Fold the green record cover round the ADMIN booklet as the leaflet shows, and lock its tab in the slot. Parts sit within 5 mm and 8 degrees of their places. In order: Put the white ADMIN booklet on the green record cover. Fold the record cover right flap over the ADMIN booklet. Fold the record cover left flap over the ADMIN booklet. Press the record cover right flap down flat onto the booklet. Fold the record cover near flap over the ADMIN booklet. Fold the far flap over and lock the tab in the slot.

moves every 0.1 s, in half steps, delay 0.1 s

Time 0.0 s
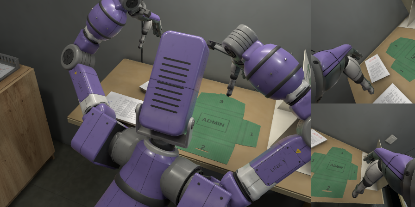C540 R570645447500600500563500578096t515488623i521606624m504606625r487607622e602630379 L500645517500600500437500422096t515512623i521394624m504394625r487393622e435652488

hold
B500502502
B499506507
B498512513
B498519519
B497524525
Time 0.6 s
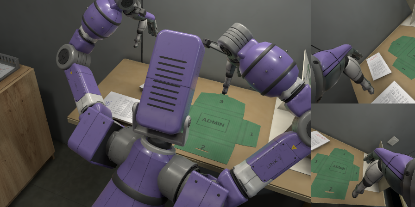C540 R565645451500600500561500579096t515488623i521606624m504606625r487607622e599630383 L493645519500600500439500421096t515512623i521394624m504394625r487393622e430652488

B496528530
B495532533
B495534535
B495535537
B495534537
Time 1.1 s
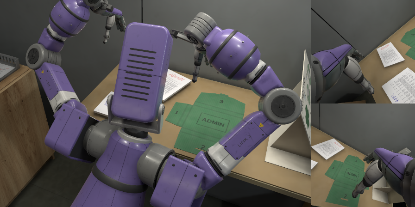C540 R540645467500600500551500586096t515488623i521606624m504606625r487607622e584630402 L461645526500600500449500414096t515512623i521394624m504394625r487393622e404652488

B495533535
B495531533
B496528529
B497522523
B498517518
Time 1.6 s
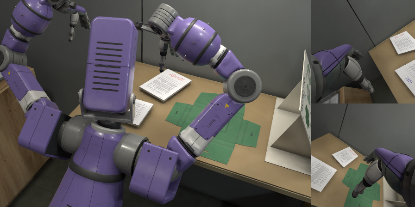C540 R512645482500600500539500592096t515488623i521606624m504606625r487607622e561630425 L425646530500600500461500408096t515512623i521394624m504394625r487393622e371652484

B499511512
B499505506
hold
hold
hold
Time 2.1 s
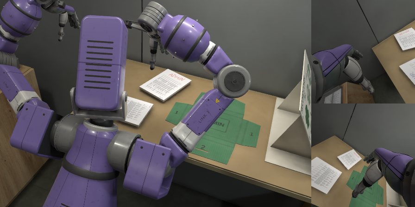C540 R507645483500600500537500593096t515488623i521606624m504606625r487607622e558630428 L419645529500600500463500407096t515512623i521394624m504394625r487393622e366652483

hold
hold
hold
hold
Lt502499500i500499499
Lt527482502i501494497m500494499r500498500
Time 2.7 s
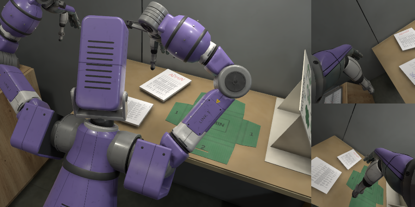C540 R507645483500600500537500593096t515488623i521606624m504606625r487607622e558630428 L420645529500600500463500407096t516512623i521394624m504394625r487393622e366652483

Lt554452492i503477488m500480496r499489496
Lt555425473i504470481m500467488r497476488
Lt522414456i504475480m500468484r496474484
Lt487431460m500480486r496476481
Lt478461476m501490491
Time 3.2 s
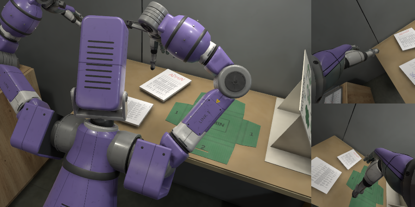C540 R507645483500600500537500593096t515488623i521606624m504606625r487607622e558630428 L420645529500600500463500407048t577423590i526363603m504357611r484366608e366652483

Lt490488492i500499499m501494494r499493493
Lt495502504i495514513m500512509r500503503
Lt494517511i491545527m499557520r501534520
Lt485531512i492576524m500595495r505582512
Lt474541503i497574509m502583459r507593470
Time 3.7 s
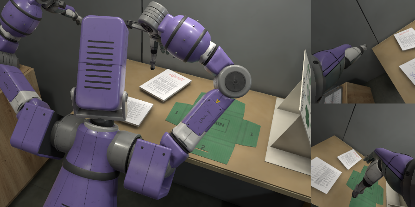C540 R507645483500600500537500593096t515488623i521606624m504606625r487607622e558630428 L420645529500600500463500407004t555410586i519390622m503392625r483380615e366652483

Lt471539496i500546498m503543455r506561451
Lt480524493
Lt488514497i500505498m500502493
Lt494503496m500500495r500500494
Rt502501500i500502499 Lt498501497r500499495
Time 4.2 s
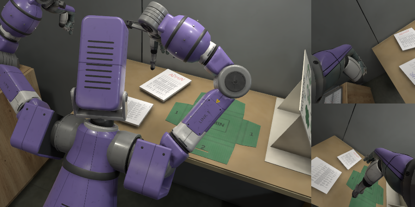C540 R507645483500600500537500593096t515488623i521606624m504606625r487607622e558630428 L420645529500600500463500407000t523456583i517451625m506457577r490460570e366652483

Rt527518502i501506497m500506499r500502499 Lt499500498i500499501
Rt554548492i503523487m500519496r499511496 Lr500500499
Rt555575473i505533479m500533488r497525488 Lt499499499i500499500
Rt522586456i505532475m500533484r496528484 Lt500500499
Rt487569460i503520481m501521486 Li500501500
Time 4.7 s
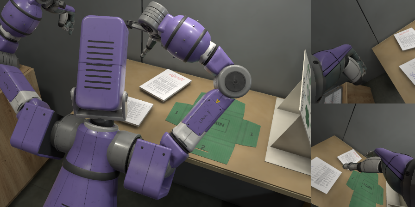C540 R507645483500600500537500593069t578549607i525631610m504634617r485626613e558630428 L420645529500600500463500407000t521456581i517452624m506456574r490460566e366652483

Rt478539476i501507492m501510491r498510491 Li500502500
Rt490512492i500500499m500506494r499505495 Li500501500
Rt496497504i495483515m499488509r500498501 Li500499500
Rt494483511i491455526m499442521r501466518
Rt485470512i492427521m501404495r505418508
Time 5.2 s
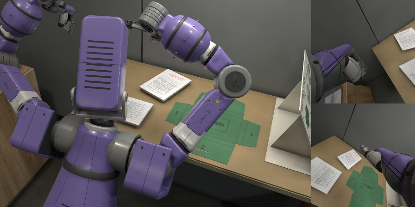C540 R507645483500600500537500593022t559598580i523629612m504641613r483637605e558630428 L420645529500600500463500407000t521456580i518454624m506456574r490460566e366652483

Rt474460503i497428507m502417459r507409467 Li500498501
Rt471461496i500456498m502458454r505442447 Li500498501
Rt480474493m501490476r502484460
Rt490488497m501498493r500501487 Li499499500
Rt495497496m500499495r500500496
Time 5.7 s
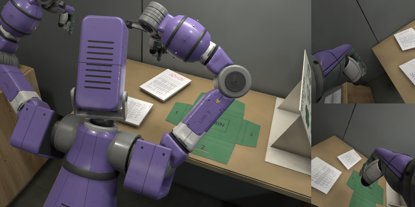C540 R507645483500600500537500593000t524546583i517551625m506544578r490541568e558630428 L420645529500600500463500407000t521456580i518453624m506456574r490460566e366652483

R505508506500502500500t498498498i500498499m500500496 L511508504501504497500
R515530524504510498500i500498499 L540528515502516495500
R525550539505516497500t499499499 L564546525505526491500i500498501
R527556545505518497500i500498500 L574552532505528491500
R526554543506520499500i500498499 L571552531505528491500
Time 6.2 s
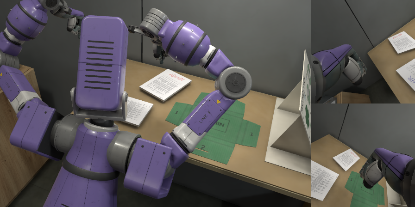C540 R511653489501600502545497589000t522544581i517548624m506544574r490540566e559633430 L430652533504600502451504413000t521456580i518454624m506456574r490460566e367655485

R528552542506520499500i500499500 L571552529506528489500
R528554542505518497500 L572552528506528489500
R528554542505518497500i500501501e504518514 L572552528506528489500
R529556544505518497500 L573552530506528489500
R527554545507518497500 L573552530506528489500e523518520
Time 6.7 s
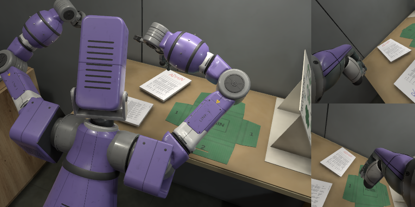C540 R520669502504600507561492579000t521544580i518547624m506544574r490540566e561641435 L451668542515599504429514431000t521456580i518453624m506456574r490460566e372663492

R526554543507520497500 L573554530506528489500e529524524
R526554543505520497500 L573552530507528490500e534526526
R528554542505518497500 L571552531507528490500
R528554542508518498500 L571552531506528489500
R526554543508518498500 L571552529506528489500
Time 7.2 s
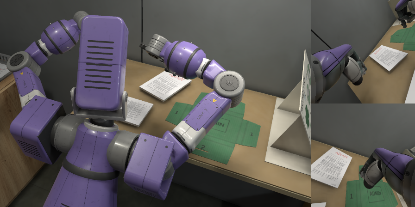C540 R527684514508599512574486566000t521544580i518547624m506544574r490540566e561648441 L472682551525597503415524453000t521456580i518453624m506456574r490460566e383669499

R527554545505518497500 L572552528506528489500
R528556542505518497500e488524526 L573552530506528489500
R525556541505518497500 L574554532507528490500
R524556537507518497500 L571554529507528490500
R519554531505516497500 L563554526506526489500
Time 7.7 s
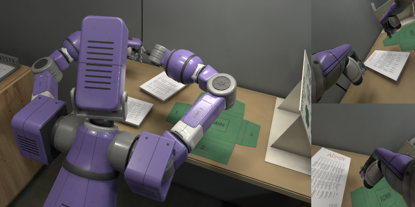C540 R534699526512598515584482551000t521544580i518547624m506544574r490540566e557655449 L492696559535594500408534479000t521456580i518453624m506456574r490460566e403680506

R514552520504514498500 L552556522505524491500
R508546512504510498500 L535554515504520494500
R505536506504506498500e495514509 L521548508502514495500
R501526502502504499500 L509538505501508497500
R497516499 L501526502
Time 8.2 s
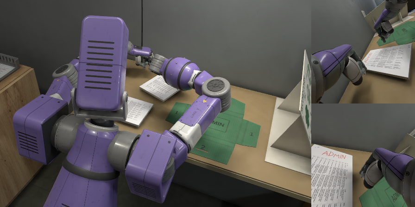C540 R537710530515598516588479543000t521544580i518547624m506544574r490540566e555661452 L501709562540591496408540495000t521456580i518453624m506456574r490460566e418687507

hold
R500502500
hold
L500500500
R500504500 L502506499
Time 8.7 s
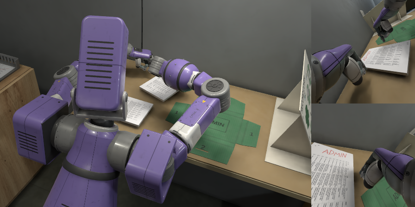C540 R537711530515598516588480543000t521544580i518547624m506544574r490540566e555662453 L501711562540592496408540495000t521456580i518453624m506456574r490460566e417688507

R501518502 L505520497
R500528504 L509528496
R496528506 L511528495e499508498
R493520508 L510518493
R492510506 L507510492
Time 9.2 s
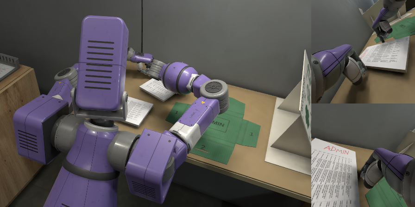C540 R536717531515598516588480543000t521544580i518547624m506544574r490540566e554665454 L503717561540592496408540495000t521456580i518453624m506456574r490460566e418690507

R492504506 L507506492
R492502506 L508502494
R493502508 L508502494
R494500507 L507502492i499498501
R494500505 L507502492
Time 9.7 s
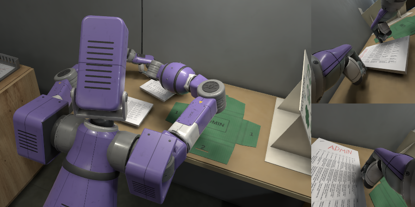C540 R534718532515598516588479543000t521544580i517548625m506544574r490540566e553665455 L504717560540592496408540494000t521456580i518456623m506456574r490460566e417690507

R493500503 Li499494502
R493496503i500499500 L506498493i499495502
R494488505 L506490493i499494502
R495478504i500497499 L505478496i499493503
R495468503i501496499 L505468496i498492503
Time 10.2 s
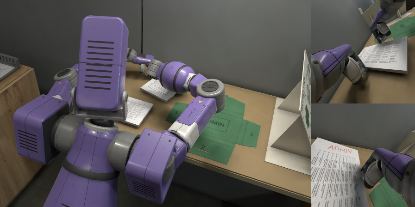C540 R534716533515598516588479543000t521544580i516553626m506544574r490540566e552665456 L505716559540592496408539494000t521456580i518457623m506456574r490460566e417690507

R496462500e495474498 L505464496
R496464502i501494498 L505466496i498490503
R495474503i501493498 L505474496i498490503
Ri502490497 L505486496
R495494503 Li498490503
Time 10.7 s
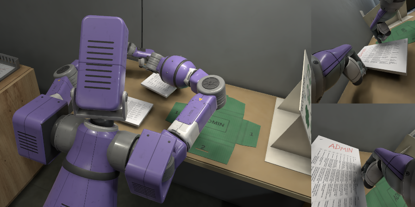C540 R534709532515598516588480543000t521544580i516554626m506544574r490540566e552661455 L504709560540592496408540494000t521456580i518454624m506456574r490460566e417686507

hold
Ri501491497 Li498489503
Ri501491497
Ri502491497 Li498489503
R500496500502494499500i502491497 L509496485499500498500i498489503
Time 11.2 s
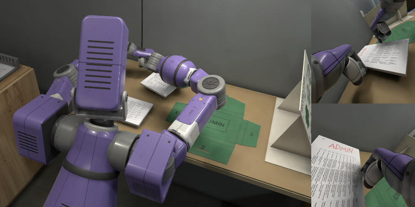C540 R534709532515598516588479543000t521544580i517549625m506544574r490540566e552661455 L504708560540592496408539494000t521456580i517454624m506456574r490460566e417686507

R509494496502488499500i502491497 L512494473500498496500i498488503
R522494490501480502500 L519496454500496496500
R536494481501472502500 L525498436502494495500
R543496478501468502500i501491497 L530498422502494495500i498487503e451504494
R545496477500464500500 L532498412502494495500
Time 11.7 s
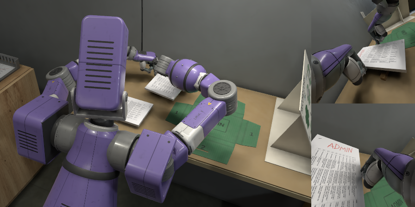C540 R543708528512598518579479558000t521544580i518548625m506544574r490540566e564661444 L508708549543590500410542490000t521456580i518454624m506456574r490460566e407688506

R543496478500462500500 L535498409502492495500
R541496479501462502500i501493497e550506426 L537500408502492495500
R538496478501462502500e544506427 L540498409502492495500i497486504
R534496478501462502500e538512430 L542496410502492495500
R530498480501464502500i501493497e529510438 L543496416503492497500i497484504
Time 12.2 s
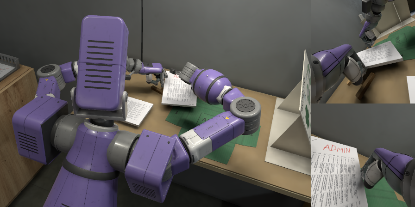C540 R555708523507598521558479579000t521544580i517547624m506544574r490540566e575663429 L515708528545589506412545484000t521456580i518457623m506456574r490460566e401685506

R527500481500468500500i501493497 L540498424503492497500i496480505
R517498485502474499500 L536496439501494497500
R507496490503482501500 L527494459501496497500i497482505
R497498495501488502500 L518498476i497482505
R492500497 L509502491i496479505
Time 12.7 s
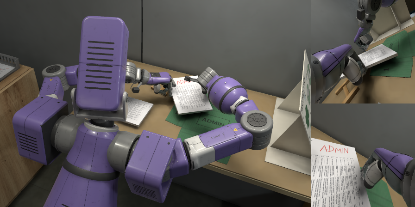C540 R563708519502597522539479590000t521544580i517547624m506544574r490540566e581666415 L523708512546588510414547480000t521456580i518457623m506456574r490460566e406687506

R490502498 L506500499i496479505
Ri501494497 Li496478505
Li496477505
Ri501494497
Ri501494497 Li496477505
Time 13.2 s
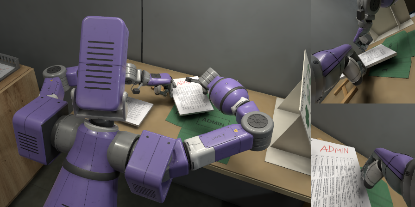C540 R563708519502597522539479590000t521544580i517547624m506544574r490540566e581666415 L523708512546588510414547480000t521456580i518456623m506456574r490460566e406687506

R492498497498494501500i501495497 L512498492502498499500i496476505
R497498495498488501500i500495498 L519498480502496499500i496475505
R505498487501480502500i500496498 L532498459502494499500i496474505
R512500479501472502500i500496498 L543498441503492501500
R519500474500466500500 L553496427503492501500i496474505e572512500
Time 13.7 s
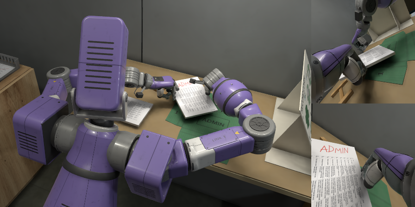C540 R565708517500598522530479593000t521544580i517550625m506544574r490540566e582667412 L527709506545588512414547478000t521456580i518454624m506456574r490460566e409689507

R518498472500464500500 L558494425503490501500i496474505e584506497
R517498470500462500500 L560496424503488501500e595506492
R514500469499462503500 L563498427503488503500i496473505
R514504467499462503500 L566502428503490503500
R513512466500464500500i501492497 L566508432502488504500i496473505
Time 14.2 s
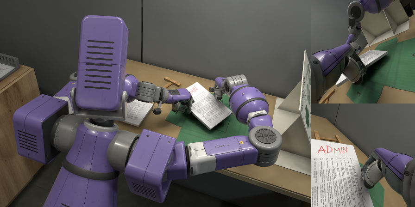C540 R572708510493598520499480598000t521544580i516553626m506544574r490540566e584669403 L541708485541589517415545471000t521456580i517454624m506456574r490460566e432691505

R510524465500464500500 L564520438502488504500e598504464
R510534465500466500500i501491496 L559532446502490504500i496473504e583498464
R506536471498474501500 L546532461502490504500i495473504e562486472
R503528479498482501500 L532524479e541486479
R498520486i502489496 L518518496i496477502e519494489
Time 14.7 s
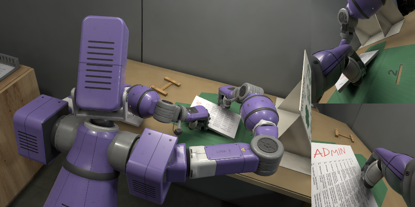C540 R576716503488598518471479593000t521544580i516553626m506544574r490540566e585675399 L556716467536591520416541465000t521456580i516447626m506456574r490460566e457690495

R497518493498494501500 L507514506502496499500i496478502
R497514495i502489496 L502508510i496479502
Ri502489496 Li497481502
Li497483502
R494502492i502490496 L502498514i497484502
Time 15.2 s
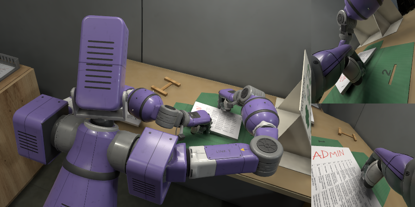C540 R576718502488598518469479593000t521544580i517551625m506544574r490540566e585676399 L556718466536591521416541465000t521456580i516446626m506456574r490460566e458691495

Li497485502
Li497485502
Li497485502
R495502494i501491496 L501498511i497486502
R492502493 L499498512i497487502
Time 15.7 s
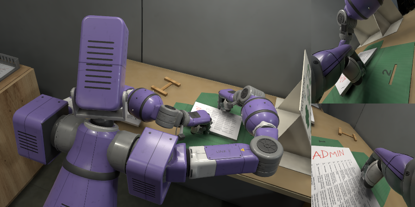C540 R576718502488598518469479593000t521544580i517549625m506544574r490540566e585676399 L556718467536591521416541465000t521456580i517450625m506456574r490460566e458691495

Ri501493497 L498498510
hold
R495504494i501494497 L500502509i497485503
R495506494i501495498 L500504509
R496506495
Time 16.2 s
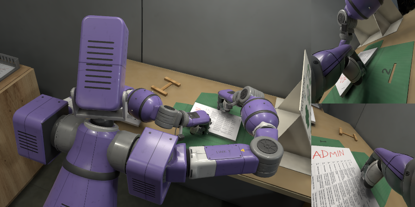C540 R576719502488598518469479593000t521544580i517548624m506544574r490540566e585676398 L556719466536591521416541465000t521456580i517452625m506456574r490460566e458691495

R497502499i500496498 L502500508
R500500500i500497498 L501498506
R500500500 L499498503i497486503
R501500502i500498499 L498498501
R502498504 L497498497
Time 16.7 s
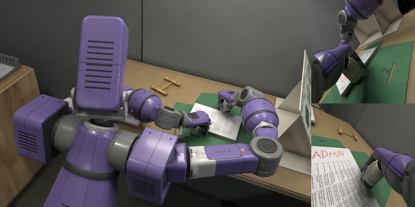C540 R576719502487598517469480593000t521544580i517547624m506544574r490540566e584676399 L555719466536591521416542464000t521456580i516448626m506456574r490460566e458692495

R504498509i500499499 L494496492
R507496515 L492494488i498491501
R509484516 L492484486i500501500
R508470514 L492470486i501508498e506480499
R505450511i499503501 L493452490i501509498e506448504
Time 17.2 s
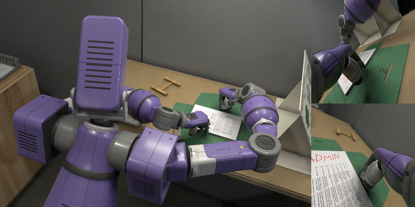C540 R578716506487598517469480593000t521544580i518545623m506544574r490540566e584675403 L553715463536591522417542464000t521456580i516444627m506456574r490460566e459690494

R503440505 L497440495i501507498e506422504
R501456502i500502501 L498456496i501504499e500440504
Le502476499
R500500500i500502501
hold
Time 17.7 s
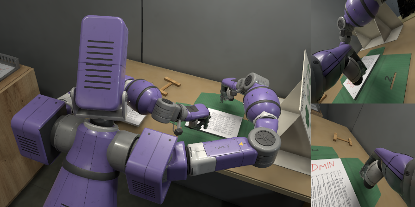C540 R578707507487598517469480593000t521544580i518547624m506544574r490540566e584672404 L553707462536591522417542464000t521456580i517452625m506456574r490460566e459679495

hold
Lt500499506i499493502
Lt498505525i497475504
Lt496527541i498462503
Lt495551534i499456498
Lt496546517i500468496
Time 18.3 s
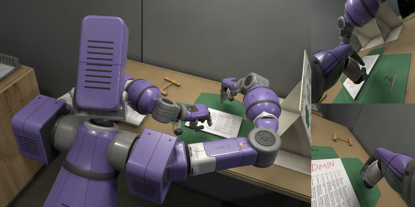C540 R578707507487598517469480593000t521544580i518547624m506544574r490540566e584672404 L553707462536591522417542464017t518471616i515422629m506456574r490460566e459679495

Lt498528501i500480495
Lt499512498
hold
Li500497499
Rt499500506i498508502
Rt498494525i497526504
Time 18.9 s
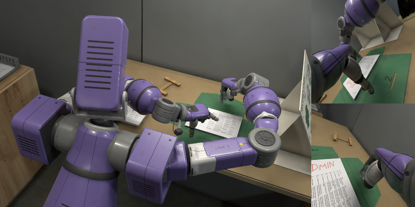C540 R578707507487598517469480593000t521544582i517549625m506544574r490540566e584672404 L553707462536591522417542464071t515512623i515396624m506456574r490460566e459679495

Rt496473541i498539503
Rt495449534i499546498
Rt496454517i500534496
Rt498471501i500523495
Rt499489498
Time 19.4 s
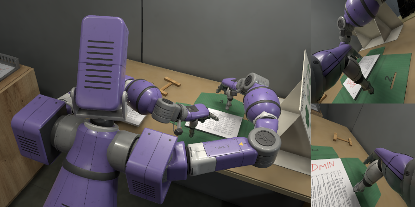C540 R578707507487598517469480593064t515492624i515600626m506544574r490540566e584672404 L553707462536591522417542464071t515512623i515395624m506456574r490460566e459679495

hold
hold
R511502491498516501500t500502501i500498501 L496502511498502505500t500498501i500502501e490490507
R523502478494530501500t500507501i500492501 L494504520495502509500t500493501i500507501e484478509
R527502472489534501500t500512501i500488501 L493504523495502509500t500488501i500511501e481474511
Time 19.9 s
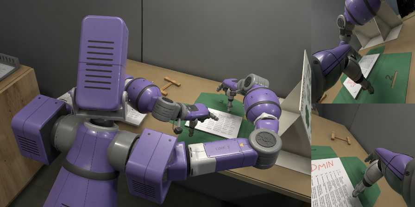C540 R580708505488598517476481595069t515489623i515603625m506544574r490540566e584672403 L552707464534592521415539464070t515511623i515397624m506456574r490460566e459678496

R528502474489534501500t500513501i500488498 L493504523493502510500t500487501i500513499e481480511
R529504476491534500500i500488490e501490478 L493504523494502511500i500513491e483488510
R528504474491534500500i501487483 L494504525494502511500i500513484e483492510
R528502474492534502500t500501497i501489486 L491504524495502509500t500499497i501510485e485492507
R528502474490534502500t500505493i501490493 L492504521495504509500t501495493i502510492
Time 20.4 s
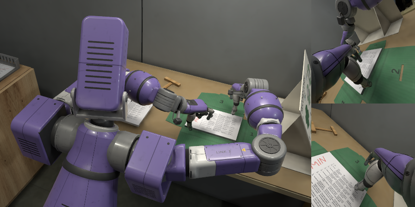C540 R588709498492599511508490599043t515504625i516579611m506544574r490540566e584670395 L550709470525596515411529464043t515497625i515420612m506456574r490460566e454673498

R527502477489534501500t501510485i501491498 L493504523493504510500t501489485i502510498
R526506475489534501500t501510484i501495500 L493506523494502511500t501489484i501505499
R528502474489534501500t501509489i501497500 L493506523496502511500t500490489i500504500
R528502474489532501500t501509495 L494506520495502509500t501491495
R528504474491534500500t501505499 L495510518493502510500t500496499i500502500
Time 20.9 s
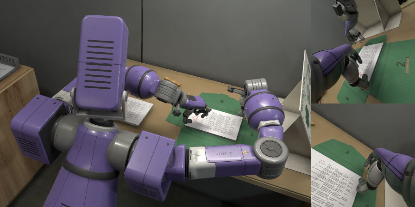C540 R595709490493600504539499592024t516518607i517569608m506544574r490540566e584669392 L547710476517598510408519466023t516481607i517431608m506456574r490460566e451672500

R529504476491534500500t500502499i500495498m500500499r500500499 L496512515493502510500t500498499i501505498m500500499r500500499
R529504476489534501500t500498500i500499500m500499500r500501500 L498514514495502509500t500502500i500500499m501500500r499500500
R528504474489534501500t500503500m500500501 L497514512495502509500t501497500i500499500m500500501r499500500
R528502474489534501500t500504499i500498499m500500499r500500499 L498516510495502509500t500496499i500502500m500500499r500500499
R528502474489534501500t500502500i499501500m500501500r500499500 L499518507495502509500t500498500i500499501m499500500r501500500
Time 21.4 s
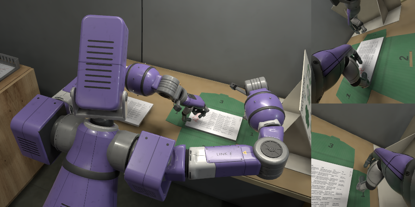C540 R603710483493600497567507574018t517523607i518568608m506543575r490541566e584669391 L546714479508600504406509467018t517477606i517432607m506456574r489460566e450673500

R527504477489532501500t500501500 L498518505497502508500t500499500i500501500
R527504477489534501500m500500501r500500501 L500518504497502508500i499498501m500500501
R525508478491534500500i500501500e499490512 L502516504498502505500
R524512480492532502500 L500516500497502503500i500499500
R517520485493532503500 L498514501499500503500
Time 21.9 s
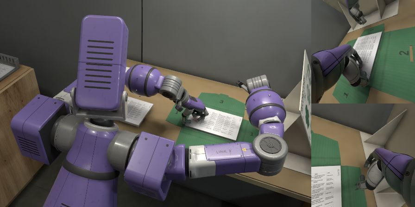C540 R611712476489599491588514546016t517525606i517569607m506544575r490540566e584667394 L546719480501600501405502469016t517475606i517432608m506457574r490460566e451676500

R511532491491532504500 L501512502499500503500
R506536495493528503500 L501510502
R502534499495522504500 L500508500
R500530500499514503500 L499506498
R500522500500506500500 L499508498
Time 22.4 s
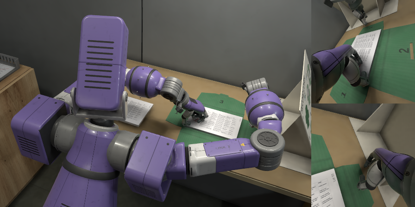C540 R612720475483598489595519524016t517525606i517569607m506544575r490540566e584668398 L546721481500600500405501469016t517475606i517432607m506457574r490460566e451677500

R500512500500502500500
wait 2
Li499499501
Lt500500501
R503504501 Li500499502
R503508503 Lt501500501
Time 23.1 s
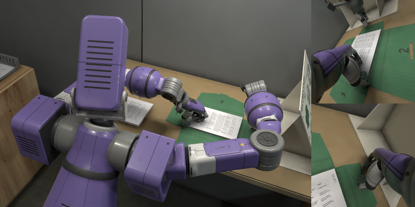C540 R612722475483598489596519523016t517525606i517569607m506544575r490540566e584669399 L546721480501600500405501469015t517475606i517432607m506457574r490460566e451677500

R498506505
R490502507
R489502505i500500501 L500508500i499499502
R495500503
R496494502
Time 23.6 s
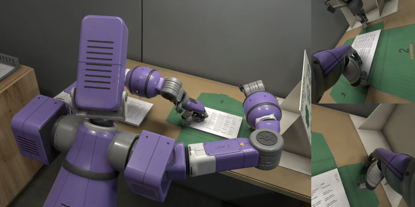C540 R611723476483598490596519523017t517525606i517569608m506544575r490540566e584669400 L546721480501600500405501469015t517475606i517432607m506457574r490460566e451677500

R498488501
R504490500 Li499498502
R512500497i500497499
R511510495
R505514497i500500499
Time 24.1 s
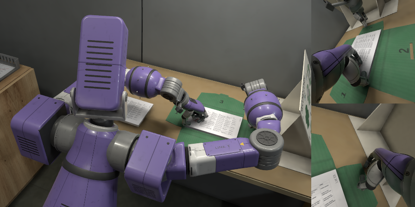C540 R612722475483598489596519523016t517525606i517568608m506544575r490540566e584669399 L546721480501600500405501469015t517475606i517432608m506457574r490460566e451677500

R496510502i500501500 Li499497502
R491504504e499492507
R491502504 Le502496499
R494502505
R497498503499500503500
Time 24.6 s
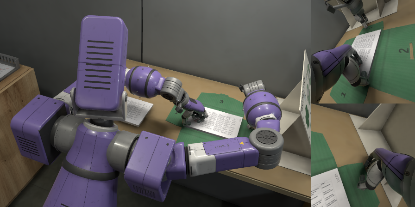C540 R611723476483598490596519523017t517525606i517569608m506544575r490540566e584668400 L546721480501600500405501469015t517474606i517432608m506457574r490460566e451676500

R499492503497500508500i500499500
R501488502497500512500
R501484502498500514500 Li499497502
R499478503498500514500i500497499 Lt500501501
R497474503498500514500
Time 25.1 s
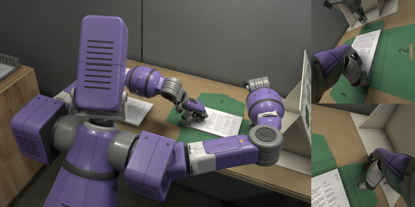C540 R610719476473595487593529522017t517525606i517570608m506544575r490540566e583667402 L546721480501600500405501469015t517474606i517432608m506457574r490460566e451676500

R495472504498500514500
R493472503500500513500
R489472505i500497499 Lt500501500
R485474507503502501500 Li499496502
R482476508504500498500
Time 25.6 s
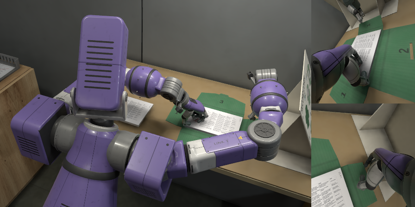C540 R607711477465593488590537521016t517525606i517569608m506544575r490540566e583665405 L546721480501600500405501469015t517475606i517432607m506457574r490460566e451676500

R478476510504500498500
R475480512504500498500i500497499
R473484513505500497500
R468490512505500496500i500498500
R466494513504500494500i500499500
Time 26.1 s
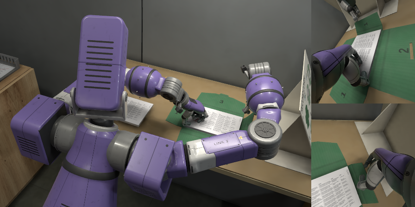C540 R601706480467594492591534523015t517525606i517567607m506544575r490540566e583663404 L546721480501600500405501469016t517475606i517432607m506457574r490460566e451676500

R465500516502500495500 Lt500501501
R467506515502500495500i500500501
R471510513501500493500i500501501e497492503
R473510513502500490500 Li499496503
R475508512505500482500
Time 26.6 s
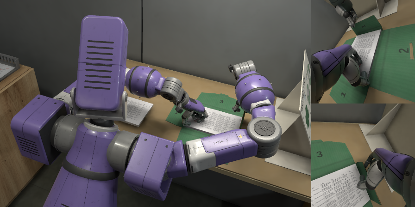C540 R593707483474596494593527523016t517525606i517568608m506544575r490540566e582662405 L546721480501600500405501469016t517475606i517432607m506457574r490460566e451676500

R476510511506500475500
R476512509505500478500
R474514510503498483500i500500499 Lt499501501
R476518511504500485500
R478524510505500482500
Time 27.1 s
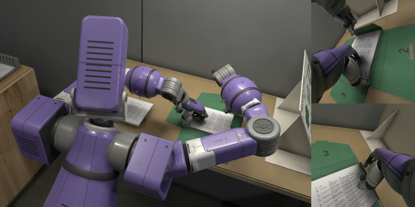C540 R586710486492600498597508524017t517525606i517569608m506544575r490540566e582662406 L546721480501600500405501469016t517475607i517432608m506457574r490460566e451676500

R482534508504500476500
R485540507505500473500
R492536506508500474500
R499526503507500477500 Lt500501500
R507516497502500486500i500500501
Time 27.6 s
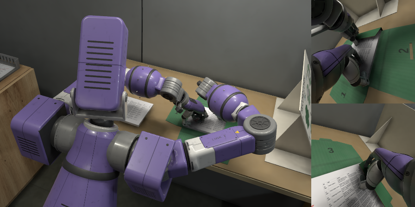C540 R583718488515599505596484524016t517525606i517568607m506544575r490540566e582664410 L546721480501600500405501469016t517475607i517431608m506457574r490460566e451676500

R516506492499500494500e501498493
R521502493501500497500
R517500494501500497500
R513504494t500501500
R512504497499500503500i499501501
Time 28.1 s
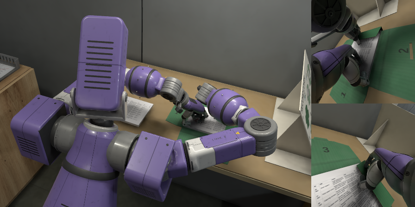C540 R587719486521598506595478524016t517525606i517568607m506544575r490540566e582665409 L546721480501600500405501469016t517475607i517431608m506457574r490460566e451676500

R508502498499500503500t500501500 Lt500499500i499496502
hold
hold
hold
R500478500499486503500 L500486500503500501500
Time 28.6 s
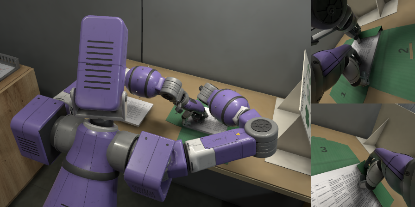C540 R588719486520598505595479524016t517525607i517568608m506544575r490540566e582665408 L546721480501600500405501469016t517475606i517431608m506456574r490460566e451676500

R502454499498470505500 L498466501504502500500
R502442499498464505500 L493460503506502499500i500501500
R500442500498464505500 L484466508506502499500i500503498
R495452504498464505500 L475474513505502497500i501503498
R492464506497464503500i500500499 L470480516507502497500
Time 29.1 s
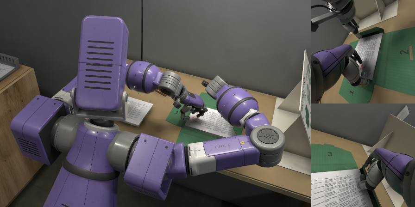C540 R588707486514599508586484549016t517526606i517569608m506544575r490540566e583665399 L543713482502600505405503470016t517474607i517430608m506456574r490460566e450672500

R483478512497466503500 L465488520507502497500i500501500
R478488514495466504500 L462494522507502497500i500501500e457492516
R475496518495466504500 L458498524507502497500e456494514
R473500519498466505500 L456500524508502498500e451496514
R475504518498466505500 L456502524507504497500
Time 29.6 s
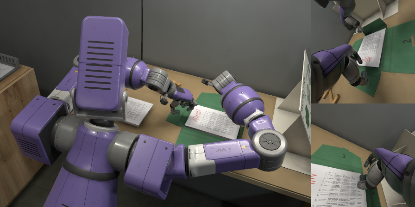C540 R582702490508599508565489575016t517526606i517569607m506544575r490540566e584665395 L533711488506599512404509472015t517474607i517431608m506456574r490460566e439671504

R478510514495466504500 L460504523507504497500
R483518512495464503500 L464510519507502497500
R491526509496464502500 L470516516507502497500
R497536503496466502500 L475522513508502498500
R500540500495466503500 L481524511506502499500
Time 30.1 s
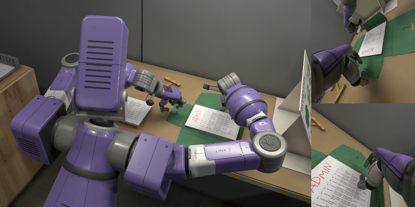C540 R577707493503600505537494593016t517526606i517569607m506544575r490540566e584666394 L523713493509598519404514476015t517474607i517431608m506456574r490460566e426673507

R500544500495466503500 L487524506504502498500
R501544502495466503500 L495526503504500498500
R501538502496472502500 L498524501
R500534500498478501500 L500520500502500499500
R500528500498486501500 L500516500
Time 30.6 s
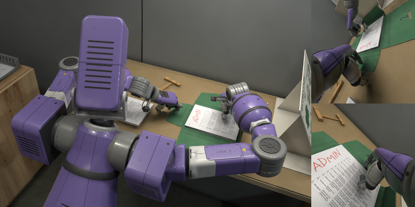C540 R577718493500600501509499600016t517526606i517569607m506544575r490540566e584670394 L521720495511597523404516477015t517474607i517431608m506456574r490460566e422677507

R500520500498492501500 L498512501
R500512500
Ri500500501 L500502500
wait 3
Rt500499501
L500502500
Ri500500502 L500508500
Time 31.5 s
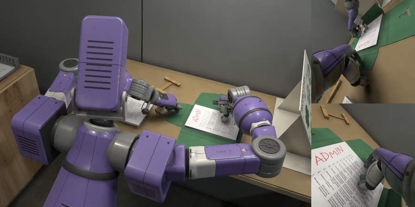C540 R577721493500600501503499600015t517525606i517568607m506544575r490540566e584671395 L521722495511597523404516477015t517474607i517431608m506456574r490460566e422679507

L502510499
L509506496e513496499
L513502494
L512502497t501501500
Ri499501502 L506496499
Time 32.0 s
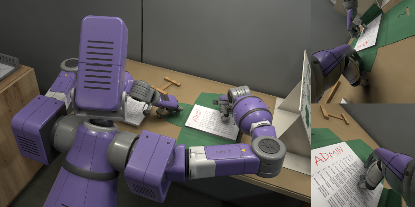C540 R577721494500600501503499600016t517525606i517568608m506544575r490540566e584671395 L522723494511597523404516477015t516474606i517431608m506456574r490460566e424679507

L504490498
Ri499502502 L500488500
Ri499502501 L493494503
L489504505t501499500
Ri499502501 L493512503
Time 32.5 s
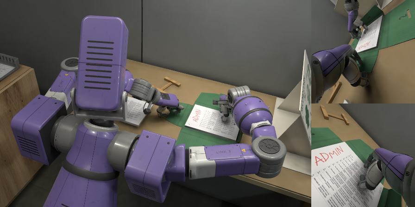C540 R577721494500600501503499600016t517525606i517568608m506544575r490540566e584671395 L522721494511597523404516477016t517475606i517431608m506456574r490460566e424678507

Rt500500501 L501514502
Ri499502502 L508508498
L512502497
L510502498
Ri499502501 L505500497501500497500
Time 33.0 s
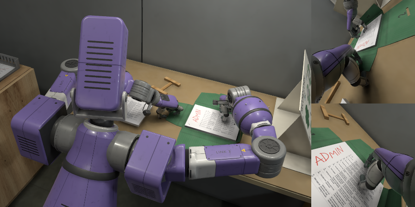C540 R577721493500600501503499600015t517526607i517568608m506544575r490540566e584671395 L523723494511597523404516477016t517475606i517431608m506456574r490460566e424679507

L502494499501502493500
L500490500500504487500
L500484500502504479500
Rt500499500 L500480500503504477500
Rt501499500 L501476497503504477500
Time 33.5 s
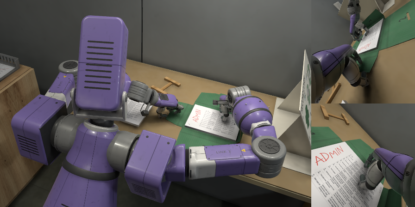C540 R577721493500600501503499600015t517526607i517568607m506544575r490540566e584671395 L523720493523594524406528480017t517475607i517431608m506456574r490460566e419683507

L505474496501504478500e478510499
Ri499503502 L507472497500504480500t500499499
L512474497497502488500
L515474495494502496500t500498499
L519474493490500502500
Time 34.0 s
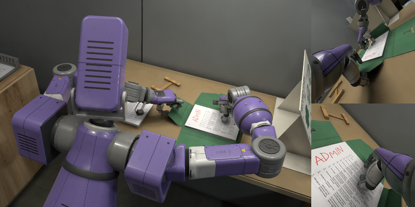C540 R577721493500600501503499600016t517525606i517568607m506544575r490540566e584672395 L525713492538590522411542482016t517475606i517431608m506456574r490460566e416684507

L522476494488500503500
L525478493487500506500
L529482491487500506500
L532486488488500508500
Rt500499501i499503503 L534492487489500509500
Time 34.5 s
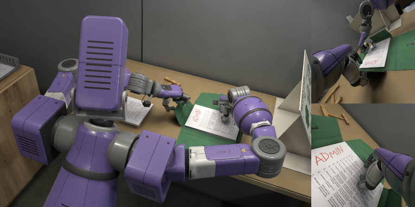C540 R577721493500600501503499600016t517525606i517568607m506544575r490540566e584672395 L532707490534593512409536478016t517475606i517431608m506456574r490460566e425678507

L534498489493500510500t501499500
L534504489496500511500e549482491
Re500496500 L534508487497500512500e548480489
L532508488497500512500
L533510489496500515500
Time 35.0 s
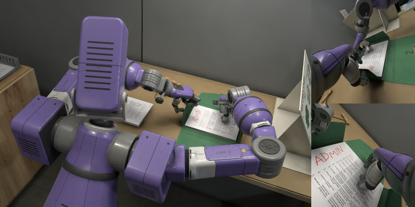C540 R577721493500600501503499600016t517525607i517568608m506544575r490540566e584671394 L539707486525597507406526477015t517474606i517431608m506456574r490460566e435674505

L536512488495498518500
L542516485497498517500
Rt500500499 L548528480498500514500
L541534483498500514500
Ri499504502 L528532489496500515500t501500501
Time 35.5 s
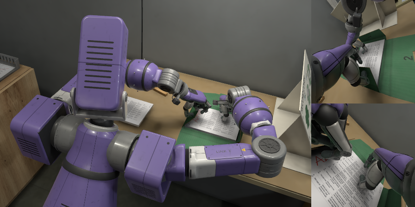C540 R577721493500600501503499600016t517525607i517568608m506544575r490540566e584671394 L549712482510599503404511475015t517474606i517431608m506456574r490460566e450672500

L514526496496500520500
L504520500494500525500
Ri499504502 L497516503493500528500
L489516505494500525500
L485514507495500518500e512494492
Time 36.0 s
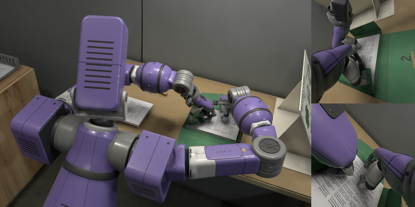C540 R577721493500600501503499600016t517525606i517569608m506544575r490540566e584671394 L552718480487599497404487476015t518474606i517431608m506456574r490460566e462673493

Ri499503502 L482508508498500510500t499501501e493494503
L483502510e486494508
L481502511499500503500t499502501e489498509
L481504511t499502500
L481502511500498500500t499503500
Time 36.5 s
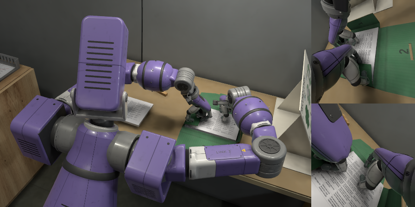C540 R577721493500600501503499600016t517525606i517569607m506544575r490540566e584671394 L547719482480598495405480476015t518473606i517430608m506456574r490460566e460671494

L492500506503498497500i500502499
L510500498503500492500t499502501
L519500493501500493500
L512500497500500496500t500500501
hold
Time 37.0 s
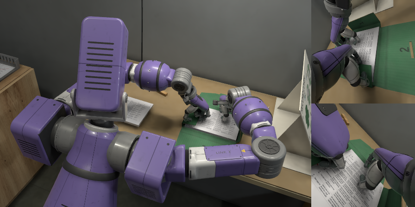C540 R577721493500600501503499600016t517525606i517569607m506544575r490540566e584672394 L547719482484599496405483475017t516476606i517432607m506456574r490460566e458672495

Lt500499500
Lt500499500i500499500
Ri499503503
Lt500499500
L503502501
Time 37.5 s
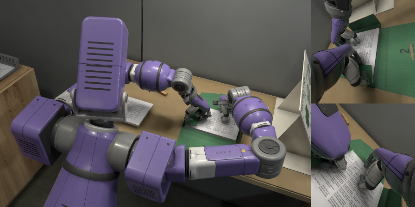C540 R577721493500600501503499600016t517525606i517569607m506544575r490540566e584672394 L547719482485599496404484475017t517476607i517431607m506456574r490460566e458672495

hold
Li500501500
L501502502t501499500
hold
R502506499497498499500
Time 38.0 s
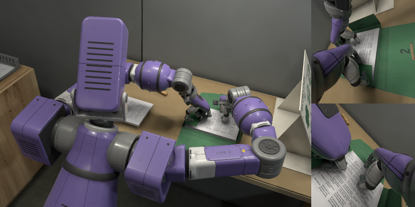C540 R577721493500600501503499600016t517525606i517569608m506544575r490540566e584672394 L548719482485599496404484475016t517475607i517431607m506456574r490460566e459672495

R502494499497486499500
R502482499497474499500e499490503
R500470500500468500500i500501501e499486507
R500466500500468500500i501498498 Lt500499500
R500466500500468500500i501497498
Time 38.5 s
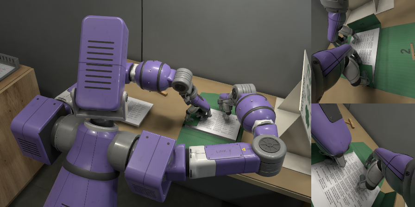C540 R578717493500600501487499599018t517525606i516571610m506544575r490540566e584670395 L548719482485599496404484476015t518475607i517432607m506456574r490460566e458671495

R500466500500468500500 Li500500501
R500468500498468501500i500499499
R500468500498468501500 Lt499500500
R500468500500468500500 Lt499501500
R502470499500466500500
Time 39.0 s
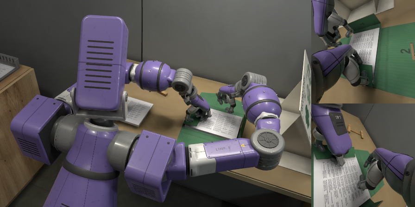C540 R578707493500600500455500589016t517525606i517568608m506544575r490540566e584668401 L548719482485599496404484476015t517474606i517431608m506456574r490460566e458671495

R503474497500466500500 Lt500501500
R506480493500468500500 Li499500499
R509488491500468500500
R512494488500468500500
R514496487499468498500e495490522
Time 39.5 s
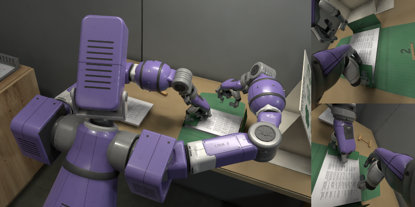C540 R579702492500600501431499573016t517525606i517568608m506544575r490540566e583667406 L548719482485599496404484475015t517474606i517431608m506456574r490460566e458671495

R512496488499470498500 Li500501500
R507498492500482500500
R503500497498494501500
hold
Li500499500
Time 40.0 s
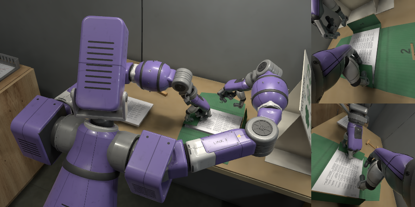C540 R581701489500600501418499557016t517525606i517568608m506544575r490540566e582666410 L548719482485599496404484475015t517475606i517432608m506456574r490460566e458672495

Rt500500501 Lt501501501i500499500
Rt500497505i499508504m500501504r500500501
Rt500481514i499527508m498512524r499502515
Rt500460512i501542506m497546539r498525542 Li500501500
Rt497450498i504542498m498576528r498562545 Lt500501500
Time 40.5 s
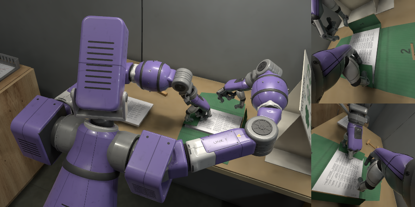C540 R581701489500600500418500557058t517504620i516596616m504559602r489544588e582666410 L548719482485599496404484475016t518475607i517431608m506456574r490460566e459672495

Rt495461489i505533491m500572506r499586518
Rt498479487r500564495
hold
Rt501497496r500508495
R500504500i500501499
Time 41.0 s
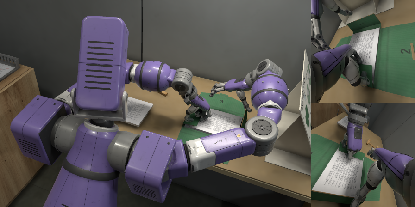C540 R581701489500600500418500557096t514465608i521629608m504630609r488629606e582666410 L548719482485599496404484476016t517475606i517431608m506456574r490460566e459672495

R496524502 Lt499500501
R493544503
R487548506
R482542508
R476536511
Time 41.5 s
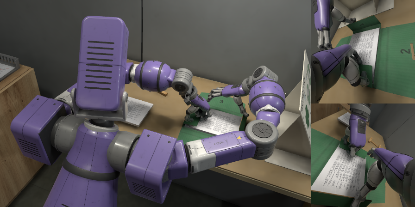C540 R579709490500600500418500557096t515464606i521630607m504630608r488631605e583669409 L548719482485599496404484476016t517475607i517432608m506456574r490460566e459672495

R475532512
R474530510500500500500 Lt500500499
R476526509
R478520510
R482516508t501500500
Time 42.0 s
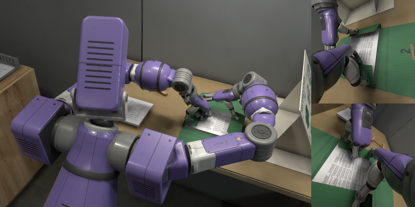C540 R572717493500600500418500557096t515463606i521630607m504630608r488631605e583672410 L548719482485599496404484475016t517475606i517432608m506456574r490460566e459672495

R489514505
R496514502e501494497
Re498496501
hold
Rt500501501m500499501
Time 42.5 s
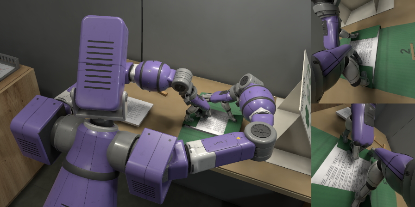C540 R570719494500600501418499557096t515463606i521630607m504631607r488631605e583672410 L548719482485599496404484476016t517475606i517432608m506456574r490460566e458672495

hold
L499496498
L492476482498494492500
L483458464498488486500
Rm499498502 L475466441496484482500
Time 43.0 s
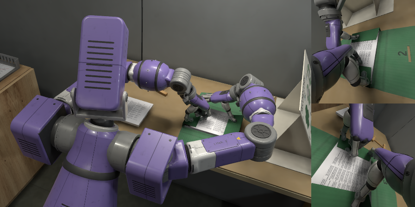C540 R570720494499600501418499557096t515463606i521630607m504631607r488631605e583672410 L547716479489599495405488473016t517475606i517432608m506456574r490460566e457671496

L469484422495484480500
L464494411496484478500
L463500409496482478500
Rm500498502 L465510415494482478500e505506497
L469520424495484480500e515512493
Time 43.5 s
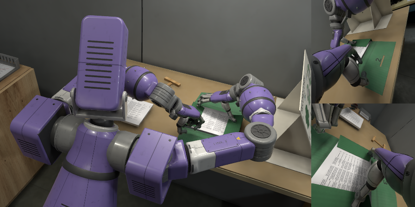C540 R570719494499600501418499557096t515463606i521630607m504631608r488631605e583672410 L538713455512599492410508456016t517475606i517432608m506456574r490460566e452670499

Rt500501501m500497502 L479532446497486484500e515520495
L486540465496488486500
L492538484498494492500
L497530495
L501516502500500500500
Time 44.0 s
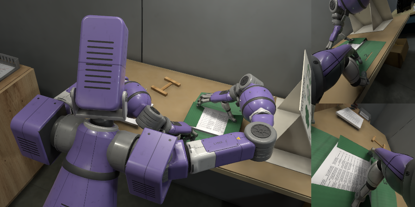C540 R570719494499600501418499557096t515464606i521630607m504631608r488631605e583672410 L535722446524597492415516449016t517475606i517432608m506456574r490460566e455676497

L501506502
Rm499497502
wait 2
L500504500
L501508502
Rt499501501 L503506507
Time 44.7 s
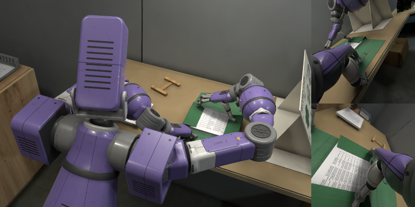C540 R570719494499600501418499557096t515464606i521630607m504631608r488631605e583672410 L535723446523597492415516449016t517475606i517432608m506456574r490460566e455677498

L504502514
Rm500497502 L504502514t500500501
L503500507
R502506499 L504494505
Rt500501501 L503488503t498499500
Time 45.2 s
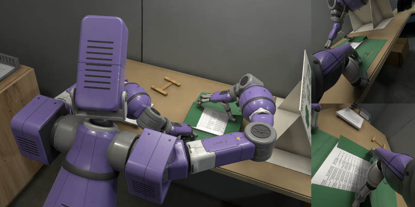C540 R570719494499600501418499557096t514464606i521630607m503631608r488631605e583672410 L535723448523597492415516449017t518476607i517432608m506456574r490460566e454677498

L499492498
Rt501501500 L496500491t498498499
L496508491t498498499
Rm501497502 L500514496t500499500e504520498
Rt501500501 L502510504t501500500e498526501
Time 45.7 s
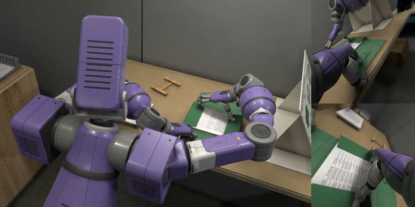C540 R570719494499600501418499557096t515464606i521630607m504631608r488631605e583672410 L535723447523597492416516449015t516474606i517432608m506456574r490460566e455677498

L505504511e495522503
L506502513
L503500507499498498500
L502496504502498495500t499500500
Rm501496502 L501488502507498490500
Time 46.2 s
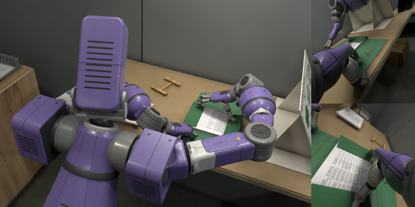C540 R570719494499600501418499557096t515464606i521630607m504631608r488631605e583672410 L535723448524597492416517448016t518475607i517432608m506456574r490460566e454681498

L501480502511496486500t498500500
L499472503514496483500
L501466506514496483500t498499499
L502462508515496484500
L505458511515496484500t498498499
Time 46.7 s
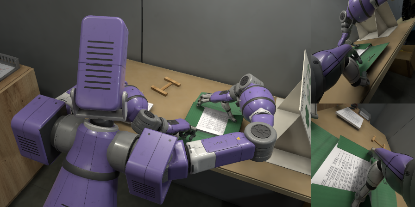C540 R570719494499600501418499557096t515464607i521630607m504630608r488631605e583672410 L536715450539592505422536449017t518476607i517432608m506456574r490460566e455679498

Rt501500500 L508458516512496488500e498466501
L508458523510498498500e497448497
L512460525507500506500e491446500
Rm502497503 L515462533505500511500e489458501
L517462536504500514500
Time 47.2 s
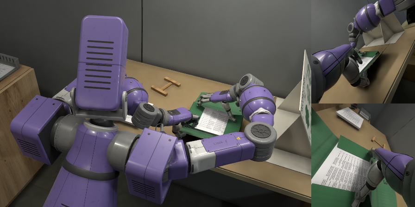C540 R570719494499600501418499557096t515464606i521630607m504630608r488631605e583672410 L538705455541590513423542451016t517475607i517432608m506456574r490460566e454669497

Rt501500499 L519466542504500514500t499498499
L521474545504500514500
L521482550501500513500
L524488553500500513500
Rt500501501m501497502 L524496553497500512500t499499500e494490501
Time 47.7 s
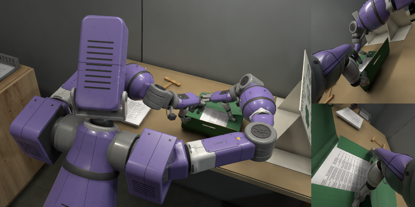C540 R570719494499600501418499557096t516463605i521630607m504630609r488631605e583672410 L543697466529594516419533452015t517474606i517432608m506456574r490460566e452663498

Rm501497501 L524504553494500511500t499499501
L521510550493500510500
Rt500501501 L517512543493500510500
L512508525
hold
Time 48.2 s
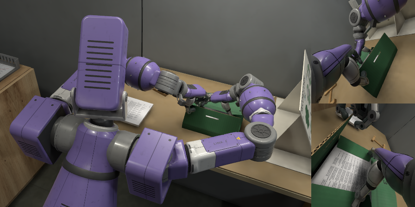C540 R570719494499600501418499557096t515464606i521630607m504630608r488631605e583672410 L548699479519598511416522450015t516474606i517432608m506456574r490460566e451663498

Rt500501501 L500500500t500501500
Rm501498502
Lt501501500
Rt500501501 L503502505
L509506520
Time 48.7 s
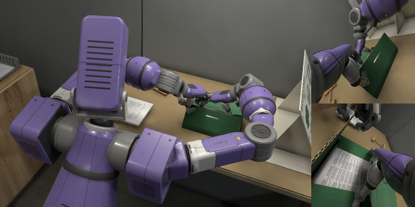C540 R570719494499600501418499557096t515464606i521630607m504630608r488631605e583672410 L548699479519598511416522450016t517475606i517432608m506456574r490460566e451663498

L513510534502500499500
L515514537
R501504502 L515520537
R505496511 L516524535e499512503
R511486524t500500501 L515528533e501514502
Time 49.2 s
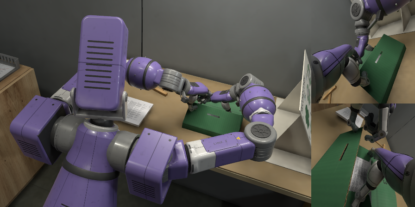C540 R571719495500600500418499557096t515464606i521630607m505630609r488631605e582672411 L552703488519597512416522450016t518475606i517432608m506456574r490460566e451667499

R515474533m501498501 L513532529t499499500e499518503
R515462537 L509538524
R517452541m499501499 L507540521501500497500
R517448541t500500499m499502499 L501540511500502500500t499500500
R512446532m499502499 L481526491495508509500
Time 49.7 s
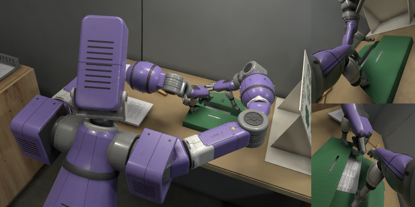C540 R575710503500600500418500557096t515464607i521630607m505629609r488631605e579669421 L554712494520597512416523451014t517473606i517432608m506456574r490460566e451671499

R507452519 L462514475492512517500
R504466509 L456506467490514522500t500502501
R504478505 L456506465489514525500t500502501e486480504
L456506467489514525500
R500498500 L457504469489514525500
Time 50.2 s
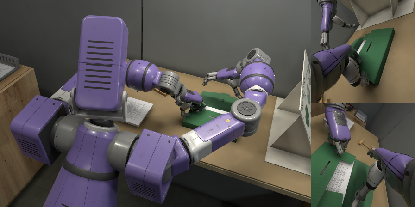C540 R576700507500600500418500557096t515464606i521630607m504630609r488631605e575665429 L542715486501600502408502461016t517475606i517432607m506456574r490460566e447669501

L456504465489514525500
L461506472489512520500
L478510486494506511500
L494514496i500499501
L500516500
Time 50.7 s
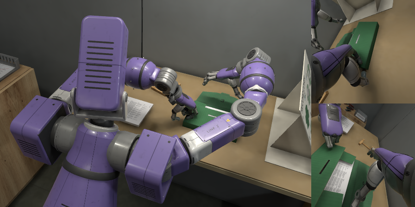C540 R576700507500600500418500557096t515464606i521630607m504630609r488631605e575665429 L534716480488599496406487469015t517475607i517432607m506456574r490460566e446669501

L500516500
L500516500
Li499498503
L500514500i499497504
hold
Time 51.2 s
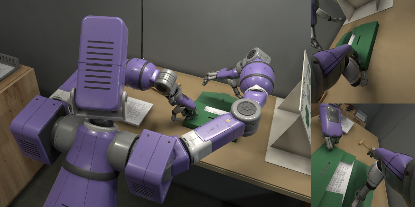C540 R576700507500600500418500557096t515464606i521630607m504630609r488631605e575665429 L534717480488599496406487469015t517475607i517433606m506456574r490460566e446669501

Li499496504
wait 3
R503502501
Li499495504
hold
R501500502
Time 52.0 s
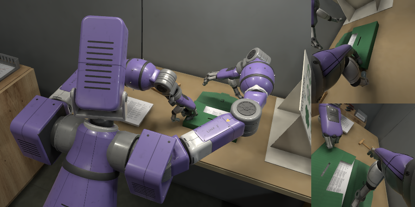C540 R576700507500600500418500557096t515464606i521630607m504630609r488631605e575665429 L534717480488599496406488469015t517475607i517432607m506456574r490460566e446670501

hold
Li499495503
Rt500501501i500498502m500497501 Li499494503
Rt500506507i497492508m499473507r499489506
Rt500513512i496486512m500436497r499445508
Rt500519513i495481513m501427476r501417481
Rt501517509i497483509m502448462r503431456
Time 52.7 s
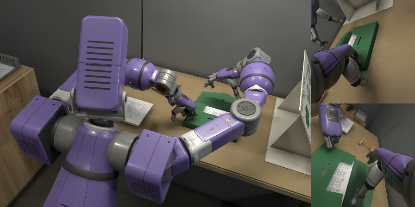C540 R576700507500600500418500557096t515473616i518620617m504580612r487591615e575665429 L534717480488599496406488469016t517475607i517432607m506456574r490460566e446670501

Rt501511505
Rm501494488 Li499494504
Rt499502501m501498495r501499493
Rt499500500r500500495
R501502497r500500497 L499514498 B501500500
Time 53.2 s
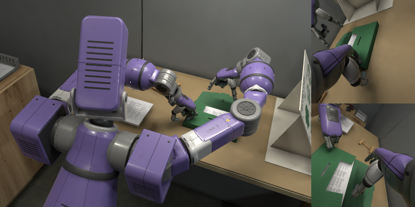C540 R576700507500600500418500557072t515488623i515606623m506544576r490540568e575665429 L534717480488599496406488469016t517475607i517432608m506456574r490460566e446670501

R499502494m500500499 L498514492i499493504 B503500500
R498500490 L496514486 B506500500
R495500485e510492478 L494514483i499494503 B509500500
R493502481 L494514478 B512500500
R492502477 L493514475 B514500500
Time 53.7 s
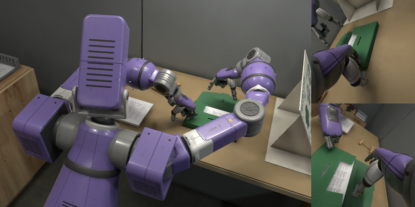C540 R576700507500600500418500557072t515487623i515606623m506544574r490540566e577664428 L533717480488599496406488469016t517475607i517431608m506456574r490460566e446669504

R491502476 L492514473 B514500500
R491502476 L490514474e504496498 B514500500
R493502475 L490512474e504496498 B513500500
R494500477 L492512477e507500497 B513500500
R493500481 L493512481e509500496 B511500500
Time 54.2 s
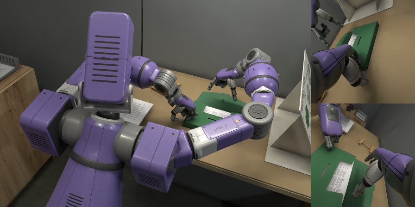C540 R576700507500600500418500557072t515488623i515606623m506544574r490540566e584665426 L533717480489599496406488469016t517475607i517431607m506456574r490460566e449668511

R493502485 L495514485e509500496 B509500500
R498504490 L498512490 B506500500
R500500496 L500512496
Li498493505
L500512500
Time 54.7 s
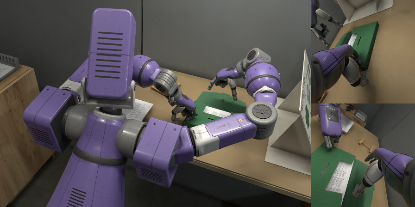C540 R576700507500600500418500557072t515488623i515606623m506544574r490540566e586665426 L534717480488599496406488469016t517475607i517432607m506456574r490460566e452667514

hold
hold
L501500502500500500500
hold
Li499495502
hold
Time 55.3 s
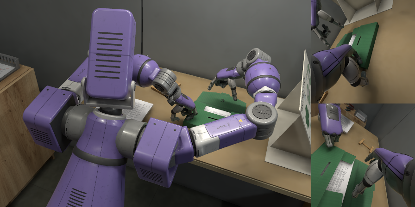C540 R576700507500600500418500557072t515488623i515606623m506544574r490540566e586665426 L533716480489599496406489469017t517475607i517430610m506456574r490460566e451667514

Li499496501
Li499496501
Li499496501
R504502505500504500500t500505501i500488502 L503508501i499497501
R510508517499510498500t500510502i500483500 L503510501i499497500
R516512526497516495500t500512501i500484495 L503512501
R517512527496518495500t500511499i500487487 L503516501i499498501
R517512527496518495500t500510494i501489485 L503514501
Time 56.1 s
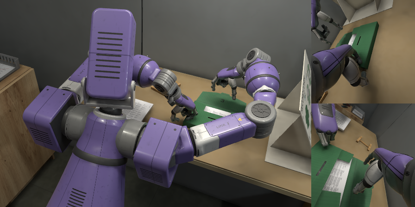C540 R578702510502600499422502562054t515497625i515588623m506544574r490540566e586665428 L533717480489599496406488469017t517475607i517430608m506456574r490460566e451667514

R517514527497518495500t500511487i501490489 Li499497502
R517514527498518496500t501511484i501490495
R517512527498518496500t501510488i501494499
R517512527497518495500t501512494i501495500 Li499497503
R518512529497520495500t500507499i500499500
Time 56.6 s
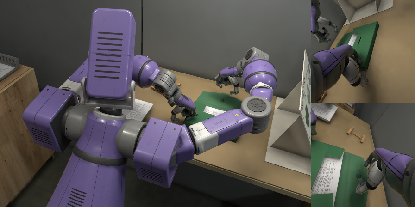C540 R583705518505600495435507576025t516517607i517571607m506544574r490540566e584665434 L534717480489599497406489469016t517475607i517431607m506456574r490460566e451668514

R518512529497518495500t500502499i501495499m500500499r500500499
R517512527497518495500t500496500i500499500m499500500r501500500e489492518 L500512500
R517512527497518495500t501501499m499500500 Li499497504
R517510527500518496500t500502500i500499500m500500501
R519514527498518496500t500507498i501494498m501500498r499500498
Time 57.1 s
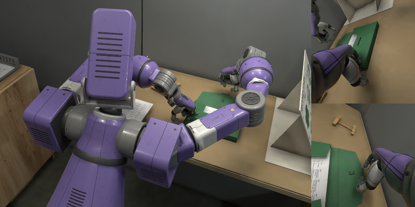C540 R588708526509599491450512586019t517522606i517568607m506543574r491540566e581664441 L534717480490599497406489469016t517475607i517431607m506456574r490460566e451668514

R516516526497518495500t500503500i500501500m501500500r499500500
R513518525497518495500i499503501
R512522521497518495500m500500501
R511526515496518495500
R507528510497516497500
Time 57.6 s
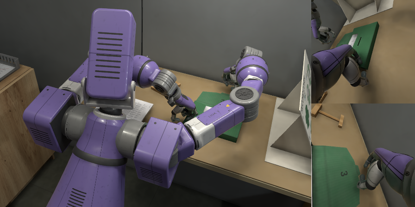C540 R592713532511599487466516593015t517526606i517568608m507543574r490540566e578665447 L534717480490599497406489469016t517475607i517432608m506456574r490460566e451668514

R506526508499514498500
R503526505499512498500
R502524504499508498500
R501522502499506498500
R500518500499504498500
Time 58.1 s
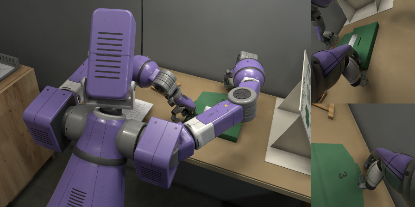C540 R593719533511598484476518595015t517526606i517569608m506543574r490540566e578667447 L534717480490599497406489469016t517475607i517432608m506456574r490460566e451668514

R500514500
R500510500e499496503
hold
R501500502 Li499496504
hold
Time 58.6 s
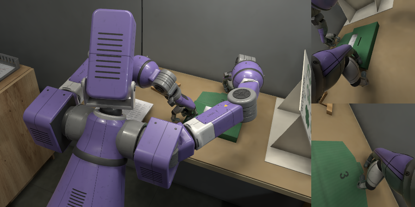C540 R593722533511598483478519596015t517526606i517569608m506543574r490540566e578667447 L534717480490599497406489469016t517475607i517432608m506456574r490460566e451668514

Li499496503
hold
R501506502
R499508498
R497506493
R497504488
R498504490
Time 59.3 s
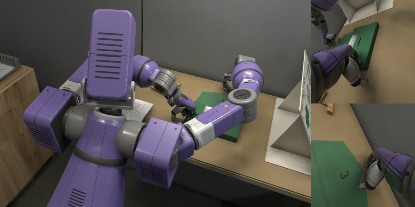C540 R592723532511598484478518596015t517526606i517568607m506543574r490540566e579667446 L534717480490599497406489469016t517475607i517432608m506456574r490460566e451668514

R500500496 Li499496503
R499492498498500501500
R501490502
R504494509
R506504513i500498499
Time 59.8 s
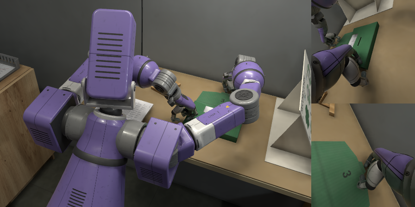C540 R592721531511598483478519596016t517526606i517569608m506543574r490540566e578666446 L534717480490599497406489469016t517475607i517431608m506456574r490460566e451668514

R504512509i500499500
R503514501
R499508494
R496504491i500501500
R498504490
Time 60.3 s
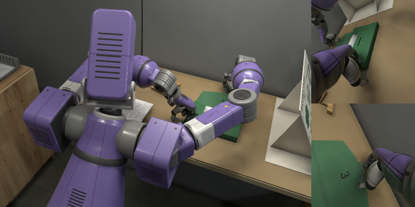C540 R592723532511598484478519596015t517525606i517568608m506543574r490540566e578667446 L534717480490599497406489469016t517475607i517431608m506456574r490460566e451668514

R499504494501500502500
R501502497508500507500
R501502497514500511500
R504502498516500515500
R502502499517500512500i500499500
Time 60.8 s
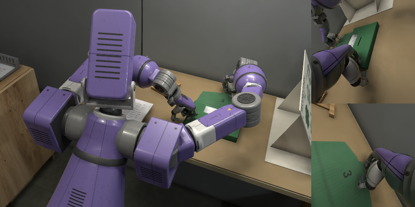C540 R592723531505599491477510597016t517526606i517570608m506543574r490540566e582670441 L534717480490599497406489469016t517475607i517432608m506456574r490460566e451668514

R501500497519500509500
R500498496523500507500i500498500
R499498494522500505500
R497498493522500505500e515508456
R495500489520500504500
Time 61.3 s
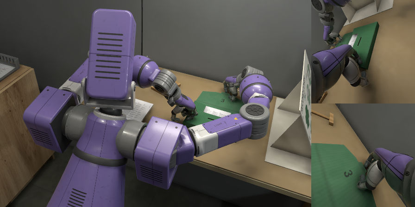C540 R591722531498599510477490597016t517526606i517570609m506543574r490540566e586673430 L534717480490599497406489469016t517475607i517432608m506456574r490460566e451668514

R493502485511498504500i501496498
R491504484501498502500t501498501i501495497 Li499495503
R492504486491500500500
R493504490483500497500i501493496
R495504494478498495500i502493497 L501512502i498493504
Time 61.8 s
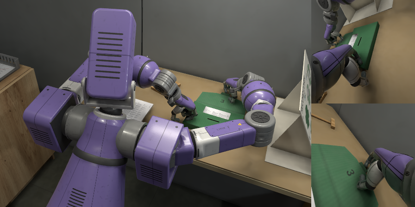C540 R590722529497599515478485596017t517525606i516572609m506543574r490540566e587673426 L534717480490599496405489469015t517475607i517433607m506456574r490460566e451668514

R497506495476498496500i501494498
R498506496476500496500t500501500 Li498493504
R500506500477500493500 Li498492504
R501506502480500494500i500500501
Ri500501501
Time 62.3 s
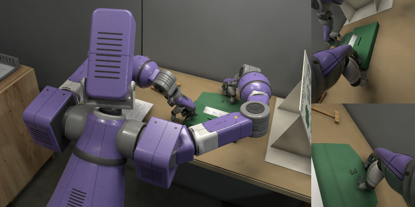C540 R589723526501600494477506597014t517525606i518565605m506543574r490540566e584669434 L534717480490599497405489469015t517475607i517433607m506456574r490460566e451668514

Ri499502502
Ri499503502 Li498492504
Ri499504502 Li498491504
R496496506499500498500i499504502
R482482517496500495500i499504503
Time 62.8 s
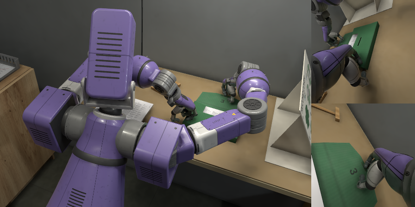C540 R589723526503599489477511597014t517526606i518566606m506543574r490540566e583668437 L534717480490599497405489469016t517475607i517432607m506456574r490460566e451668514

R467476528494500492500i499503502e482474533
R459484536494500492500i500501500e476474539
R460498534494500492500 Li498491504
R470508527495500494500i500499499
R480514518 Li498490504
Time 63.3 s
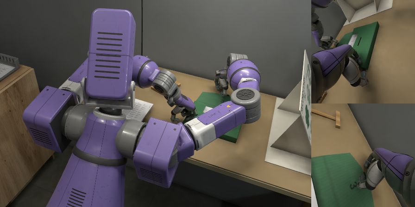C540 R581719533509598485478517596016t517526606i517569608m506543574r490540566e579664444 L533717480490599497405489469016t517475607i517432607m506456574r490460566e451668514

R491516509499500498500
R497512503
hold
hold
hold
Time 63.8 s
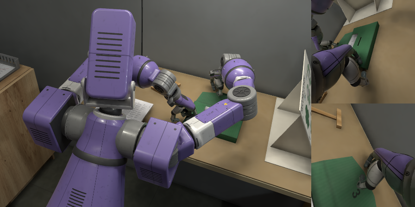C540 R578722535511598483479519596016t517525606i517569608m506543574r490540566e577664447 L533717480490599497405489469016t517475607i517432607m506456574r490460566e451668514

R502506499
R501510497
R498508492 Li498490504
R497504488
R498504490
R500502496
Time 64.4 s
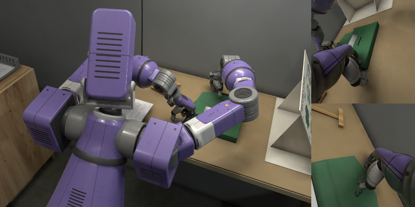C540 R577723533511598484479518596016t517525606i517569608m506543574r490540566e579664445 L533717480490599497405489469016t517475607i517432607m506456574r490460566e451668514

R501496497
R502490499i500499500
R505492506
R506500513i501497499
R505510511i500499500
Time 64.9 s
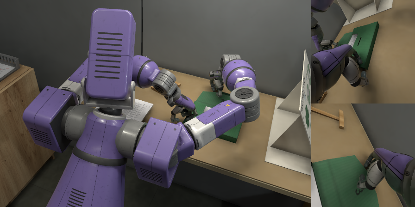C540 R578721533511598483479519596016t517525606i517569608m506543574r490540566e579664445 L533717480490599497405489469016t517475607i517431607m506456574r490460566e451668514

R504514505 Li498490505
R501510497
R497504493
R498504492
R500502496i500501500
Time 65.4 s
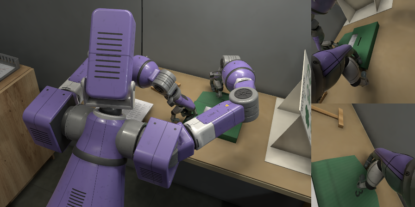C540 R577723533511598484479518596015t517526606i517568608m506543574r490540566e579665445 L533717480490599497405489469016t517475607i517431608m506456574r490460566e451668514

R501496497496500500500
R500488500491500500500
R501480502488502499500i500498499e484482523
R500474500486502498500e480478524
R499468498486500498500e480476523
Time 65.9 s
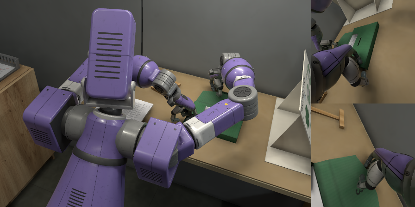C540 R577720532511597478479524595016t517526606i517570608m506543574r490540566e577663447 L533717480490599497405489469016t517475607i517431608m506456574r490460566e451668514

R497462495486500498500i501497499e481476520
R496456491486500498500e482476517
R494458487487500500500e485480511
R493460481
R492458477499500503500i500497499
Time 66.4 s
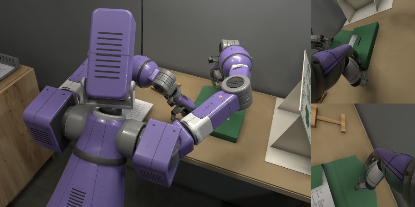C540 R576709530513593466480536591016t517525606i517569608m506543574r490540566e572657451 L533717480490599497405489469016t517475607i517431608m506456574r490460566e451668514

R488458470500500504500
R486462465502500504500
R484466461503500505500
R484472455i500498500
R479480450503500505500 Li498491504
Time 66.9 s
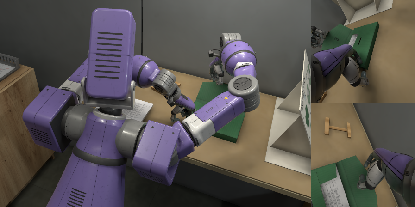C540 R572698521510594466479535591015t517526606i517568607m506543574r490540566e576652443 L533717480490599497405489469016t517475607i517431608m506456574r490460566e451668514

R478490448504500505500
R478500448506500504500e529518443
R478504448506500504500e530532445
R482510451506500504500i500499500
R482514456506500504500i499500500
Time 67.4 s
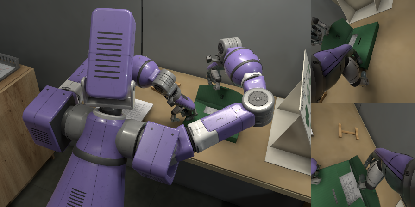C540 R566696507507596472478529593015t517526606i517567607m506543574r490540566e583655427 L534717480490599497405489469016t517475607i517431608m506456574r490460566e451668514

R483514457508500503500
R484514461508500503500i500501500
R486516465e511526462
R484520465501500502500e508528474
R485526467i500499500e506520471
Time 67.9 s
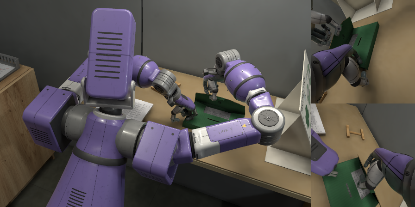C540 R561699496506597478478522595016t517526606i517569608m506543574r490540566e588661414 L534717480490599497405489469016t517475607i517431608m506456574r490460566e451668514

R488530468
R489534472
R492536477i500498500
R496524486497500499500
R499512494
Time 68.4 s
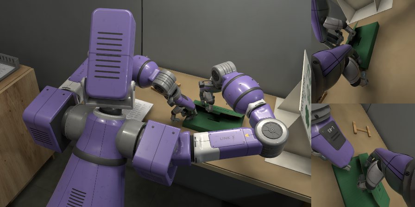C540 R557708487505597478478522595015t517525606i517568608m506543574r490540566e589666407 L534717480490599497405489469016t517475607i517431608m506456574r490460566e451668514

R499510498508498503500
R501514497519500507500
R501518497525500506500
R502518499527500505500i500501500
R503520503528500507500
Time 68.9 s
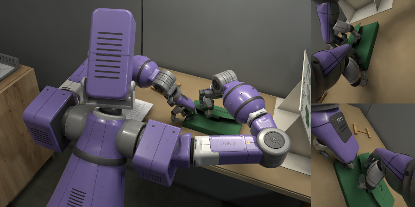C540 R557711487502600492477509597015t517525606i517567607m506543574r490540566e589672397 L534717480490599497405489469016t517475607i517431608m506456574r490460566e451668514

R505518506528500507500
R507514510520500504500i500502501
R508508514508500503500
R508506512i499502501
Rt499500500
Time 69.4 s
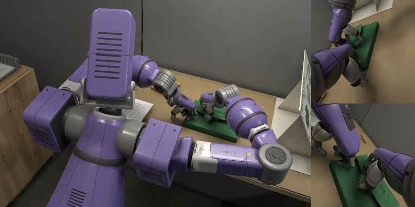C540 R558714489498600509477491597015t518525607i518568607m506543574r490540566e588675392 L534717480490599497405489469016t517475607i517431608m506456574r490460566e451668514

hold
hold
R501504502502500499500 Li498492503
R501506502504500500500
R501508502505500502500
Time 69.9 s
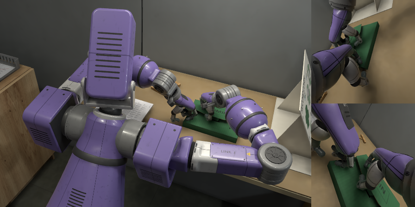C540 R558714489498599510478490597016t518525607i517569608m506543574r490540566e588675391 L534717480490599497405489469016t517475607i517431608m506456574r490460566e451668514

R503508501505500502500
R503510501505500502500
R502510504t498500499
R502508504497500499500
R502506504493500499500
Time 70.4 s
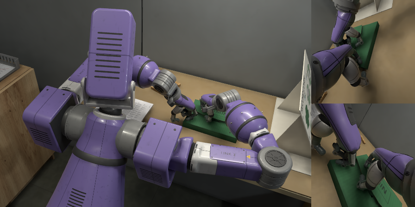C540 R558716490497599514478486596016t517525606i517569607m506543574r490540566e588676389 L534717480490599497405489469016t517475607i517431607m506456574r490460566e451668514

Rt499501500
R503506501 Li498492504
Rt500503499i500498500m500500499r500500499
Rt500504499i500497500m500500497r500500497 Li498493504
hold
R501502502500500500500m500500497r500500497
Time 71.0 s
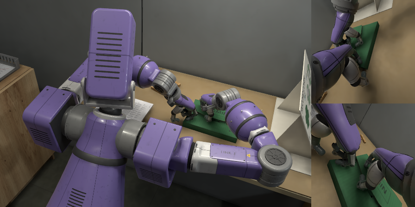C540 R558716490497599512478488597016t517525606i517569607m506544572r490540564e588676390 L534717480490599497405489469016t517475607i517431607m506456574r490460566e451668514

R501500502503500501500m500500497r500500497
R503496501500498500500m500500497
R502494499496498500500t500502500m500500497r500501498
R498498496493500499500m500500499
R497500493495500498500m500500501r500501501
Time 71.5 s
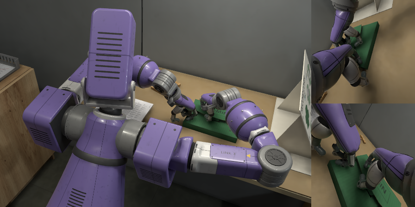C540 R558715489497599511477488597013t517527606i517567607m507544568r490541560e588676390 L534717480490599497405489469016t517475607i517431607m506456574r490460566e451668514

R498500496t500499500i500501500m500500502r500500502
R504500505503500501500t500498500i500502501m500500506r500499505
R503504507505500502500r500499505
R502506504505500502500i500502501
R503508501505500502500i499502501 Li498493505
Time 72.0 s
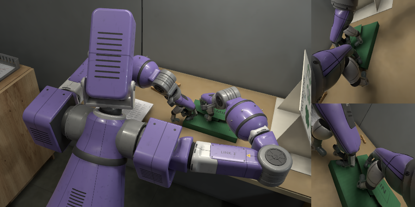C540 R557715489497599511477488597014t517526606i518568607m507543573r490540565e588676390 L534717480490599497405489469016t517475607i517431608m506456574r490460566e451668514

R503508501
R501510502497500499500
R501508502493500499500
Rt499499500
Li499493504
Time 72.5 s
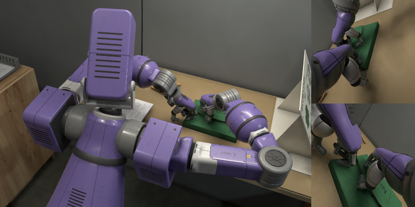C540 R557716489497599512477488597015t517526606i517569607m506544574r490540566e588676390 L534717480490599497405489469016t517475607i517432608m506456574r490460566e451668514

hold
Ri499501502
Li499493503
R500504500502500499500t500501500
R500500500503500501500 Li498493503
R501498502500500500500
R502496504496500500500
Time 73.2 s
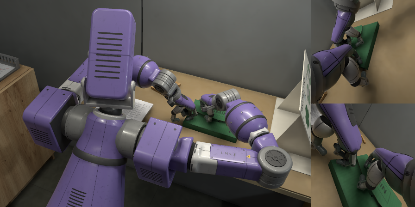C540 R557715489497599513478487597016t517525606i517569608m506544574r490540566e588676389 L534717480490599497405489469016t517475607i517432608m506456574r490460566e451668514

R503496507496500500500
R504498509497500499500
R505504506500500500500
R503508503504500500500
R503508501505500502500
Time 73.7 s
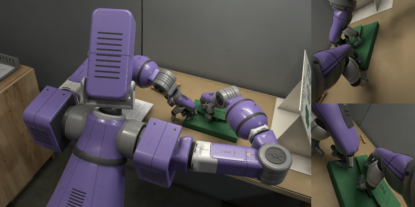C540 R558715490497599511477489597016t517525606i517569609m506544574r490540566e588676391 L534717480490599497405489469016t517475607i517431608m506456574r490460566e451668514

R501508502505500502500
R501508502500500500500i500500499
R501506502493500499500i500499499
R502504504493500499500
hold
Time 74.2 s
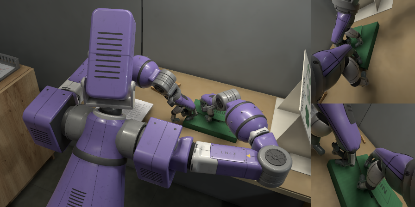C540 R558716490497599511478488597016t517525606i517569608m506544574r490540566e588676391 L534717480490599497405489469016t517475607i517431608m506456574r490460566e451668514

hold
R500500496497500499500t500501500
R498500490492500497500
R494500487488500499500
R495500489488500499500i500499500
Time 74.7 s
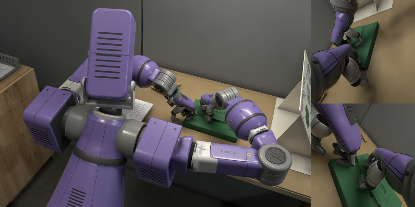C540 R558716489498600508478492597016t517525606i517569608m506544574r490540566e588676391 L534717480490599497405489469016t517475607i517431608m506456574r490460566e451668514

R497502493488500497500
R498504496488500497500
R501506502485500496500
R501506502483498497500
R501506502486500498500
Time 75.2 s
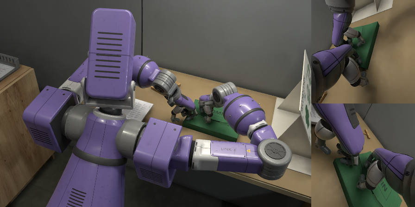C540 R557716487501600496478504597015t517526606i517568607m506544574r490540566e589674396 L534717480490599497405489469016t517475607i517431608m506456574r490460566e451668514

R503506501490500498500i500501501
hold
hold
R502500499t500499500
R502494499i499502502e497490499
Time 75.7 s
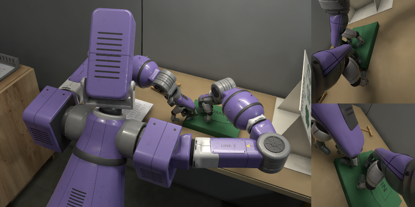C540 R557717487502599490477511597015t517526606i517567607m506544574r490540566e589673399 L534717480490599497405489469016t517475607i517431608m506456574r490460566e451668514

R501480502
R501466502
R501456502i500499499
R501446502
R503446501
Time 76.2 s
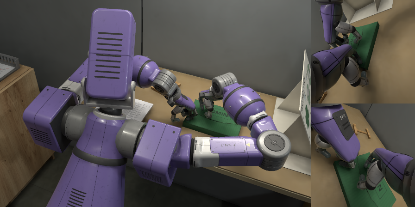C540 R557710486502599490477511597016t517525606i517569609m506544574r490540566e589670400 L534717480490599497405489469016t517475607i517431608m506456574r490460566e451668514

R503452501
R501474502 Li499493503
R501492502
hold
hold
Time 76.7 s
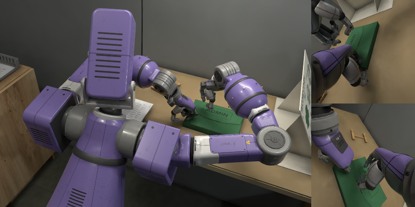C540 R557700486503599489477511597016t517525606i517568608m506544574r490540566e589667402 L534717480490599497405489469016t517475607i517431607m506456574r490460566e451668514

R499492494t499495500i499506500 L501488502t500506500i498486503
R496482486t498491501i498511501 L501464502t499509502i497479504
R494476483t497486510i498515510 L501448497t498514510i498478509
R492476482t499485515i499515516 L498444492t499515515i500492513
R492478482t500489513 L496446486t500511513i501502510e502462490
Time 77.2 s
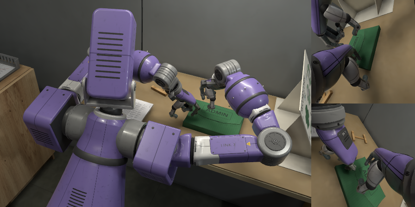C540 R556696484503599489477511597035t515513613i515583616m506544574r490540566e589667400 L533709479489599496406488469041t515487614i514407617m506456574r490460566e451664514

R492480482 L495448485t500506506i501505505
R492478482 L493448481
R494476483 L489450476
R494476483t500499500e501506502 L489450472
R492478482 L489452472
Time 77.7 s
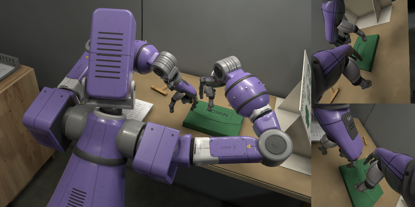C540 R554690479503599490477511597046t515505623i515589624m506544574r490540566e588666398 L531695474489599496406488469047t515496623i515410624m506456574r490460566e451656511

R492480482 L489452472
R492478484 L488456475
L492472484
R499496498
L503500501
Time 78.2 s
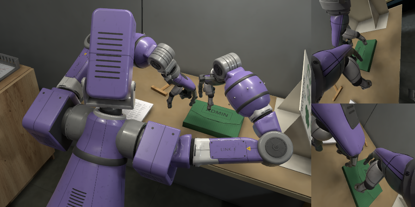C540 R552685475503599489477511597047t515504623i515589624m506544574r490540566e588667398 L529685468489599496406488469047t515496623i515410624m506456574r490460566e452649508

hold
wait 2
L500500500
R499500498
L499498498
hold
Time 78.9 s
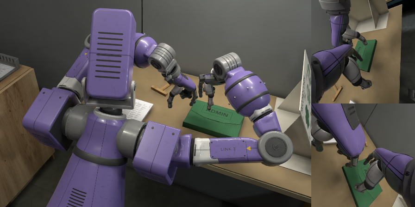C540 R552685475503599489477511597047t515504623i515589624m506544574r490540566e588667398 L529685468488599496406488469047t515496623i515410624m506456574r490460566e452649508

L500500500
hold
hold
hold
hold
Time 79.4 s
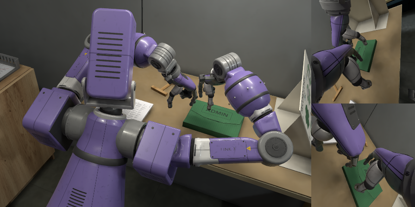C540 R552685475503599489477511597047t515504623i515589624m506544574r490540566e588667398 L529685468488599496406488469047t515496623i515410624m506456574r490460566e452649508

hold
hold
hold
hold
hold
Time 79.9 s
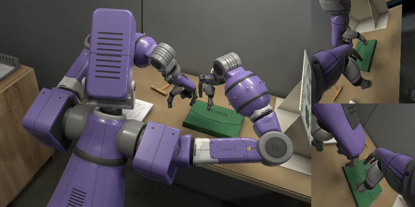C540 R552685475502599489477511597047t515504623i515589624m506544574r490540566e588667398 L529685468488599496406488469047t515496623i515410624m506456574r490460566e452649508

done
